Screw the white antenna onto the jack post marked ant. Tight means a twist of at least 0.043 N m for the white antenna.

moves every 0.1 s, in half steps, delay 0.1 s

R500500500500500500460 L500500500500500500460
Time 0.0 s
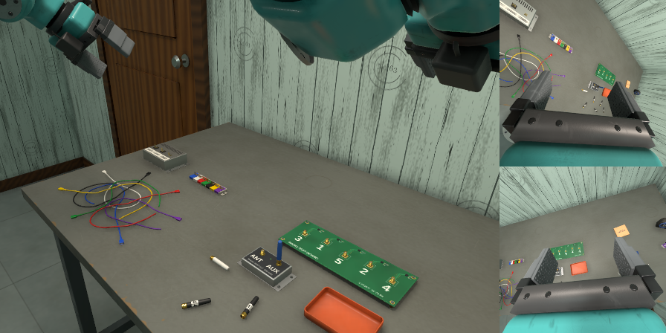C527 R558517337559555559568504427094 L434538443564570532575450457094

R496504505496500501460 L505506494498500504460
R493510510491502502460 L515516484496502511461
R485524524485506506460 L535532469489500518500
R475536536477508512460 L553550451478494524500
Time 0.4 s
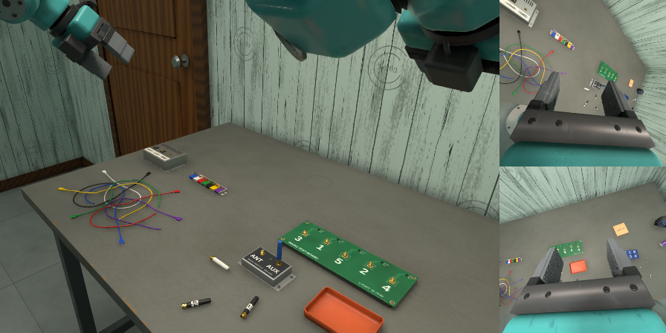C527 R557519339559558555567501426069 L436540440560574530578453458066

R467546549471508519460 L563564441467480522500
R460554557470510527500 L568570434460466517500
R456560562472510533500 L568574437461458514500
R454562562474510539500 L566580438462456513500
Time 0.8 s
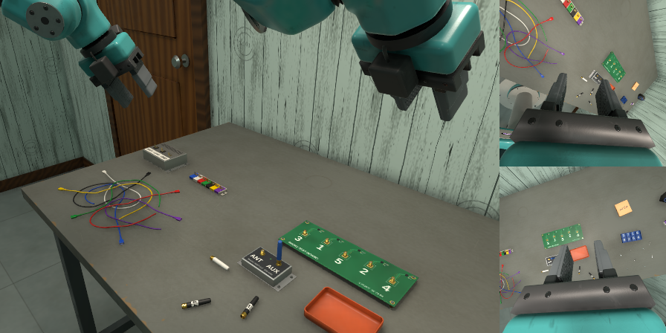C527 R550529350551577538562497422033 L450554428544588519590459485050

R454564562477508547500 L563586441466454515500
R451562561480504550500 L561588445470454517500
R451564561484498552500 L557590446473454517500
R451562561489496556500 L555590447476454518500
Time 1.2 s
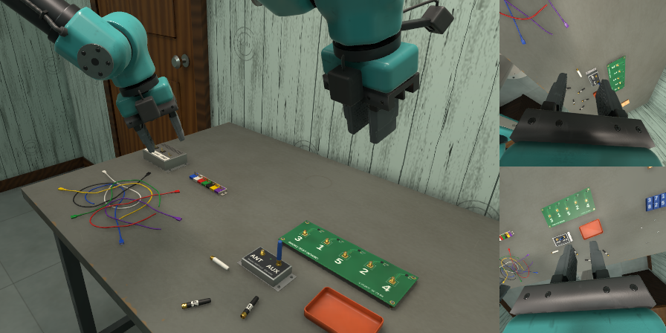C527 R539543363522595522559505419024 L463573415528596510592471526050

R452564560493494558500 L555594450480454520500
R454562559496490558500 L551594452484456522500
R457558557499486556500 L548594454488458521500
R462550550502486550500 L545590457490458517500
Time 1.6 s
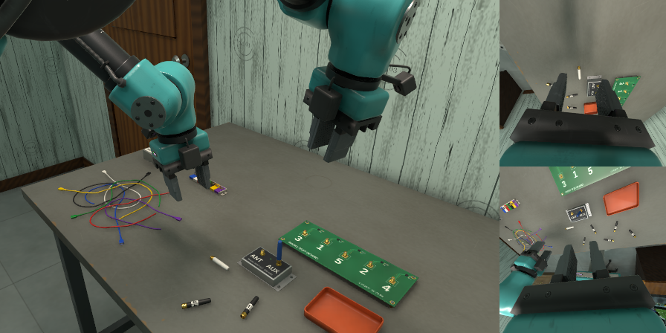C527 R529557377479596517557526422024 L474593404510599503580490559050

R472538536504490539500 L537572465492466513500
R483528525506492528500 L525550477496478511500
R491512512504496515500 L513524488499488506500
hold
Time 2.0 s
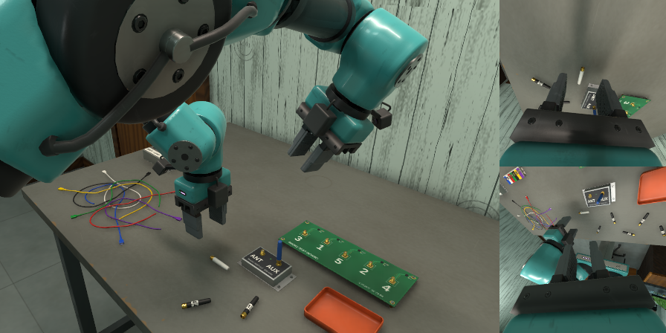C527 R523564384454587517554543428024 L481607398500600500566500575050

hold
hold
hold
hold
L502512499500502500472
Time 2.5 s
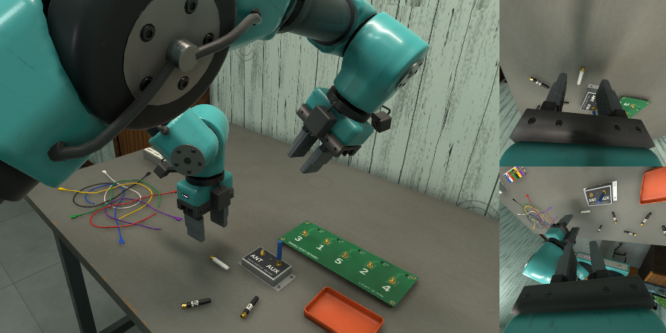C527 R523564384453587517554543428024 L482607397500600500565500576050

L505526496500504500500
L508542494500506500500
L511554494500506500500
L508556497500504500500
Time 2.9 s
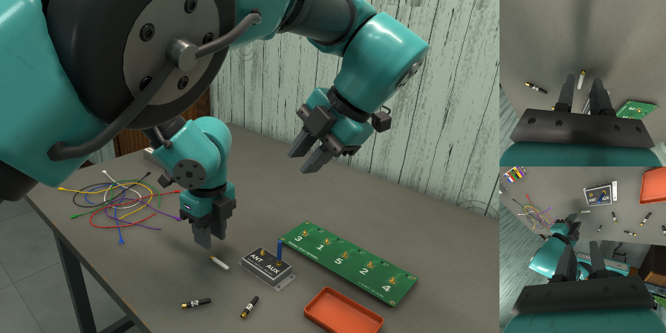C527 R523564384453587517554543428024 L483614396500600500567500574023

L505548496500504500500
L502536499
L500524500
L500514500
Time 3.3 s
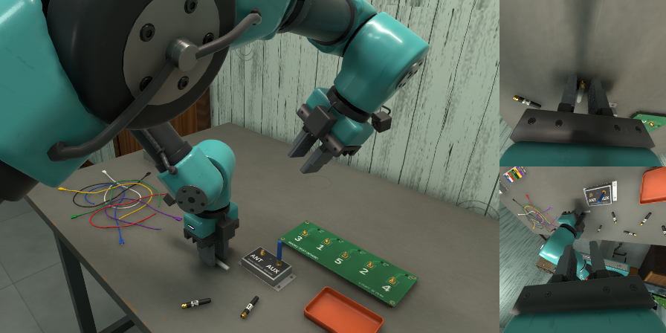C527 R523564384453587517554543428024 L484624396499600500569500572022

L500508500
hold
hold
L500502500499500498478
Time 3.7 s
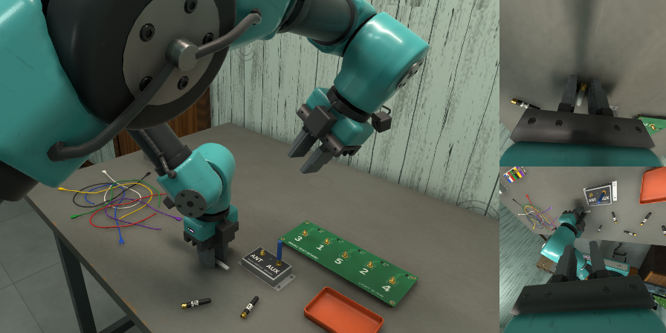C527 R523564384453587517554543428024 L484625396499600500569500572021

L500500500
hold
hold
hold
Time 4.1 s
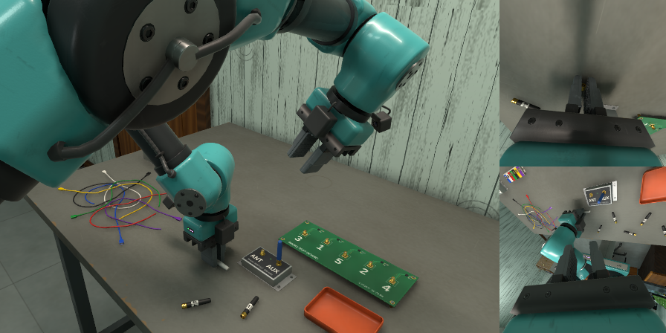C527 R523564384453587517554543428024 L484625396500600500569500572008

R497504502 L500488500
R492508503 L503474500
R486510505 L504454499504496495500
R480514507 L507442500503490488500
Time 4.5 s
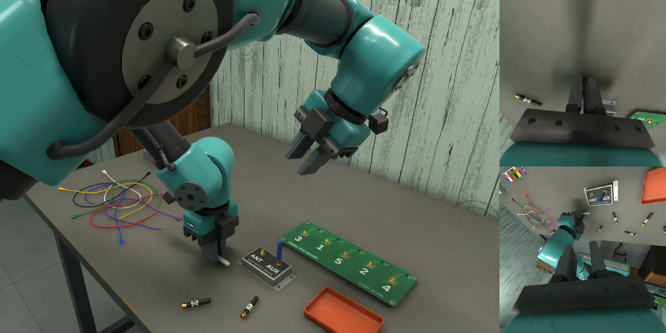C527 R522565385453587517554543428024 L484621396501600500569499573008

R472520509 L514436502501480472500
R470524510 L521442502499474458500
R470522510 L524448499490478450500
R471520511 L526456498481484447500
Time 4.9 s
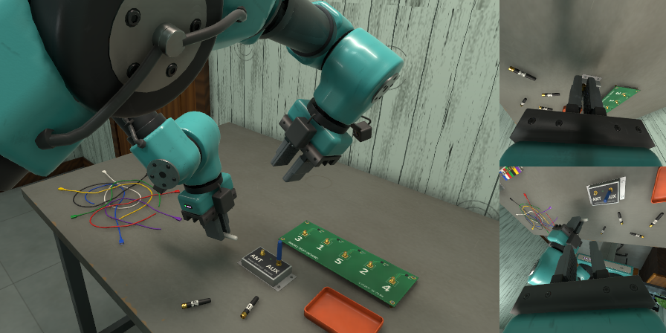C527 R516570387453587517554543428024 L488608396524597502555484582008

R471520511 L528460497474490442500
R468524511 L529460496467496435500
R470524510498502501500 L528462497461496437500
R474520512 L522468493454494445500
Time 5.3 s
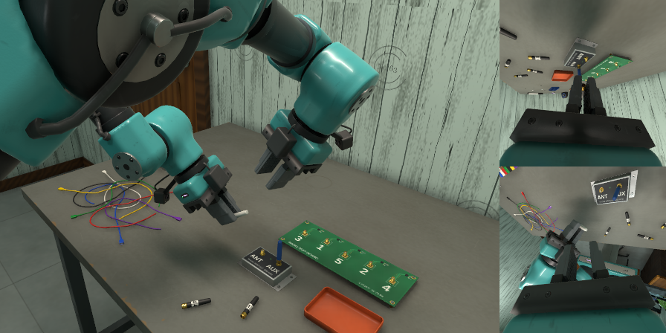C527 R509575389453587517554543428024 L494599395563576486541482589008

R480514507 L519474496457494459500
R486508505 L513484498467496475500
R496504501 L506494498480498487500
R498502501
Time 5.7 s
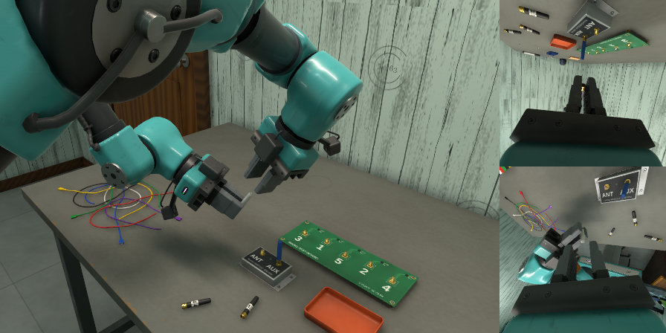C527 R506577391453587517553543427024 L498594393580552471535498594008

L500500500497500500500
hold
hold
R500500500500500500493
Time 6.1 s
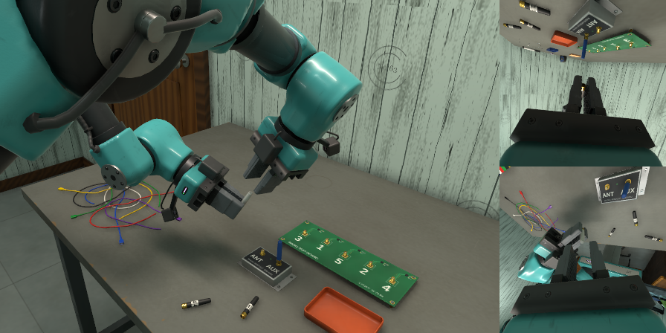C527 R505577391453587517553543427024 L498594393581551470535500594008

R498506501
R495512504
R489520506
R486526508500500497500
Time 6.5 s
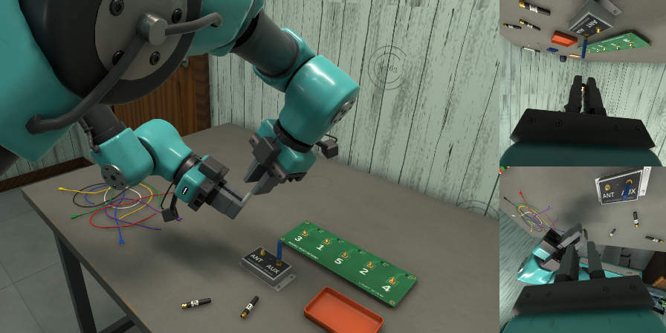C527 R505579391453587517553543427017 L498594393581551470535500594008

R488528507
R488524504
R488522504
R489518506
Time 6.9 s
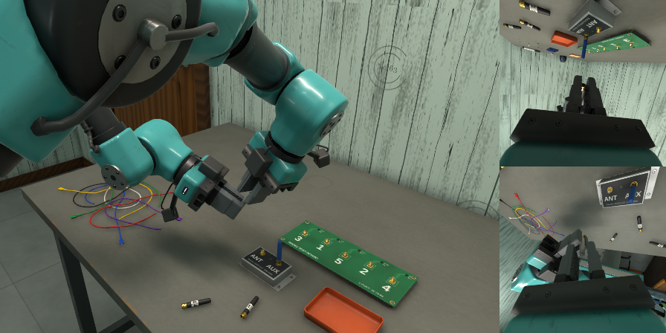C527 R502585392454587517553543427017 L498594393581551470535500594008

R492514503
R496508501
hold
hold
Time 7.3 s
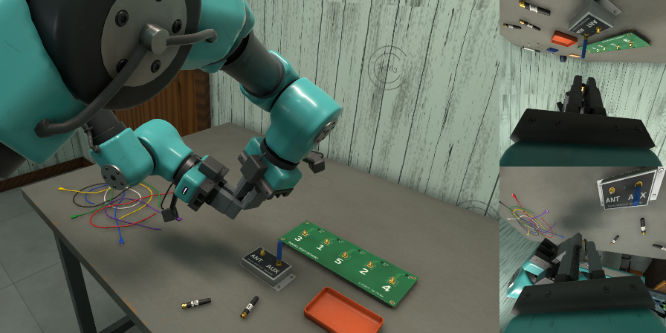C527 R501588393454587517553543427017 L498594393581551470535500594008

R500500500500500500483
hold
hold
hold
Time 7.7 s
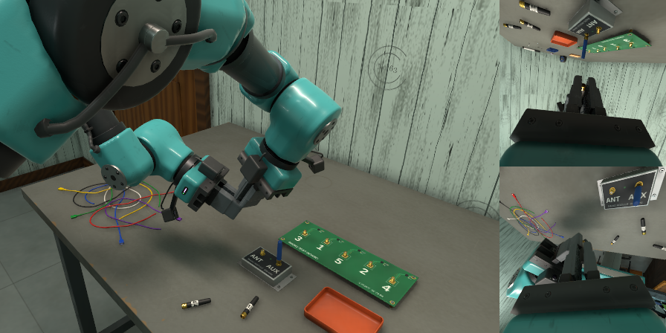C527 R500588393454587517553543427008 L498594393581551470535500594008

R500500500
hold
hold
L500500500500500500510
L500500500500500500508
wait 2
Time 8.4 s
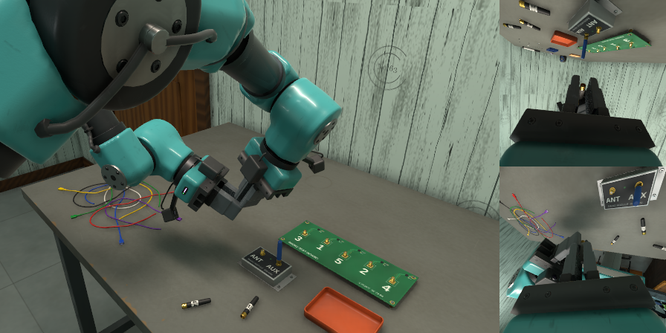C527 R500588393454587517553543427007 L498594393581550470535500594017

L497498502500500500506
L489492506
R503498500499498498500 L476492511502500503540
L460498520504500509540
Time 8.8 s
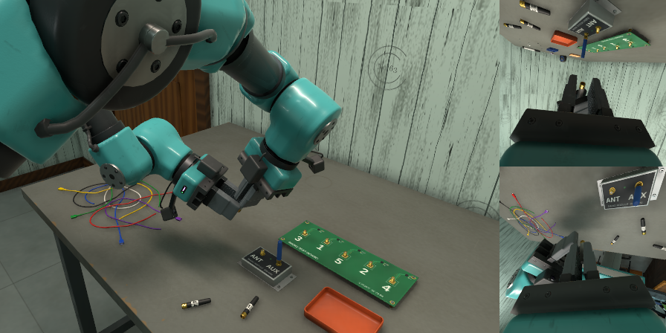C527 R500588393454587517553543427007 L497593394581550470535500594022

R503504500498492491500 L448512531506500518539
R507512502499484481500 L440530540510500530500
R509520506498478474500 L444546542512500536500
R511526504496472468500 L451548538512500533500
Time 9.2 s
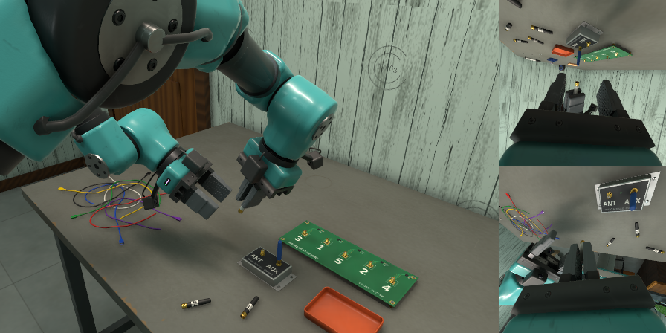C527 R502588393459590513561538430007 L486596400573563473535500594058

R512530506495468464500 L463540530510500527500
R512530506495466464500 L475526521506500518500
R514530505497470465500 L490514510503500510500
R512532506496474468500
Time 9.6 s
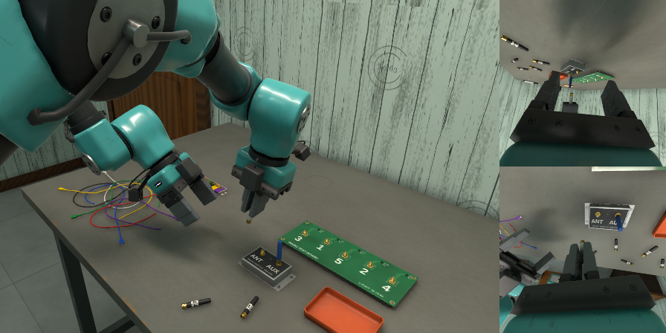C527 R504594395481598503583518446007 L478604407559578478535500594070

R508536507497480475500
R508540507499488486500
R506536505501494494500
R504528502500498497500
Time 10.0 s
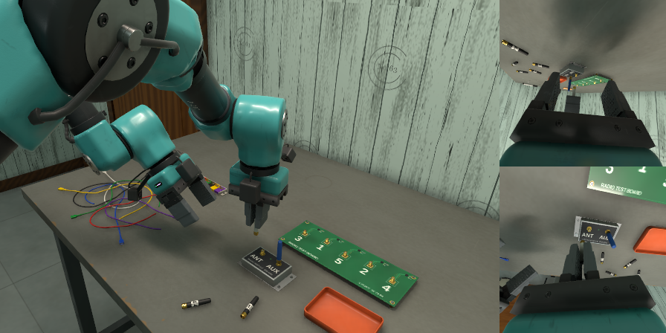C527 R506602396499600500591501459007 L477605408558579479535500594070

R501514502
hold
hold
hold
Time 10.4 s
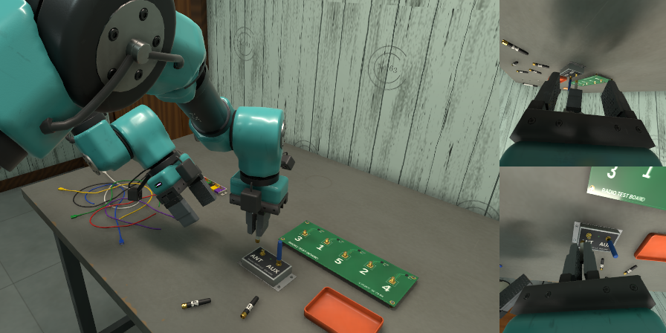C527 R507606397500600500592500460007 L477605408558579479535500594070

R503502498
R505506496
R508508494
R511510494
R511510494
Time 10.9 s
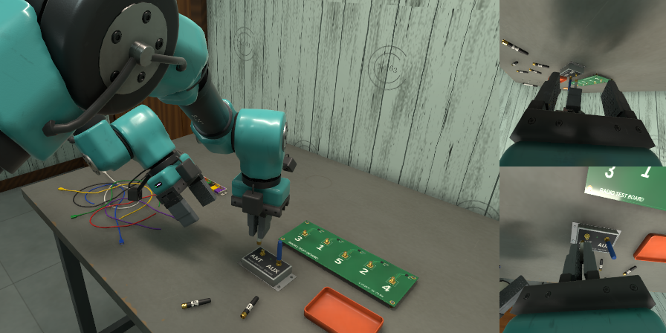C527 R508607396500600500592500460007 L477605408558579479535500594070

R506510495
R503510498
R500510500
R500506500500502500500
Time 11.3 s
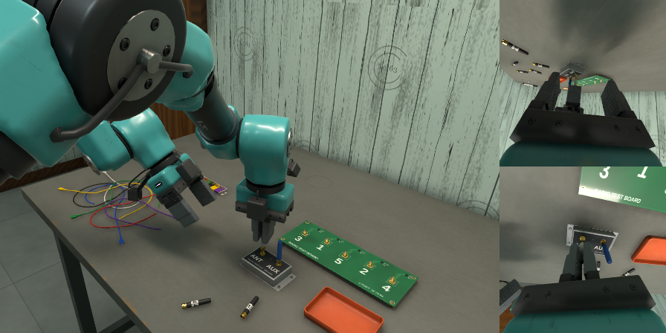C527 R509609395500600500592500460007 L477605408558579479535500594070

R500504500
hold
hold
R500502500500544500500
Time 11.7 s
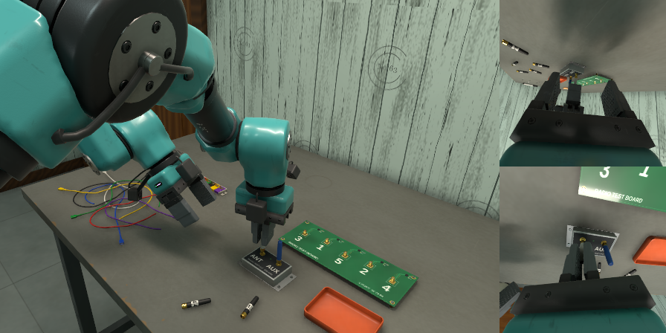C527 R509610395500600500591500459007 L477605407558579479535500594070

R500504500500588500500
R500504500498604501500
R500504500498604501500
R500504500500606500500
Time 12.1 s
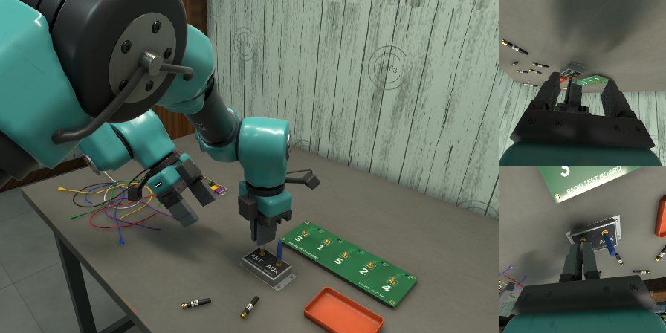C527 R509610395500600500551500414007 L477605408558579479535500594070

R500504500500608500500
R500504500500606503500
R500504500501606502500
R500504500500608500500
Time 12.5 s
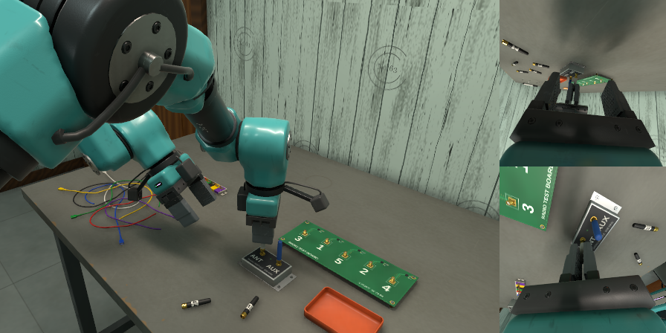C527 R509610395500600500474500403007 L477605408558579479535500594070

R500504500498606501500
R500504500501606502500
R500504500500606500500
R500504500500604500500
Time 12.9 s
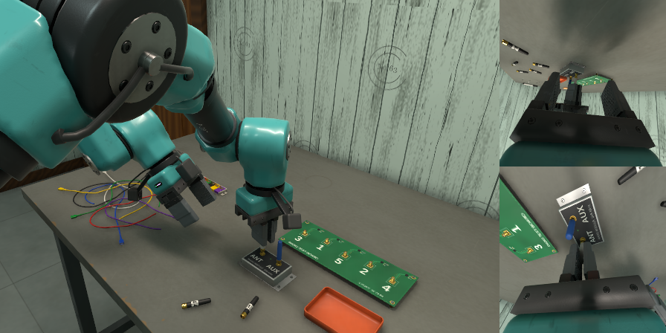C527 R509610395500600500413500451007 L477605407558579479535500594070

R500504500500606500500
R500504500501606502500
R500504500500608500500
R500504500500608500500
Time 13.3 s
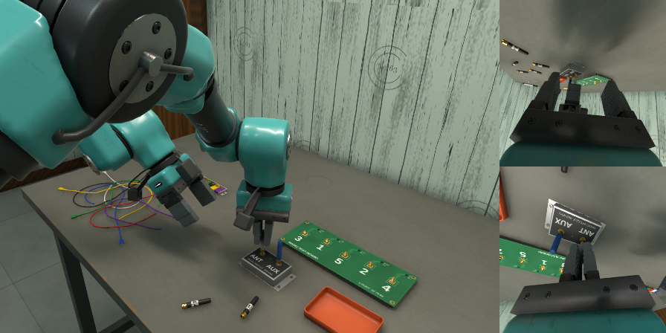C527 R509610395500600500404500528007 L477605407558579479535500594070

R500504500500606500500
R500504500500606500500
R500502500500604500500
R500502500500606500500
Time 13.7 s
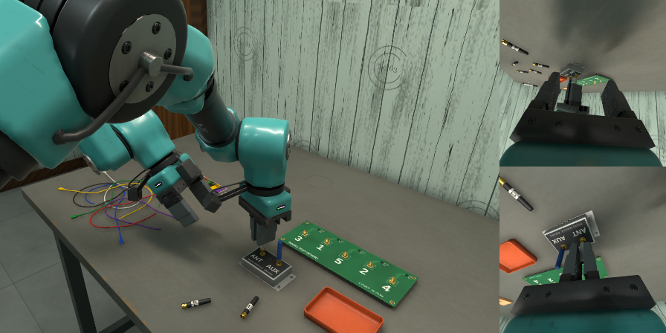C527 R509610395500600500453500588007 L477605408558579479535500594070

R500500500500608500500
R500500500500606500500
R500498500500606500500
R500498500500606500500
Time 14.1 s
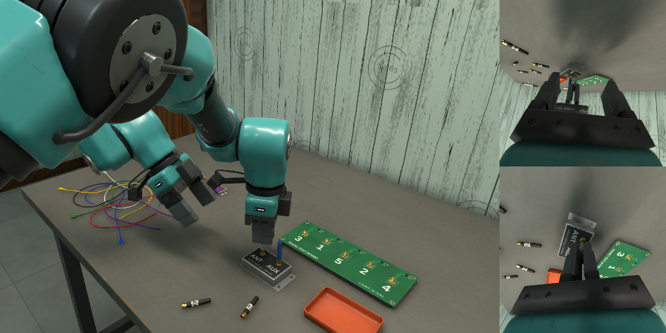C527 R509610395500600500531500595007 L477605408558579479535500594070

R500498500500606500500
R500498500500606500500
R500498500500606500500
R501498502500604500500
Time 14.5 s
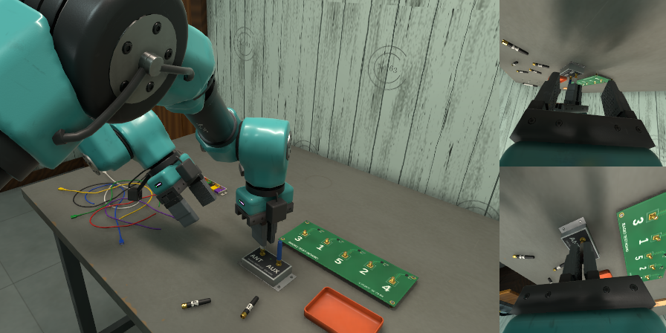C527 R509610395500600500589500545007 L477605408558579479535500594070

R501498502500578500500
R500498500500534500500
hold
hold
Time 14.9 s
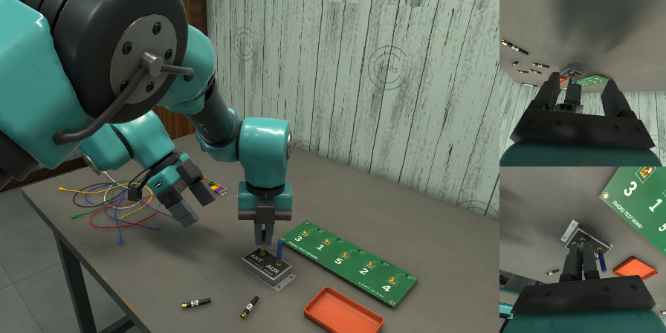C527 R509610395500600500600500501007 L477605408558579479535500594070

R501498502500500500500
R501498502500500500510
R500498500500500500506
R500498500
R500500500500472500500
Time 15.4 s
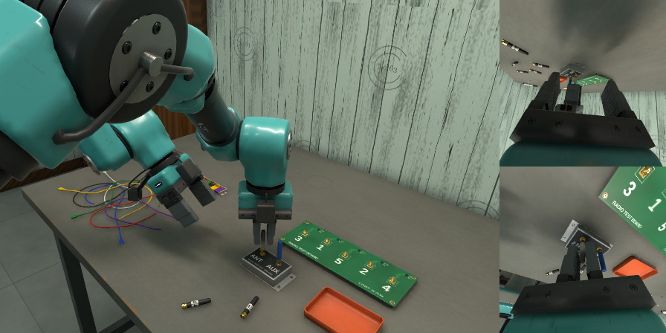C527 R509610395500600500600500501013 L477605408558579479535500594070

R500500500500430500500
R500500500500404500500
R500500500500396500500
R500500500501394502500
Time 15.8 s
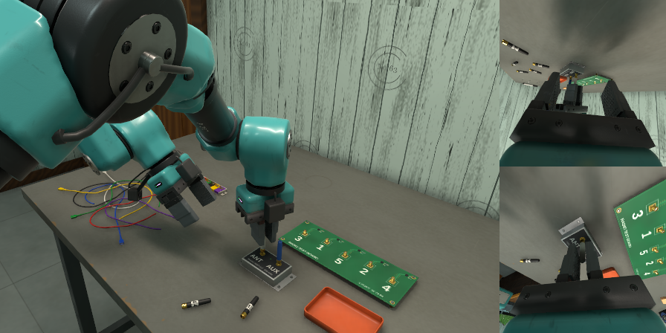C527 R509610395500600500586500552013 L477605408558579479535500594070

R500500500501394502500
R500500500502396499500
R500500500502394499500
R500500500500396500500
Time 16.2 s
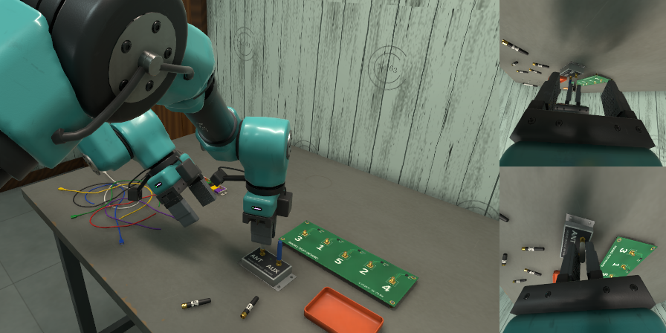C527 R509610395500600500522500598013 L477605408558579479535500594070

R500500500500396500500
R500500500500396500500
R500500500500396500500
R500500500500394500500
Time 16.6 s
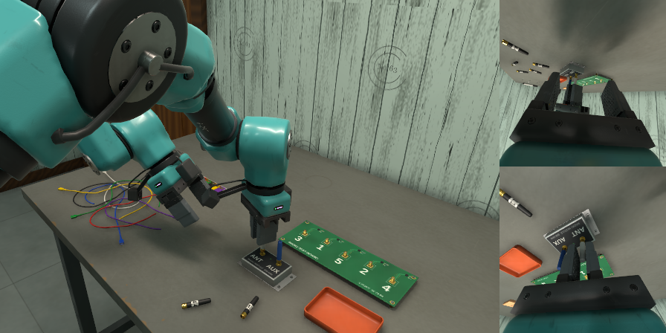C527 R509610395500600500446500584013 L477605408558579479535500594070

R500500500500394500500
R500500500500396500500
R500500500500394500500
R500500500500394500500
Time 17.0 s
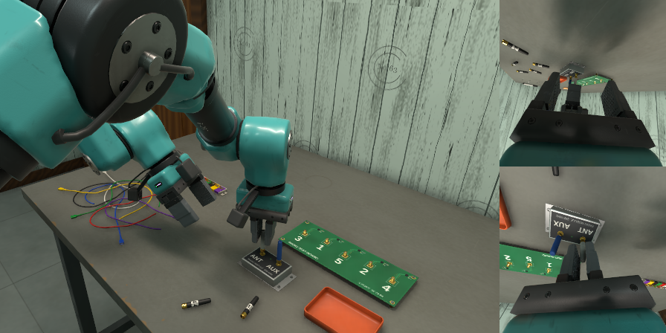C527 R509610395500600500402500520013 L477605408558579479535500594070

R500500500500394500500
R500500500502394499500
R500500500502396499500
R500500500500396500500
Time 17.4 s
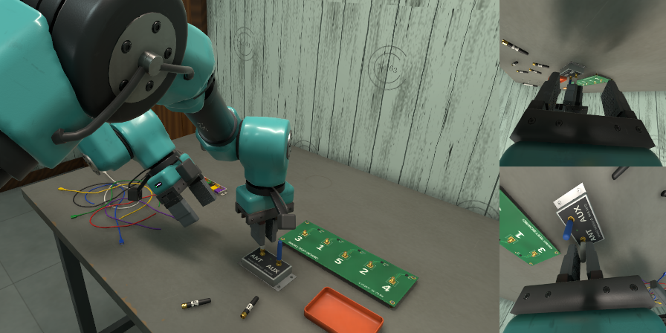C527 R509610395500600500417500444013 L477605408558579479535500594070

R500500500500394500500
R500500500500394500500
R500500500500396500500
R500500500500396500500
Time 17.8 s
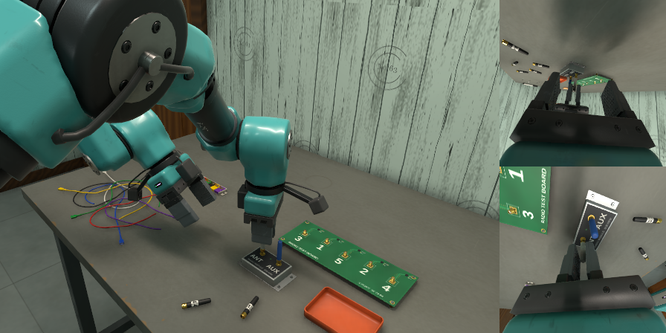C527 R509610395500600500482500402013 L477605408558579479535500594070

R500500500500394500500
R500500500500394500500
R500500500500396500500
R500500500503396500500
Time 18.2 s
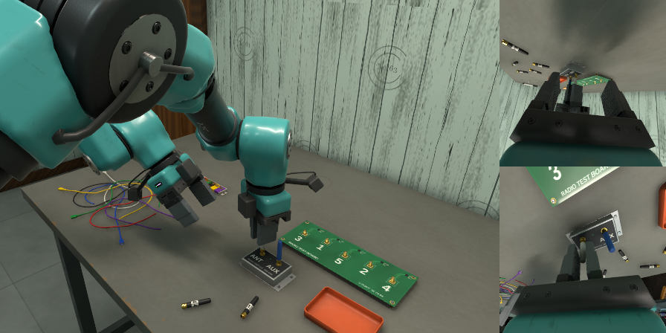C527 R509610395500600499558500419013 L477605408558579479535500594070

R500500500501408502487
R500500500500446500500
R500500500
hold
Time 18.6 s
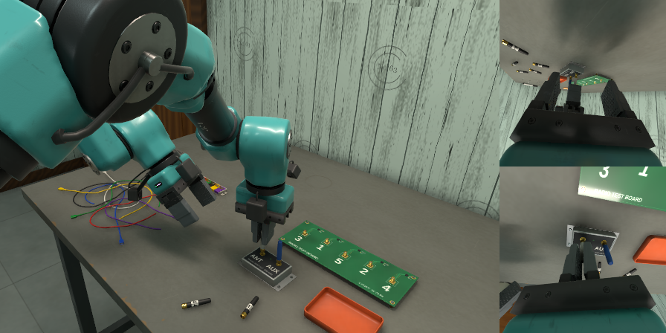C527 R509610395500600500591500460007 L477605408558579479535500594070

hold
hold
R500500500500544500500
R500500500500588500500
R500500500500604500500
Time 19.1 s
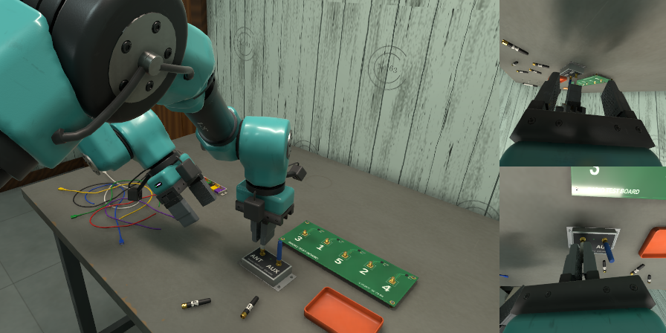C527 R509610395500600500580500440007 L477605408558579479535500594070

R500500500500606500500
R500500500500604500500
R500500500500606500500
R500500500500604500500
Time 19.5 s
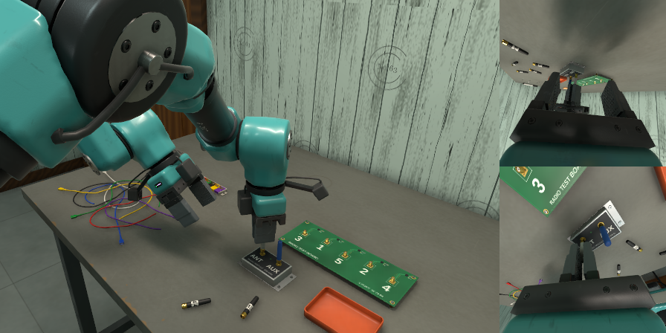C527 R509610395500600500513500401007 L477605408558579479535500594070

R500500500498606501500
R500500500498606501500
R500500500500604500500
R500500500500606500500
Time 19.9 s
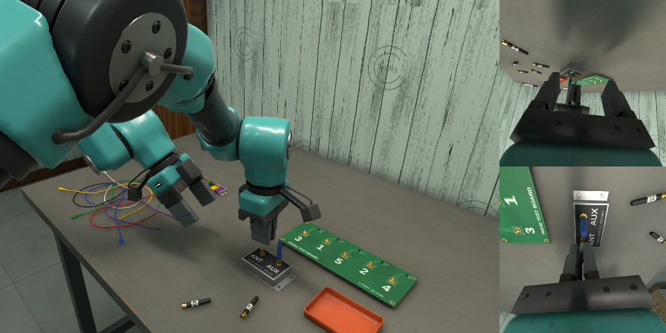C527 R509610395500600500438500422007 L477605408558579479535500594070

R500500500500606500500
R500500500500606500500
R500500500500604500500
R501500502500606500500
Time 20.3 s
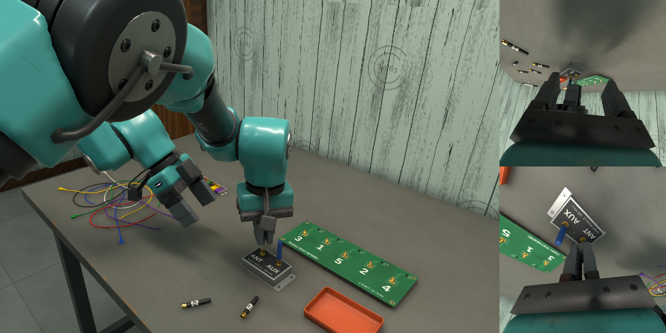C527 R509610395500600500401500490007 L477605408558579479535500594070

R501500502500604500500
R501500502500606500500
R501500502500606500500
R501500502500606500500
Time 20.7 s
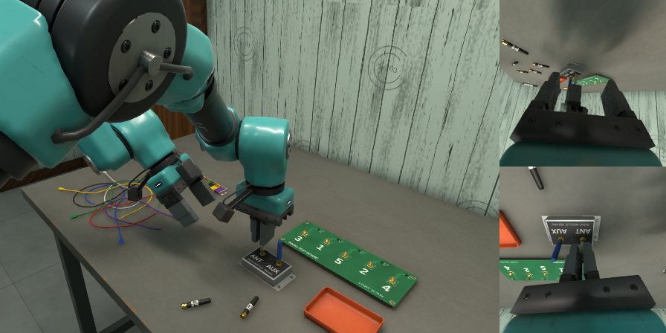C527 R509610395500600500423500564007 L477605408558579479535500594070

R501500502500606500500
R501500502500606500500
R500500500500604500500
R500500500502604499500
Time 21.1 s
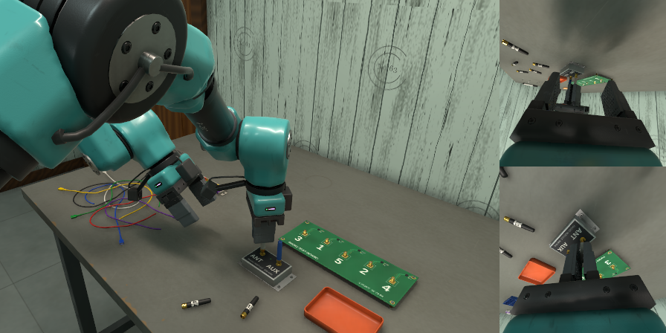C527 R509610395500600499492501600007 L477605408558579479535500594070

R500500500500606500500
R501500502500606500500
R500500500500606500500
R502500499500606500500
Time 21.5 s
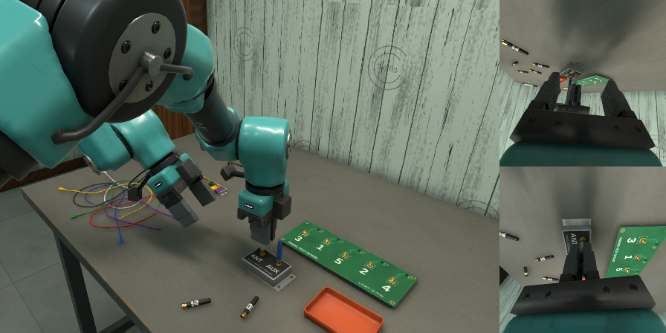C527 R509610395500600500565500576007 L477605408558579479535500594070

R502500499500606500500
R500500500500606500510
R500500500500578500506
R500500500500534500500
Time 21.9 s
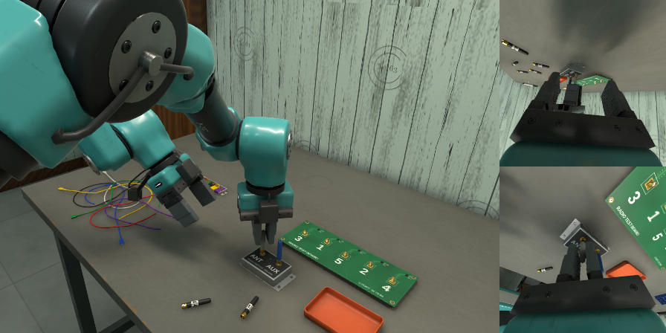C527 R509610395500600500600500508017 L477605408558579479535500594070

hold
hold
hold
hold
R500500500500456500500
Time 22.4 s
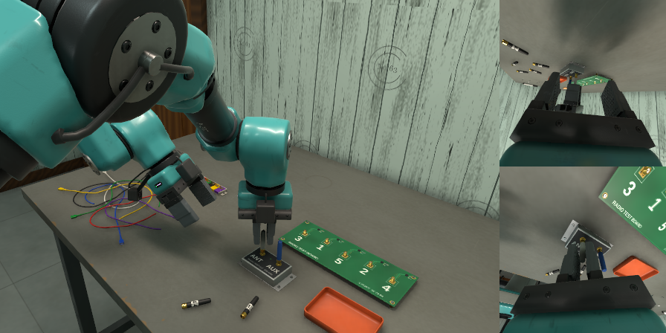C527 R509610395500600500600500500013 L477605408558579479535500594070

R500500500500412500500
R500500500500398500500
R500500500500396500500
R500500500500394500500
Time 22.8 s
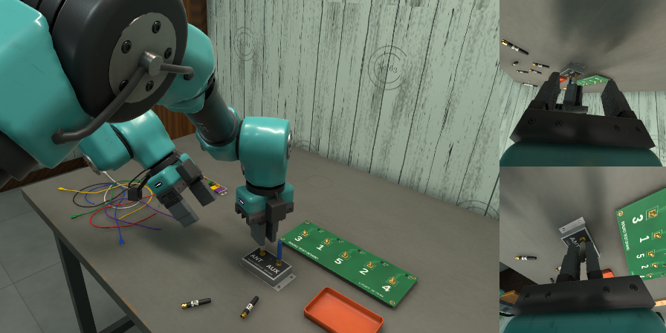C527 R509610395500600500581500558013 L477605408558579479535500594070

R500500500500394500500
R500500500500394500500
R500500500500394500500
R500500500500396500500
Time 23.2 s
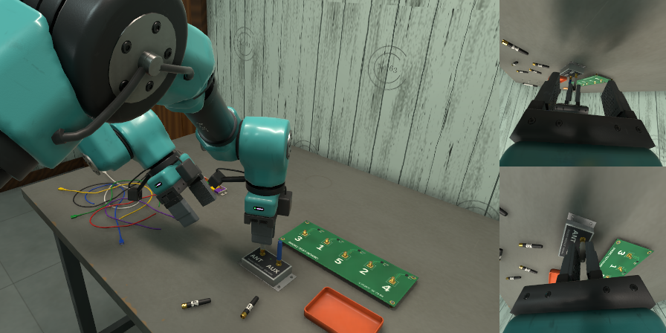C527 R509610395500600500514500599013 L477605408558579479535500594070

R500500500500396500500
R500500500500396500500
R500500500501394502500
R500500500501394502500
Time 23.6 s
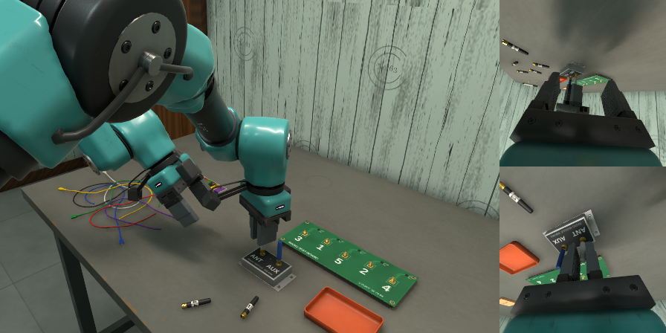C527 R509610395500600500439500580013 L477605408558579479535500594070

R500500500500396500500
R500500500502394499500
R500500500502394499500
R500500500500394500500
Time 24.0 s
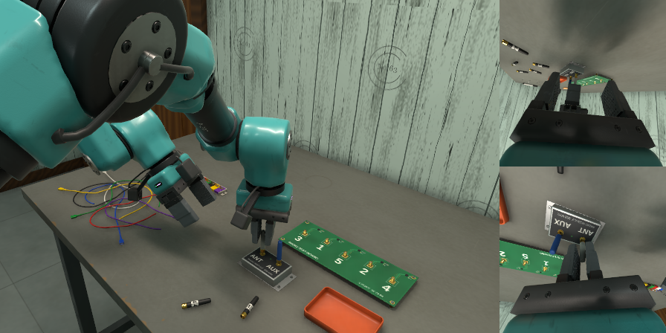C527 R509610395500600500401500513013 L477605408558579479535500594070

R500500500500394500500
R500500500500394500500
R500500500500396500500
R500500500500394500500
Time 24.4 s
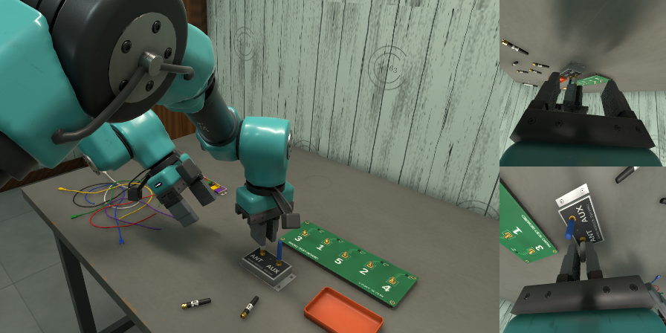C527 R509610395500600500422500438013 L477605408558579479535500594070

R500500500502394499500
R500500500502394499500
R500500500500396500500
R500500500500396500500
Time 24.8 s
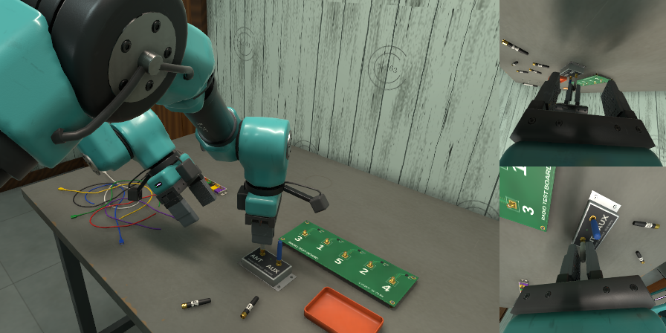C527 R509610395500600500491500400013 L477605408558579479535500594070

R500500500500396500500
R500500500500396500500
R500500500500394500500
R500500500500394500487
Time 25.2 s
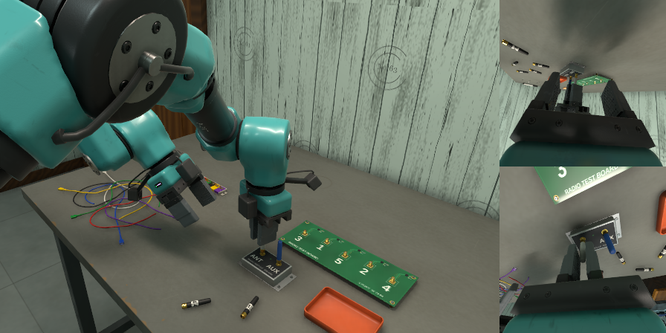C527 R509610395500600500564500423013 L477605408558579479535500594070

R500500500500422500500
R500500500500466500500
hold
hold
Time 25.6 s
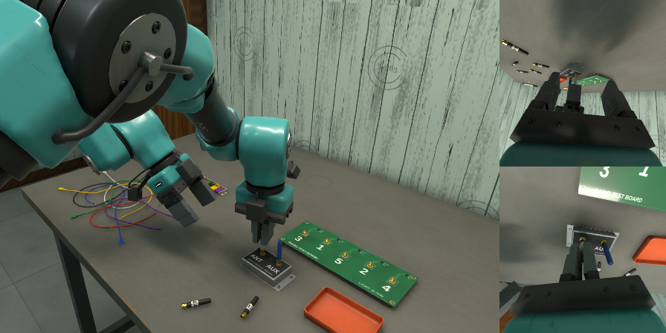C527 R509610395500600499592500460007 L477605408558579479535500594070

hold
R500500500500544500500
R500500500500590500500
R500500500500604500500
R500500500500606500500
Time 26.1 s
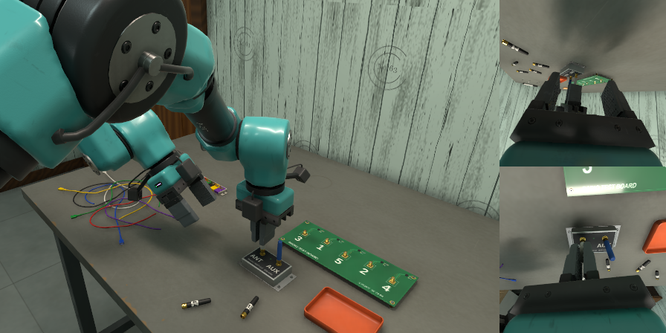C527 R509610395500600500574500432007 L477605408558579479535500594070

R500500500500604500500
R500500500500604500500
R500500500500606500500
R500500500500606500500
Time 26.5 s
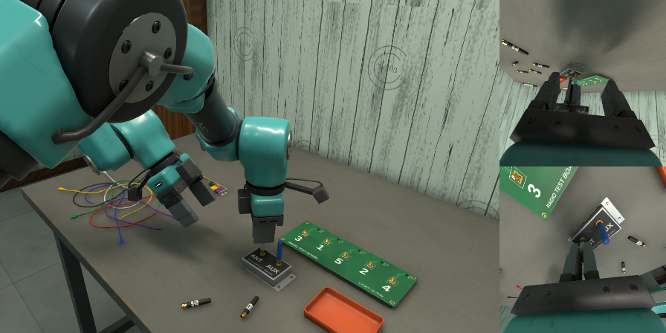C527 R509610395500600500503500400007 L477605408558579479535500594070

R500500500500606500500
R500500500500604500500
R500500500498604501500
R500500500498606501500
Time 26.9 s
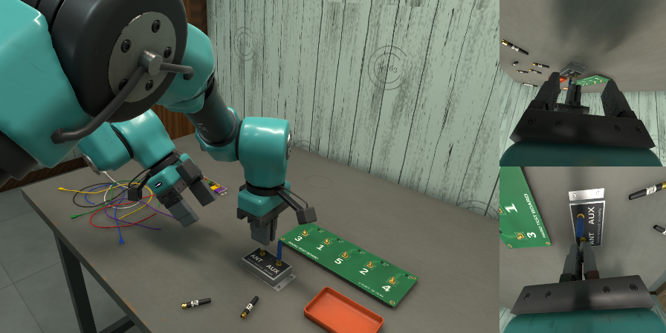C527 R509610395500600500431500428007 L477605408558579479535500594070

R500500500500606500500
R500500500500606500500
R500500500498604501500
R500500500498606501500
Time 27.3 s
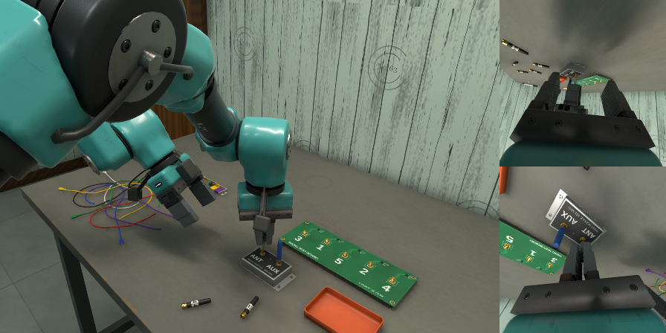C527 R509610395500600500400500499007 L477605408558579479535500594070

R500500500500606500500
R500500500500606500500
R500500500500606500500
R500500500500606500500
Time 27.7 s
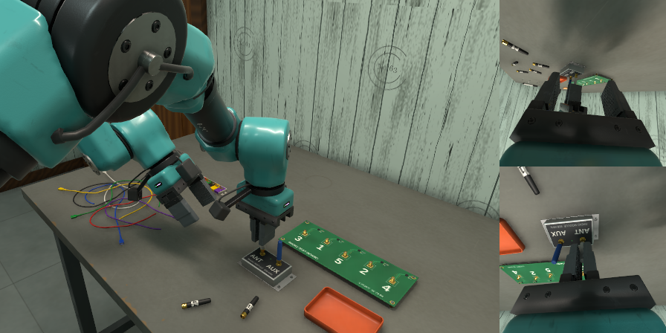C527 R509610395500600500430500571007 L477605408558579479535500594070

R500500500500606500500
R500500500500606500500
R500500500500606500500
R500500500501606502500
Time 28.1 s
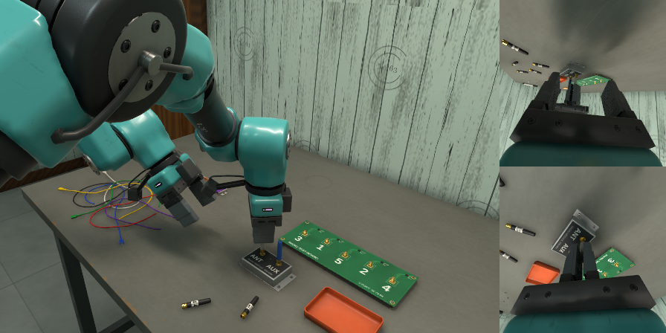C527 R509610395501600500502500600007 L477605408558579479535500594070

R500500500501604502500
R500500500500604500500
R500500500498604501500
R500500500500604500500
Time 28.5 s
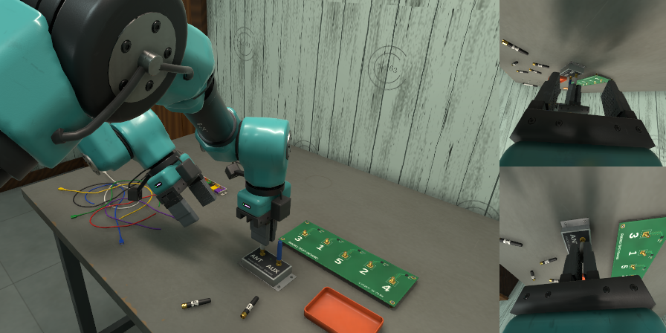C527 R509610395500600500573500568007 L477605408558579479535500594070

R500500500500604500510
R500500500500578500506
R500500500500536500500
hold
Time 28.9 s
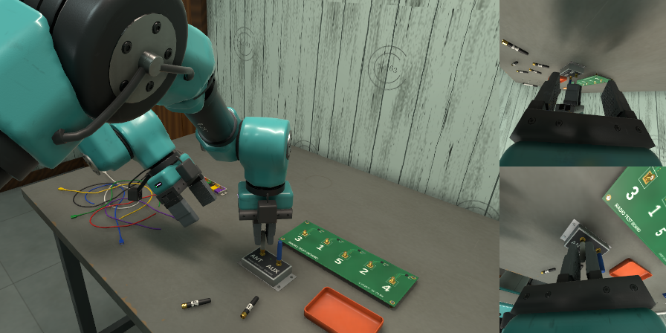C527 R509610395500600500600500504015 L477605408558579479535500594070

hold
hold
R500500500500456500500
R500500500500412500500
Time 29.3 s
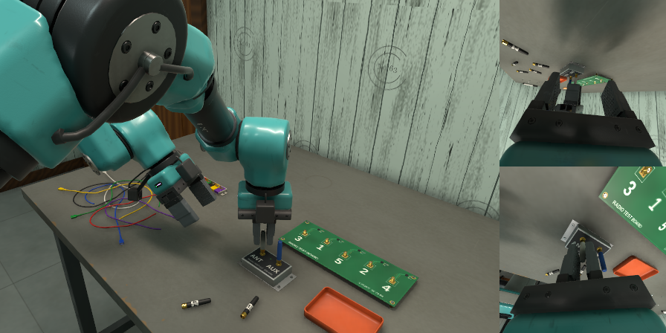C527 R509610395500600500600500504013 L477605408558579479535500594070

R500500500500394500500
R500500500500394500500
R500500500501394502500
R500500500501394502500
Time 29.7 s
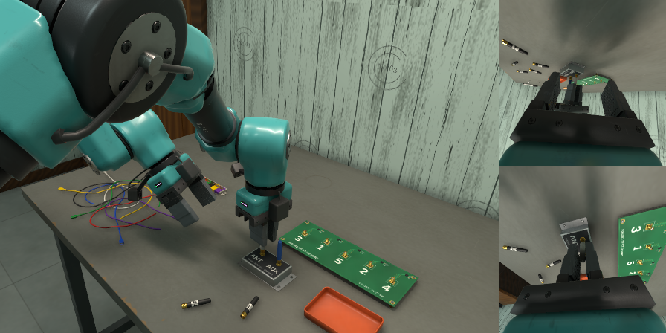C527 R509610395500600500568500573013 L477605408558579479535500594070

R500500500500394500500
R500500500500394500500
R500500500500394500500
R500500500500396500500
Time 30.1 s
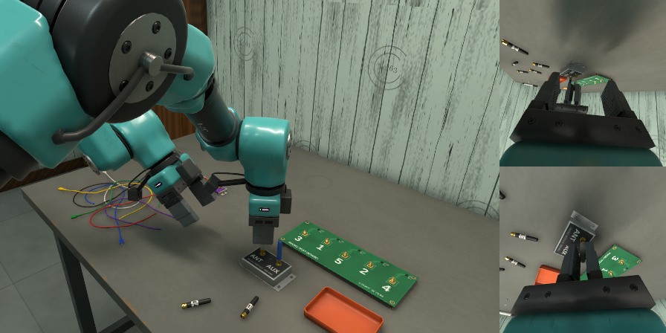C527 R509610395500600500495500600013 L477605408558579479535500594070

R500500500500394500500
R500500500500394500500
R500500500502394499500
R500500500500396500500
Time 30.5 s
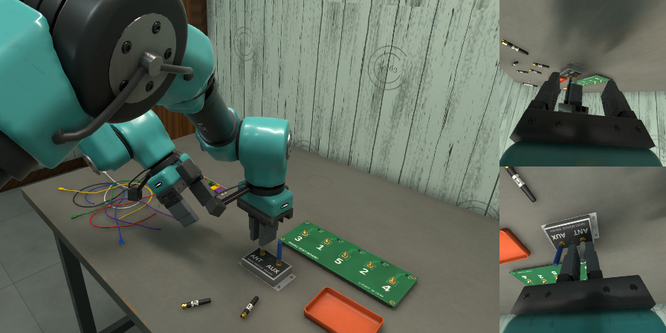C527 R509610395500600500425500566013 L477605408558579479535500594070

R500500500500394500500
R500502500500394500500
R500500500500394500500
R500500500500396500500
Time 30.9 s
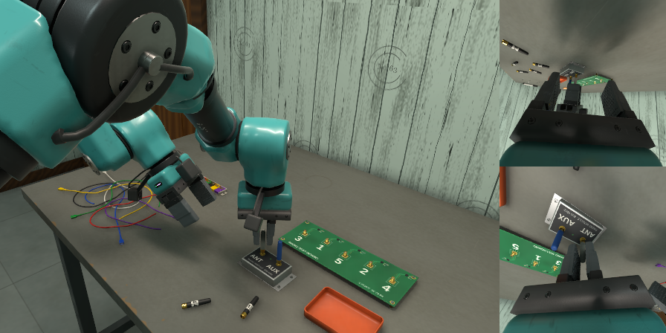C527 R509610395500600500400500492013 L477605408558579479535500594070

R500500500500396500500
R500500500500392500500
R500500500500394500500
R500500500500394500500
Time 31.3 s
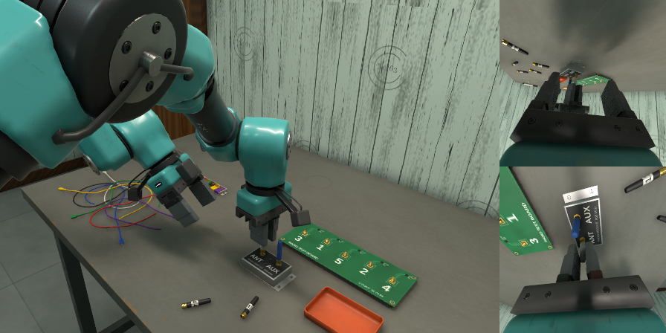C527 R509610395500600500436500423013 L477605408558579479535500594070

R500500500500394500500
R500500500501394502500
R500500500501396502500
R500500500502396499500
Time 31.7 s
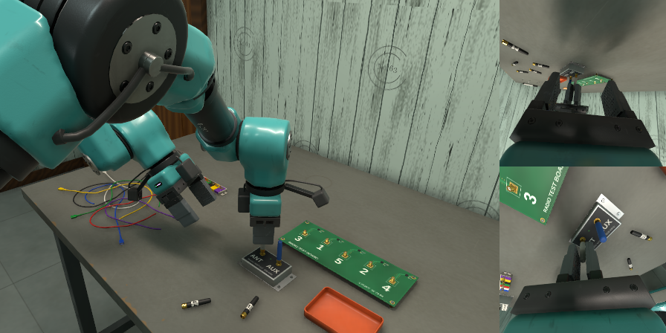C527 R509610395500600500510500401013 L477605408558579479535500594070

R500500500502394499500
R500500500500394500500
R501500502500396500487
R500500500500424500500
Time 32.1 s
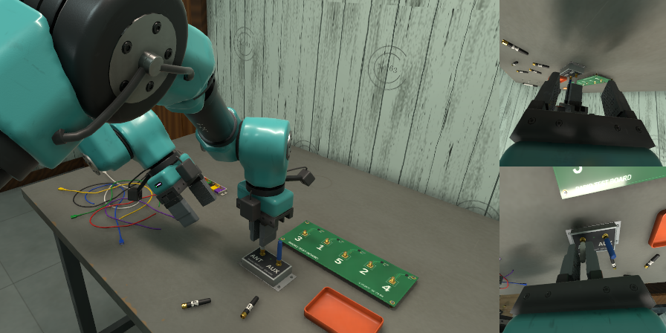C527 R509610395500600500578500438013 L477605408558579479535500594070

R500500500500466500500
R500500500500492500500
hold
hold
R500500500500544500500
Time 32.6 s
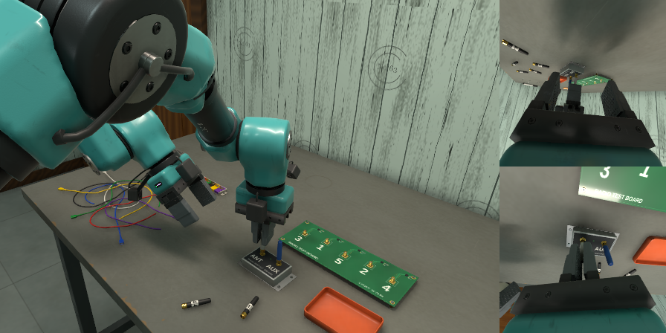C527 R509610395500600500591500459007 L477605408558579479535500594070

R500500500500588500500
R500500500500606500500
R500500500500604500500
R500500500500606500500
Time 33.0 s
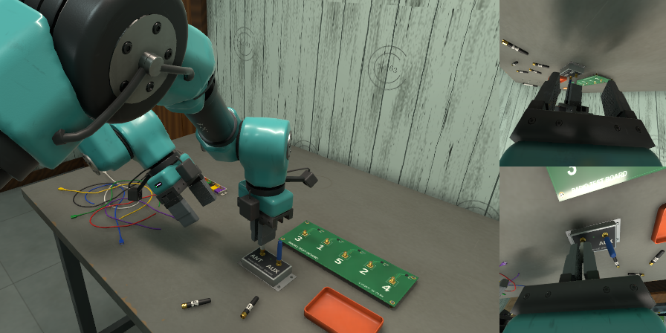C527 R509610395500600500559500419007 L477605408558579479535500594070

R500500500500604500500
R500500500500606500500
R500500500500604500500
R500500500500604500500
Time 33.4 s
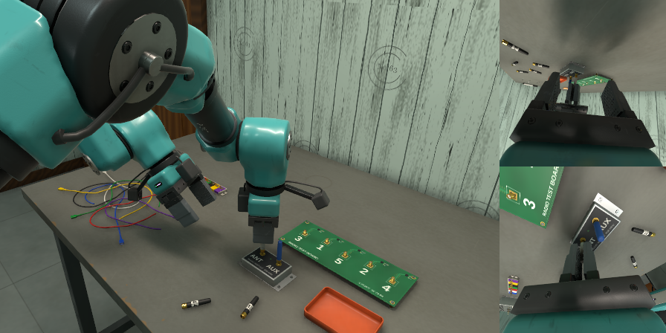C527 R509610395500600500482500402007 L477605408558579479535500594070

R500500500500606500500
R500500500500604500500
R500500500500604500500
R500500500500604500500
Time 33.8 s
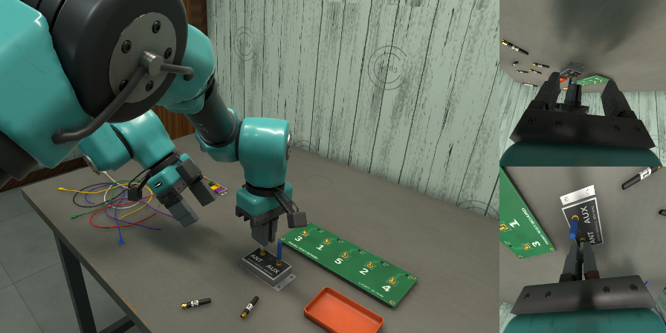C527 R509610395500600500417500444007 L477605408558579479535500594070

R501500502500606500500
R501500502500604500500
R501500502500604500500
R501500502500606500500
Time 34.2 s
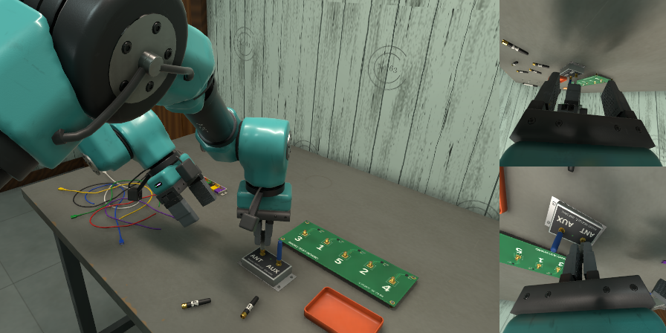C527 R509610395500600500402500519007 L477605408558579479535500594070

R501500502500604500500
R501500502502604499500
R501500502502608499500
R501500502500606500500
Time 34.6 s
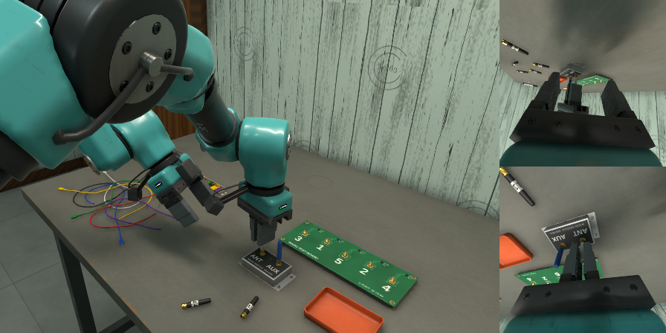C527 R509610395500600500445500583007 L477605408558579479535500594070

R501500502500604500500
R503500500500604500500
R503500500500604500500
R502500499500606500500
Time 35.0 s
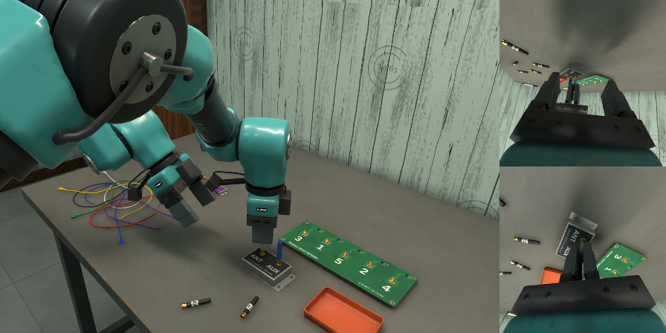C527 R509610395500600500522500598007 L477605408558579479535500594070

R500500500500604500500
R500500500499604498500
R500500500499604498500
R502500499500606500510
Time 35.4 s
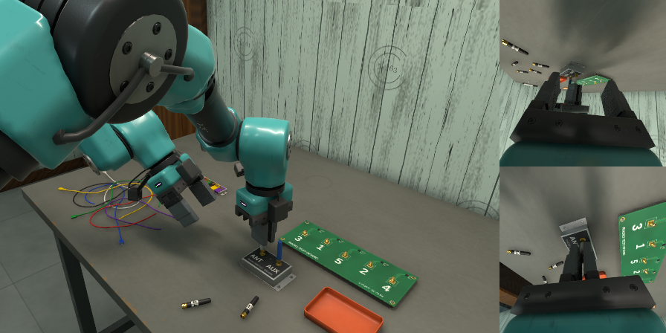C527 R509610395500600500585500553007 L477605408558579479535500594070

R502500499500576500506
R500500500500536500500
hold
R500500500
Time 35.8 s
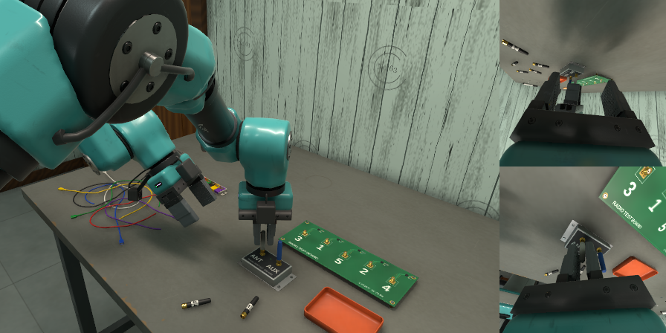C527 R509610395500600500600500500013 L477605408558579479535500594070

hold
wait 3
R500500500500456500500
R500500500500412500500
R500500500500398500500
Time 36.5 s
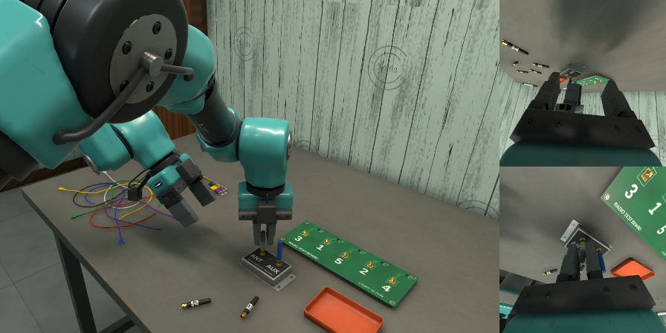C527 R509610395500600500599500514013 L477605408558579479535500594070

R500500500500396500500
R500500500500396500500
R500500500500396500500
R500500500500394500500
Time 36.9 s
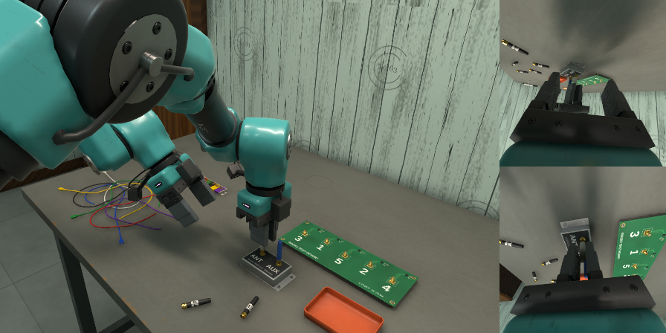C527 R509610395500600500561500579013 L477605408558579479535500594070

R500500500500396500500
R500500500500396500500
R500500500500396500500
R500500500500398500500
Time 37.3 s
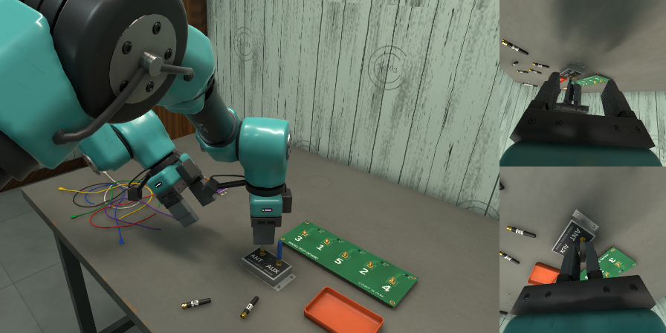C527 R509610395500600500485500599013 L477605408558579479535500594070

R500500500501396502500
R500500500501396502500
R500500500500394500500
R500500500500396500500
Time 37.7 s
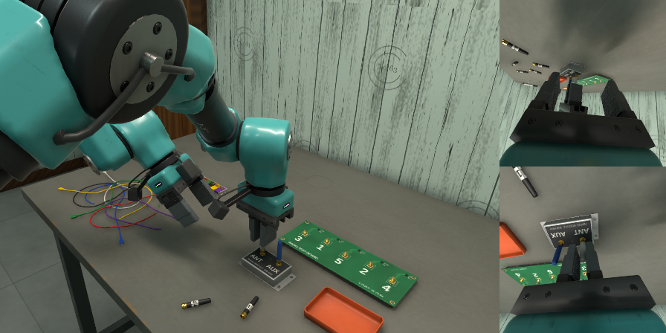C527 R509610395500600500420500559013 L477605408558579479535500594070

R500500500500396500500
R500500500502398499500
R500500500502396499500
R500500500500394500500
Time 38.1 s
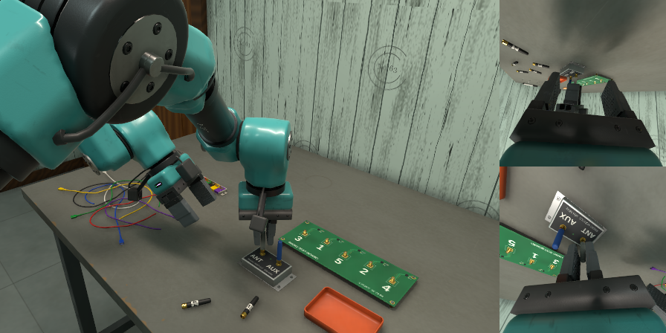C527 R509610395500600500401500485013 L477605408558579479535500594070

R500500500500396500500
R500500500500404500487
R500500500500440500500
R500500500500478500500
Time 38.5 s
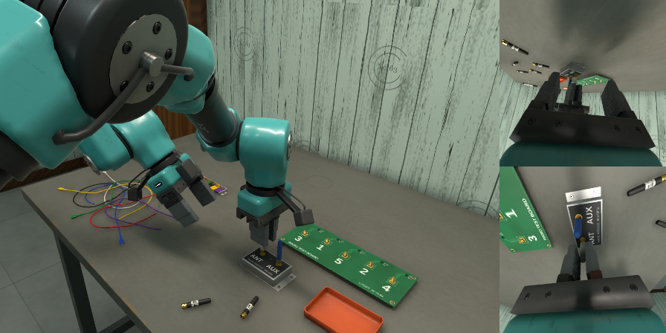C527 R509610395500600500439500421009 L477605408558579479535500594070

hold
hold
hold
R500500500500544500500
R500498500500588500500
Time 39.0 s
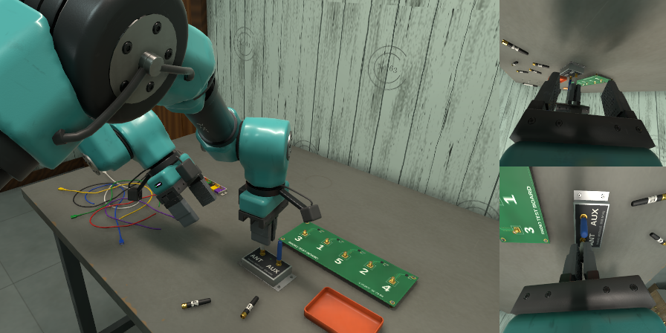C527 R509610395500600500447500415007 L477605408558579479535500594070

R500496500500604500500
R500496500500602500500
R500496500500604500500
R500494500498606501500
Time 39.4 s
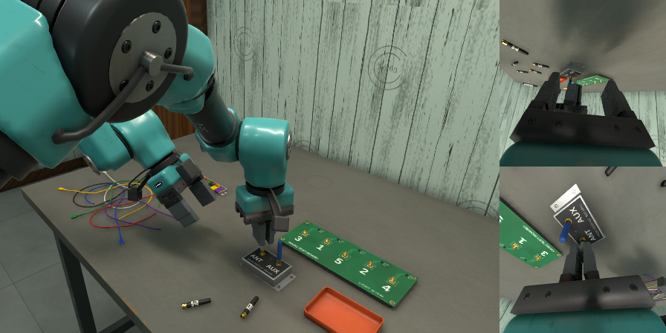C527 R509610395500600500405500470007 L477605408558579479535500594070

R500494500498604501500
R500496500500604500500
R500494500500606500500
R500494500500604500500
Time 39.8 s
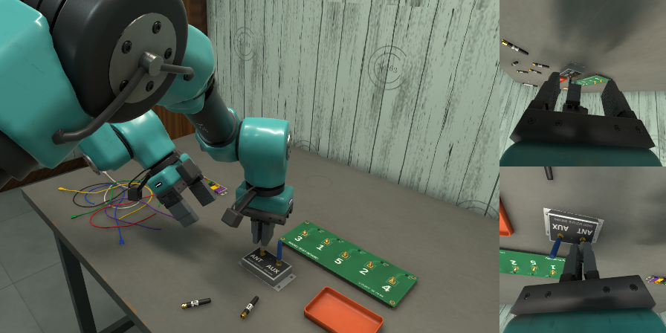C527 R509610395500600500412500548007 L477605408558579479535500594070

R500494500500604500500
R500494500498604501500
R500494500498606501500
R500494500500606500500
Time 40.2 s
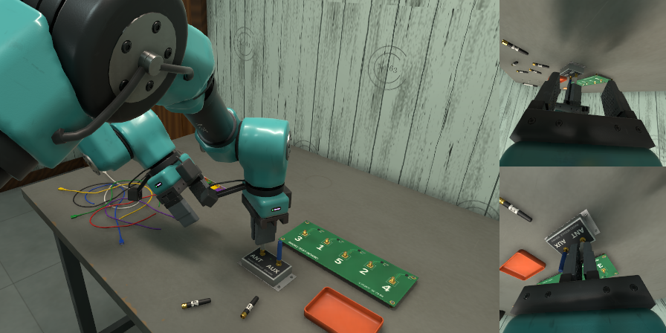C527 R509610395500600500471500596007 L477605408558579479535500594070

R500494500500604500500
R500494500500606500500
R500496500500606500500
R500496500500604500500
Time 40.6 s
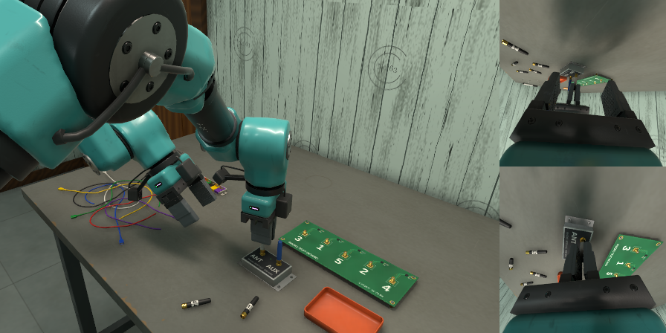C527 R509610395500600500549500587007 L477605408558579479535500594070

R500496500500604500500
R500496500500604500500
R500498500500598500500
R500498500500562500500
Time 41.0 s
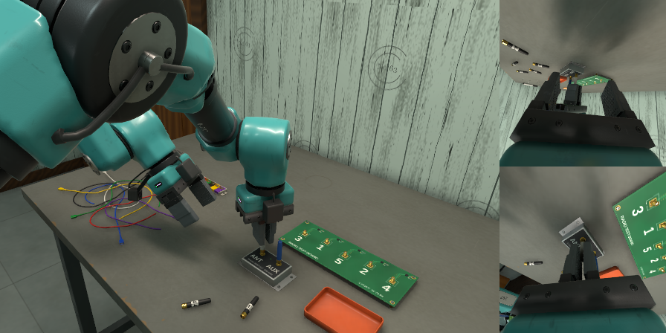C527 R509610395500600500596500528007 L477605408558579479535500594070

R500498500500522500500
hold
hold
R500498500500500500511
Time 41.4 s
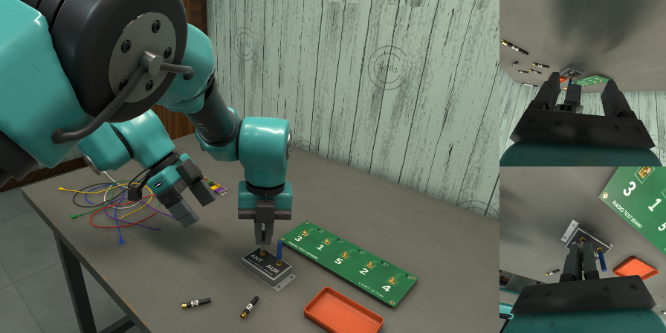C527 R509610395500600500600500500007 L477605408558579479535500594070

hold
hold
hold
R500500500
R500494500
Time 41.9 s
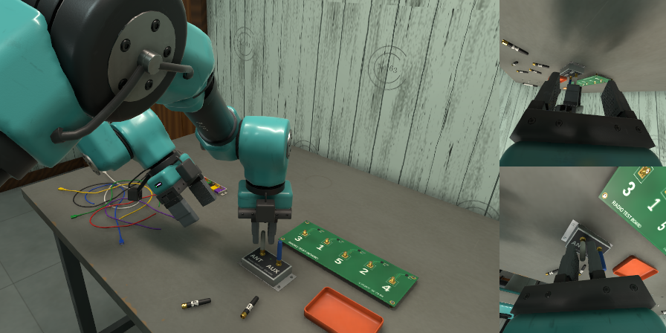C527 R509609395500600500600500500018 L477605408558579479535500594070

R500486500
R499472498
R499460498500498500522
R494452492505494496500
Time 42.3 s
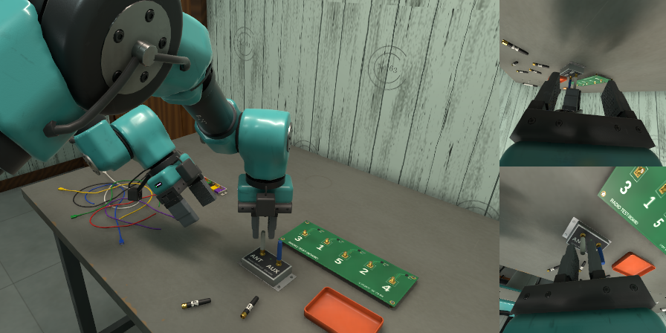C527 R509605395500600500600500501018 L477605408558579479535500594070

R488448484507490492500
R483446473512484489500
R478448467516480485500
R477448465516480485500
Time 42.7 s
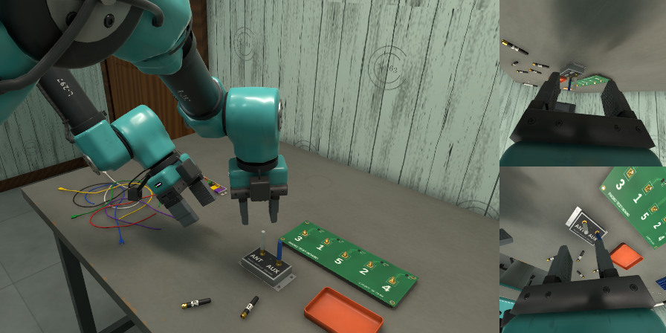C527 R506594390506599508599493510040 L477605408558579479535500594070

R476454468515480486500
R485468476513486490500
R491480484508492494500
R495490494503496498500
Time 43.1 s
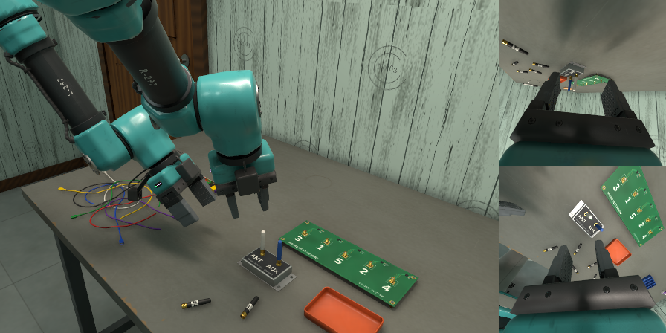C527 R502585384514597519596482521040 L477605408558579479535500594070

hold
R500500500
hold
hold
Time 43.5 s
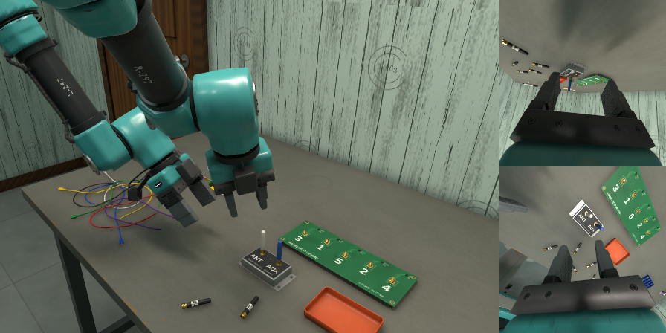C527 R501584384514597520596481522040 L477605408558579479535500594070

hold
hold
hold
hold
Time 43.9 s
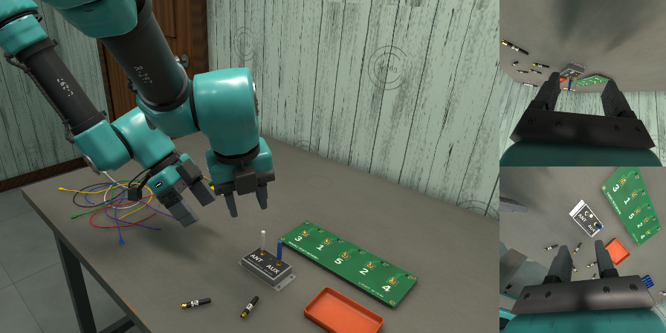C527 R501584384514597520596481522040 L477605408558579479535500594070

done
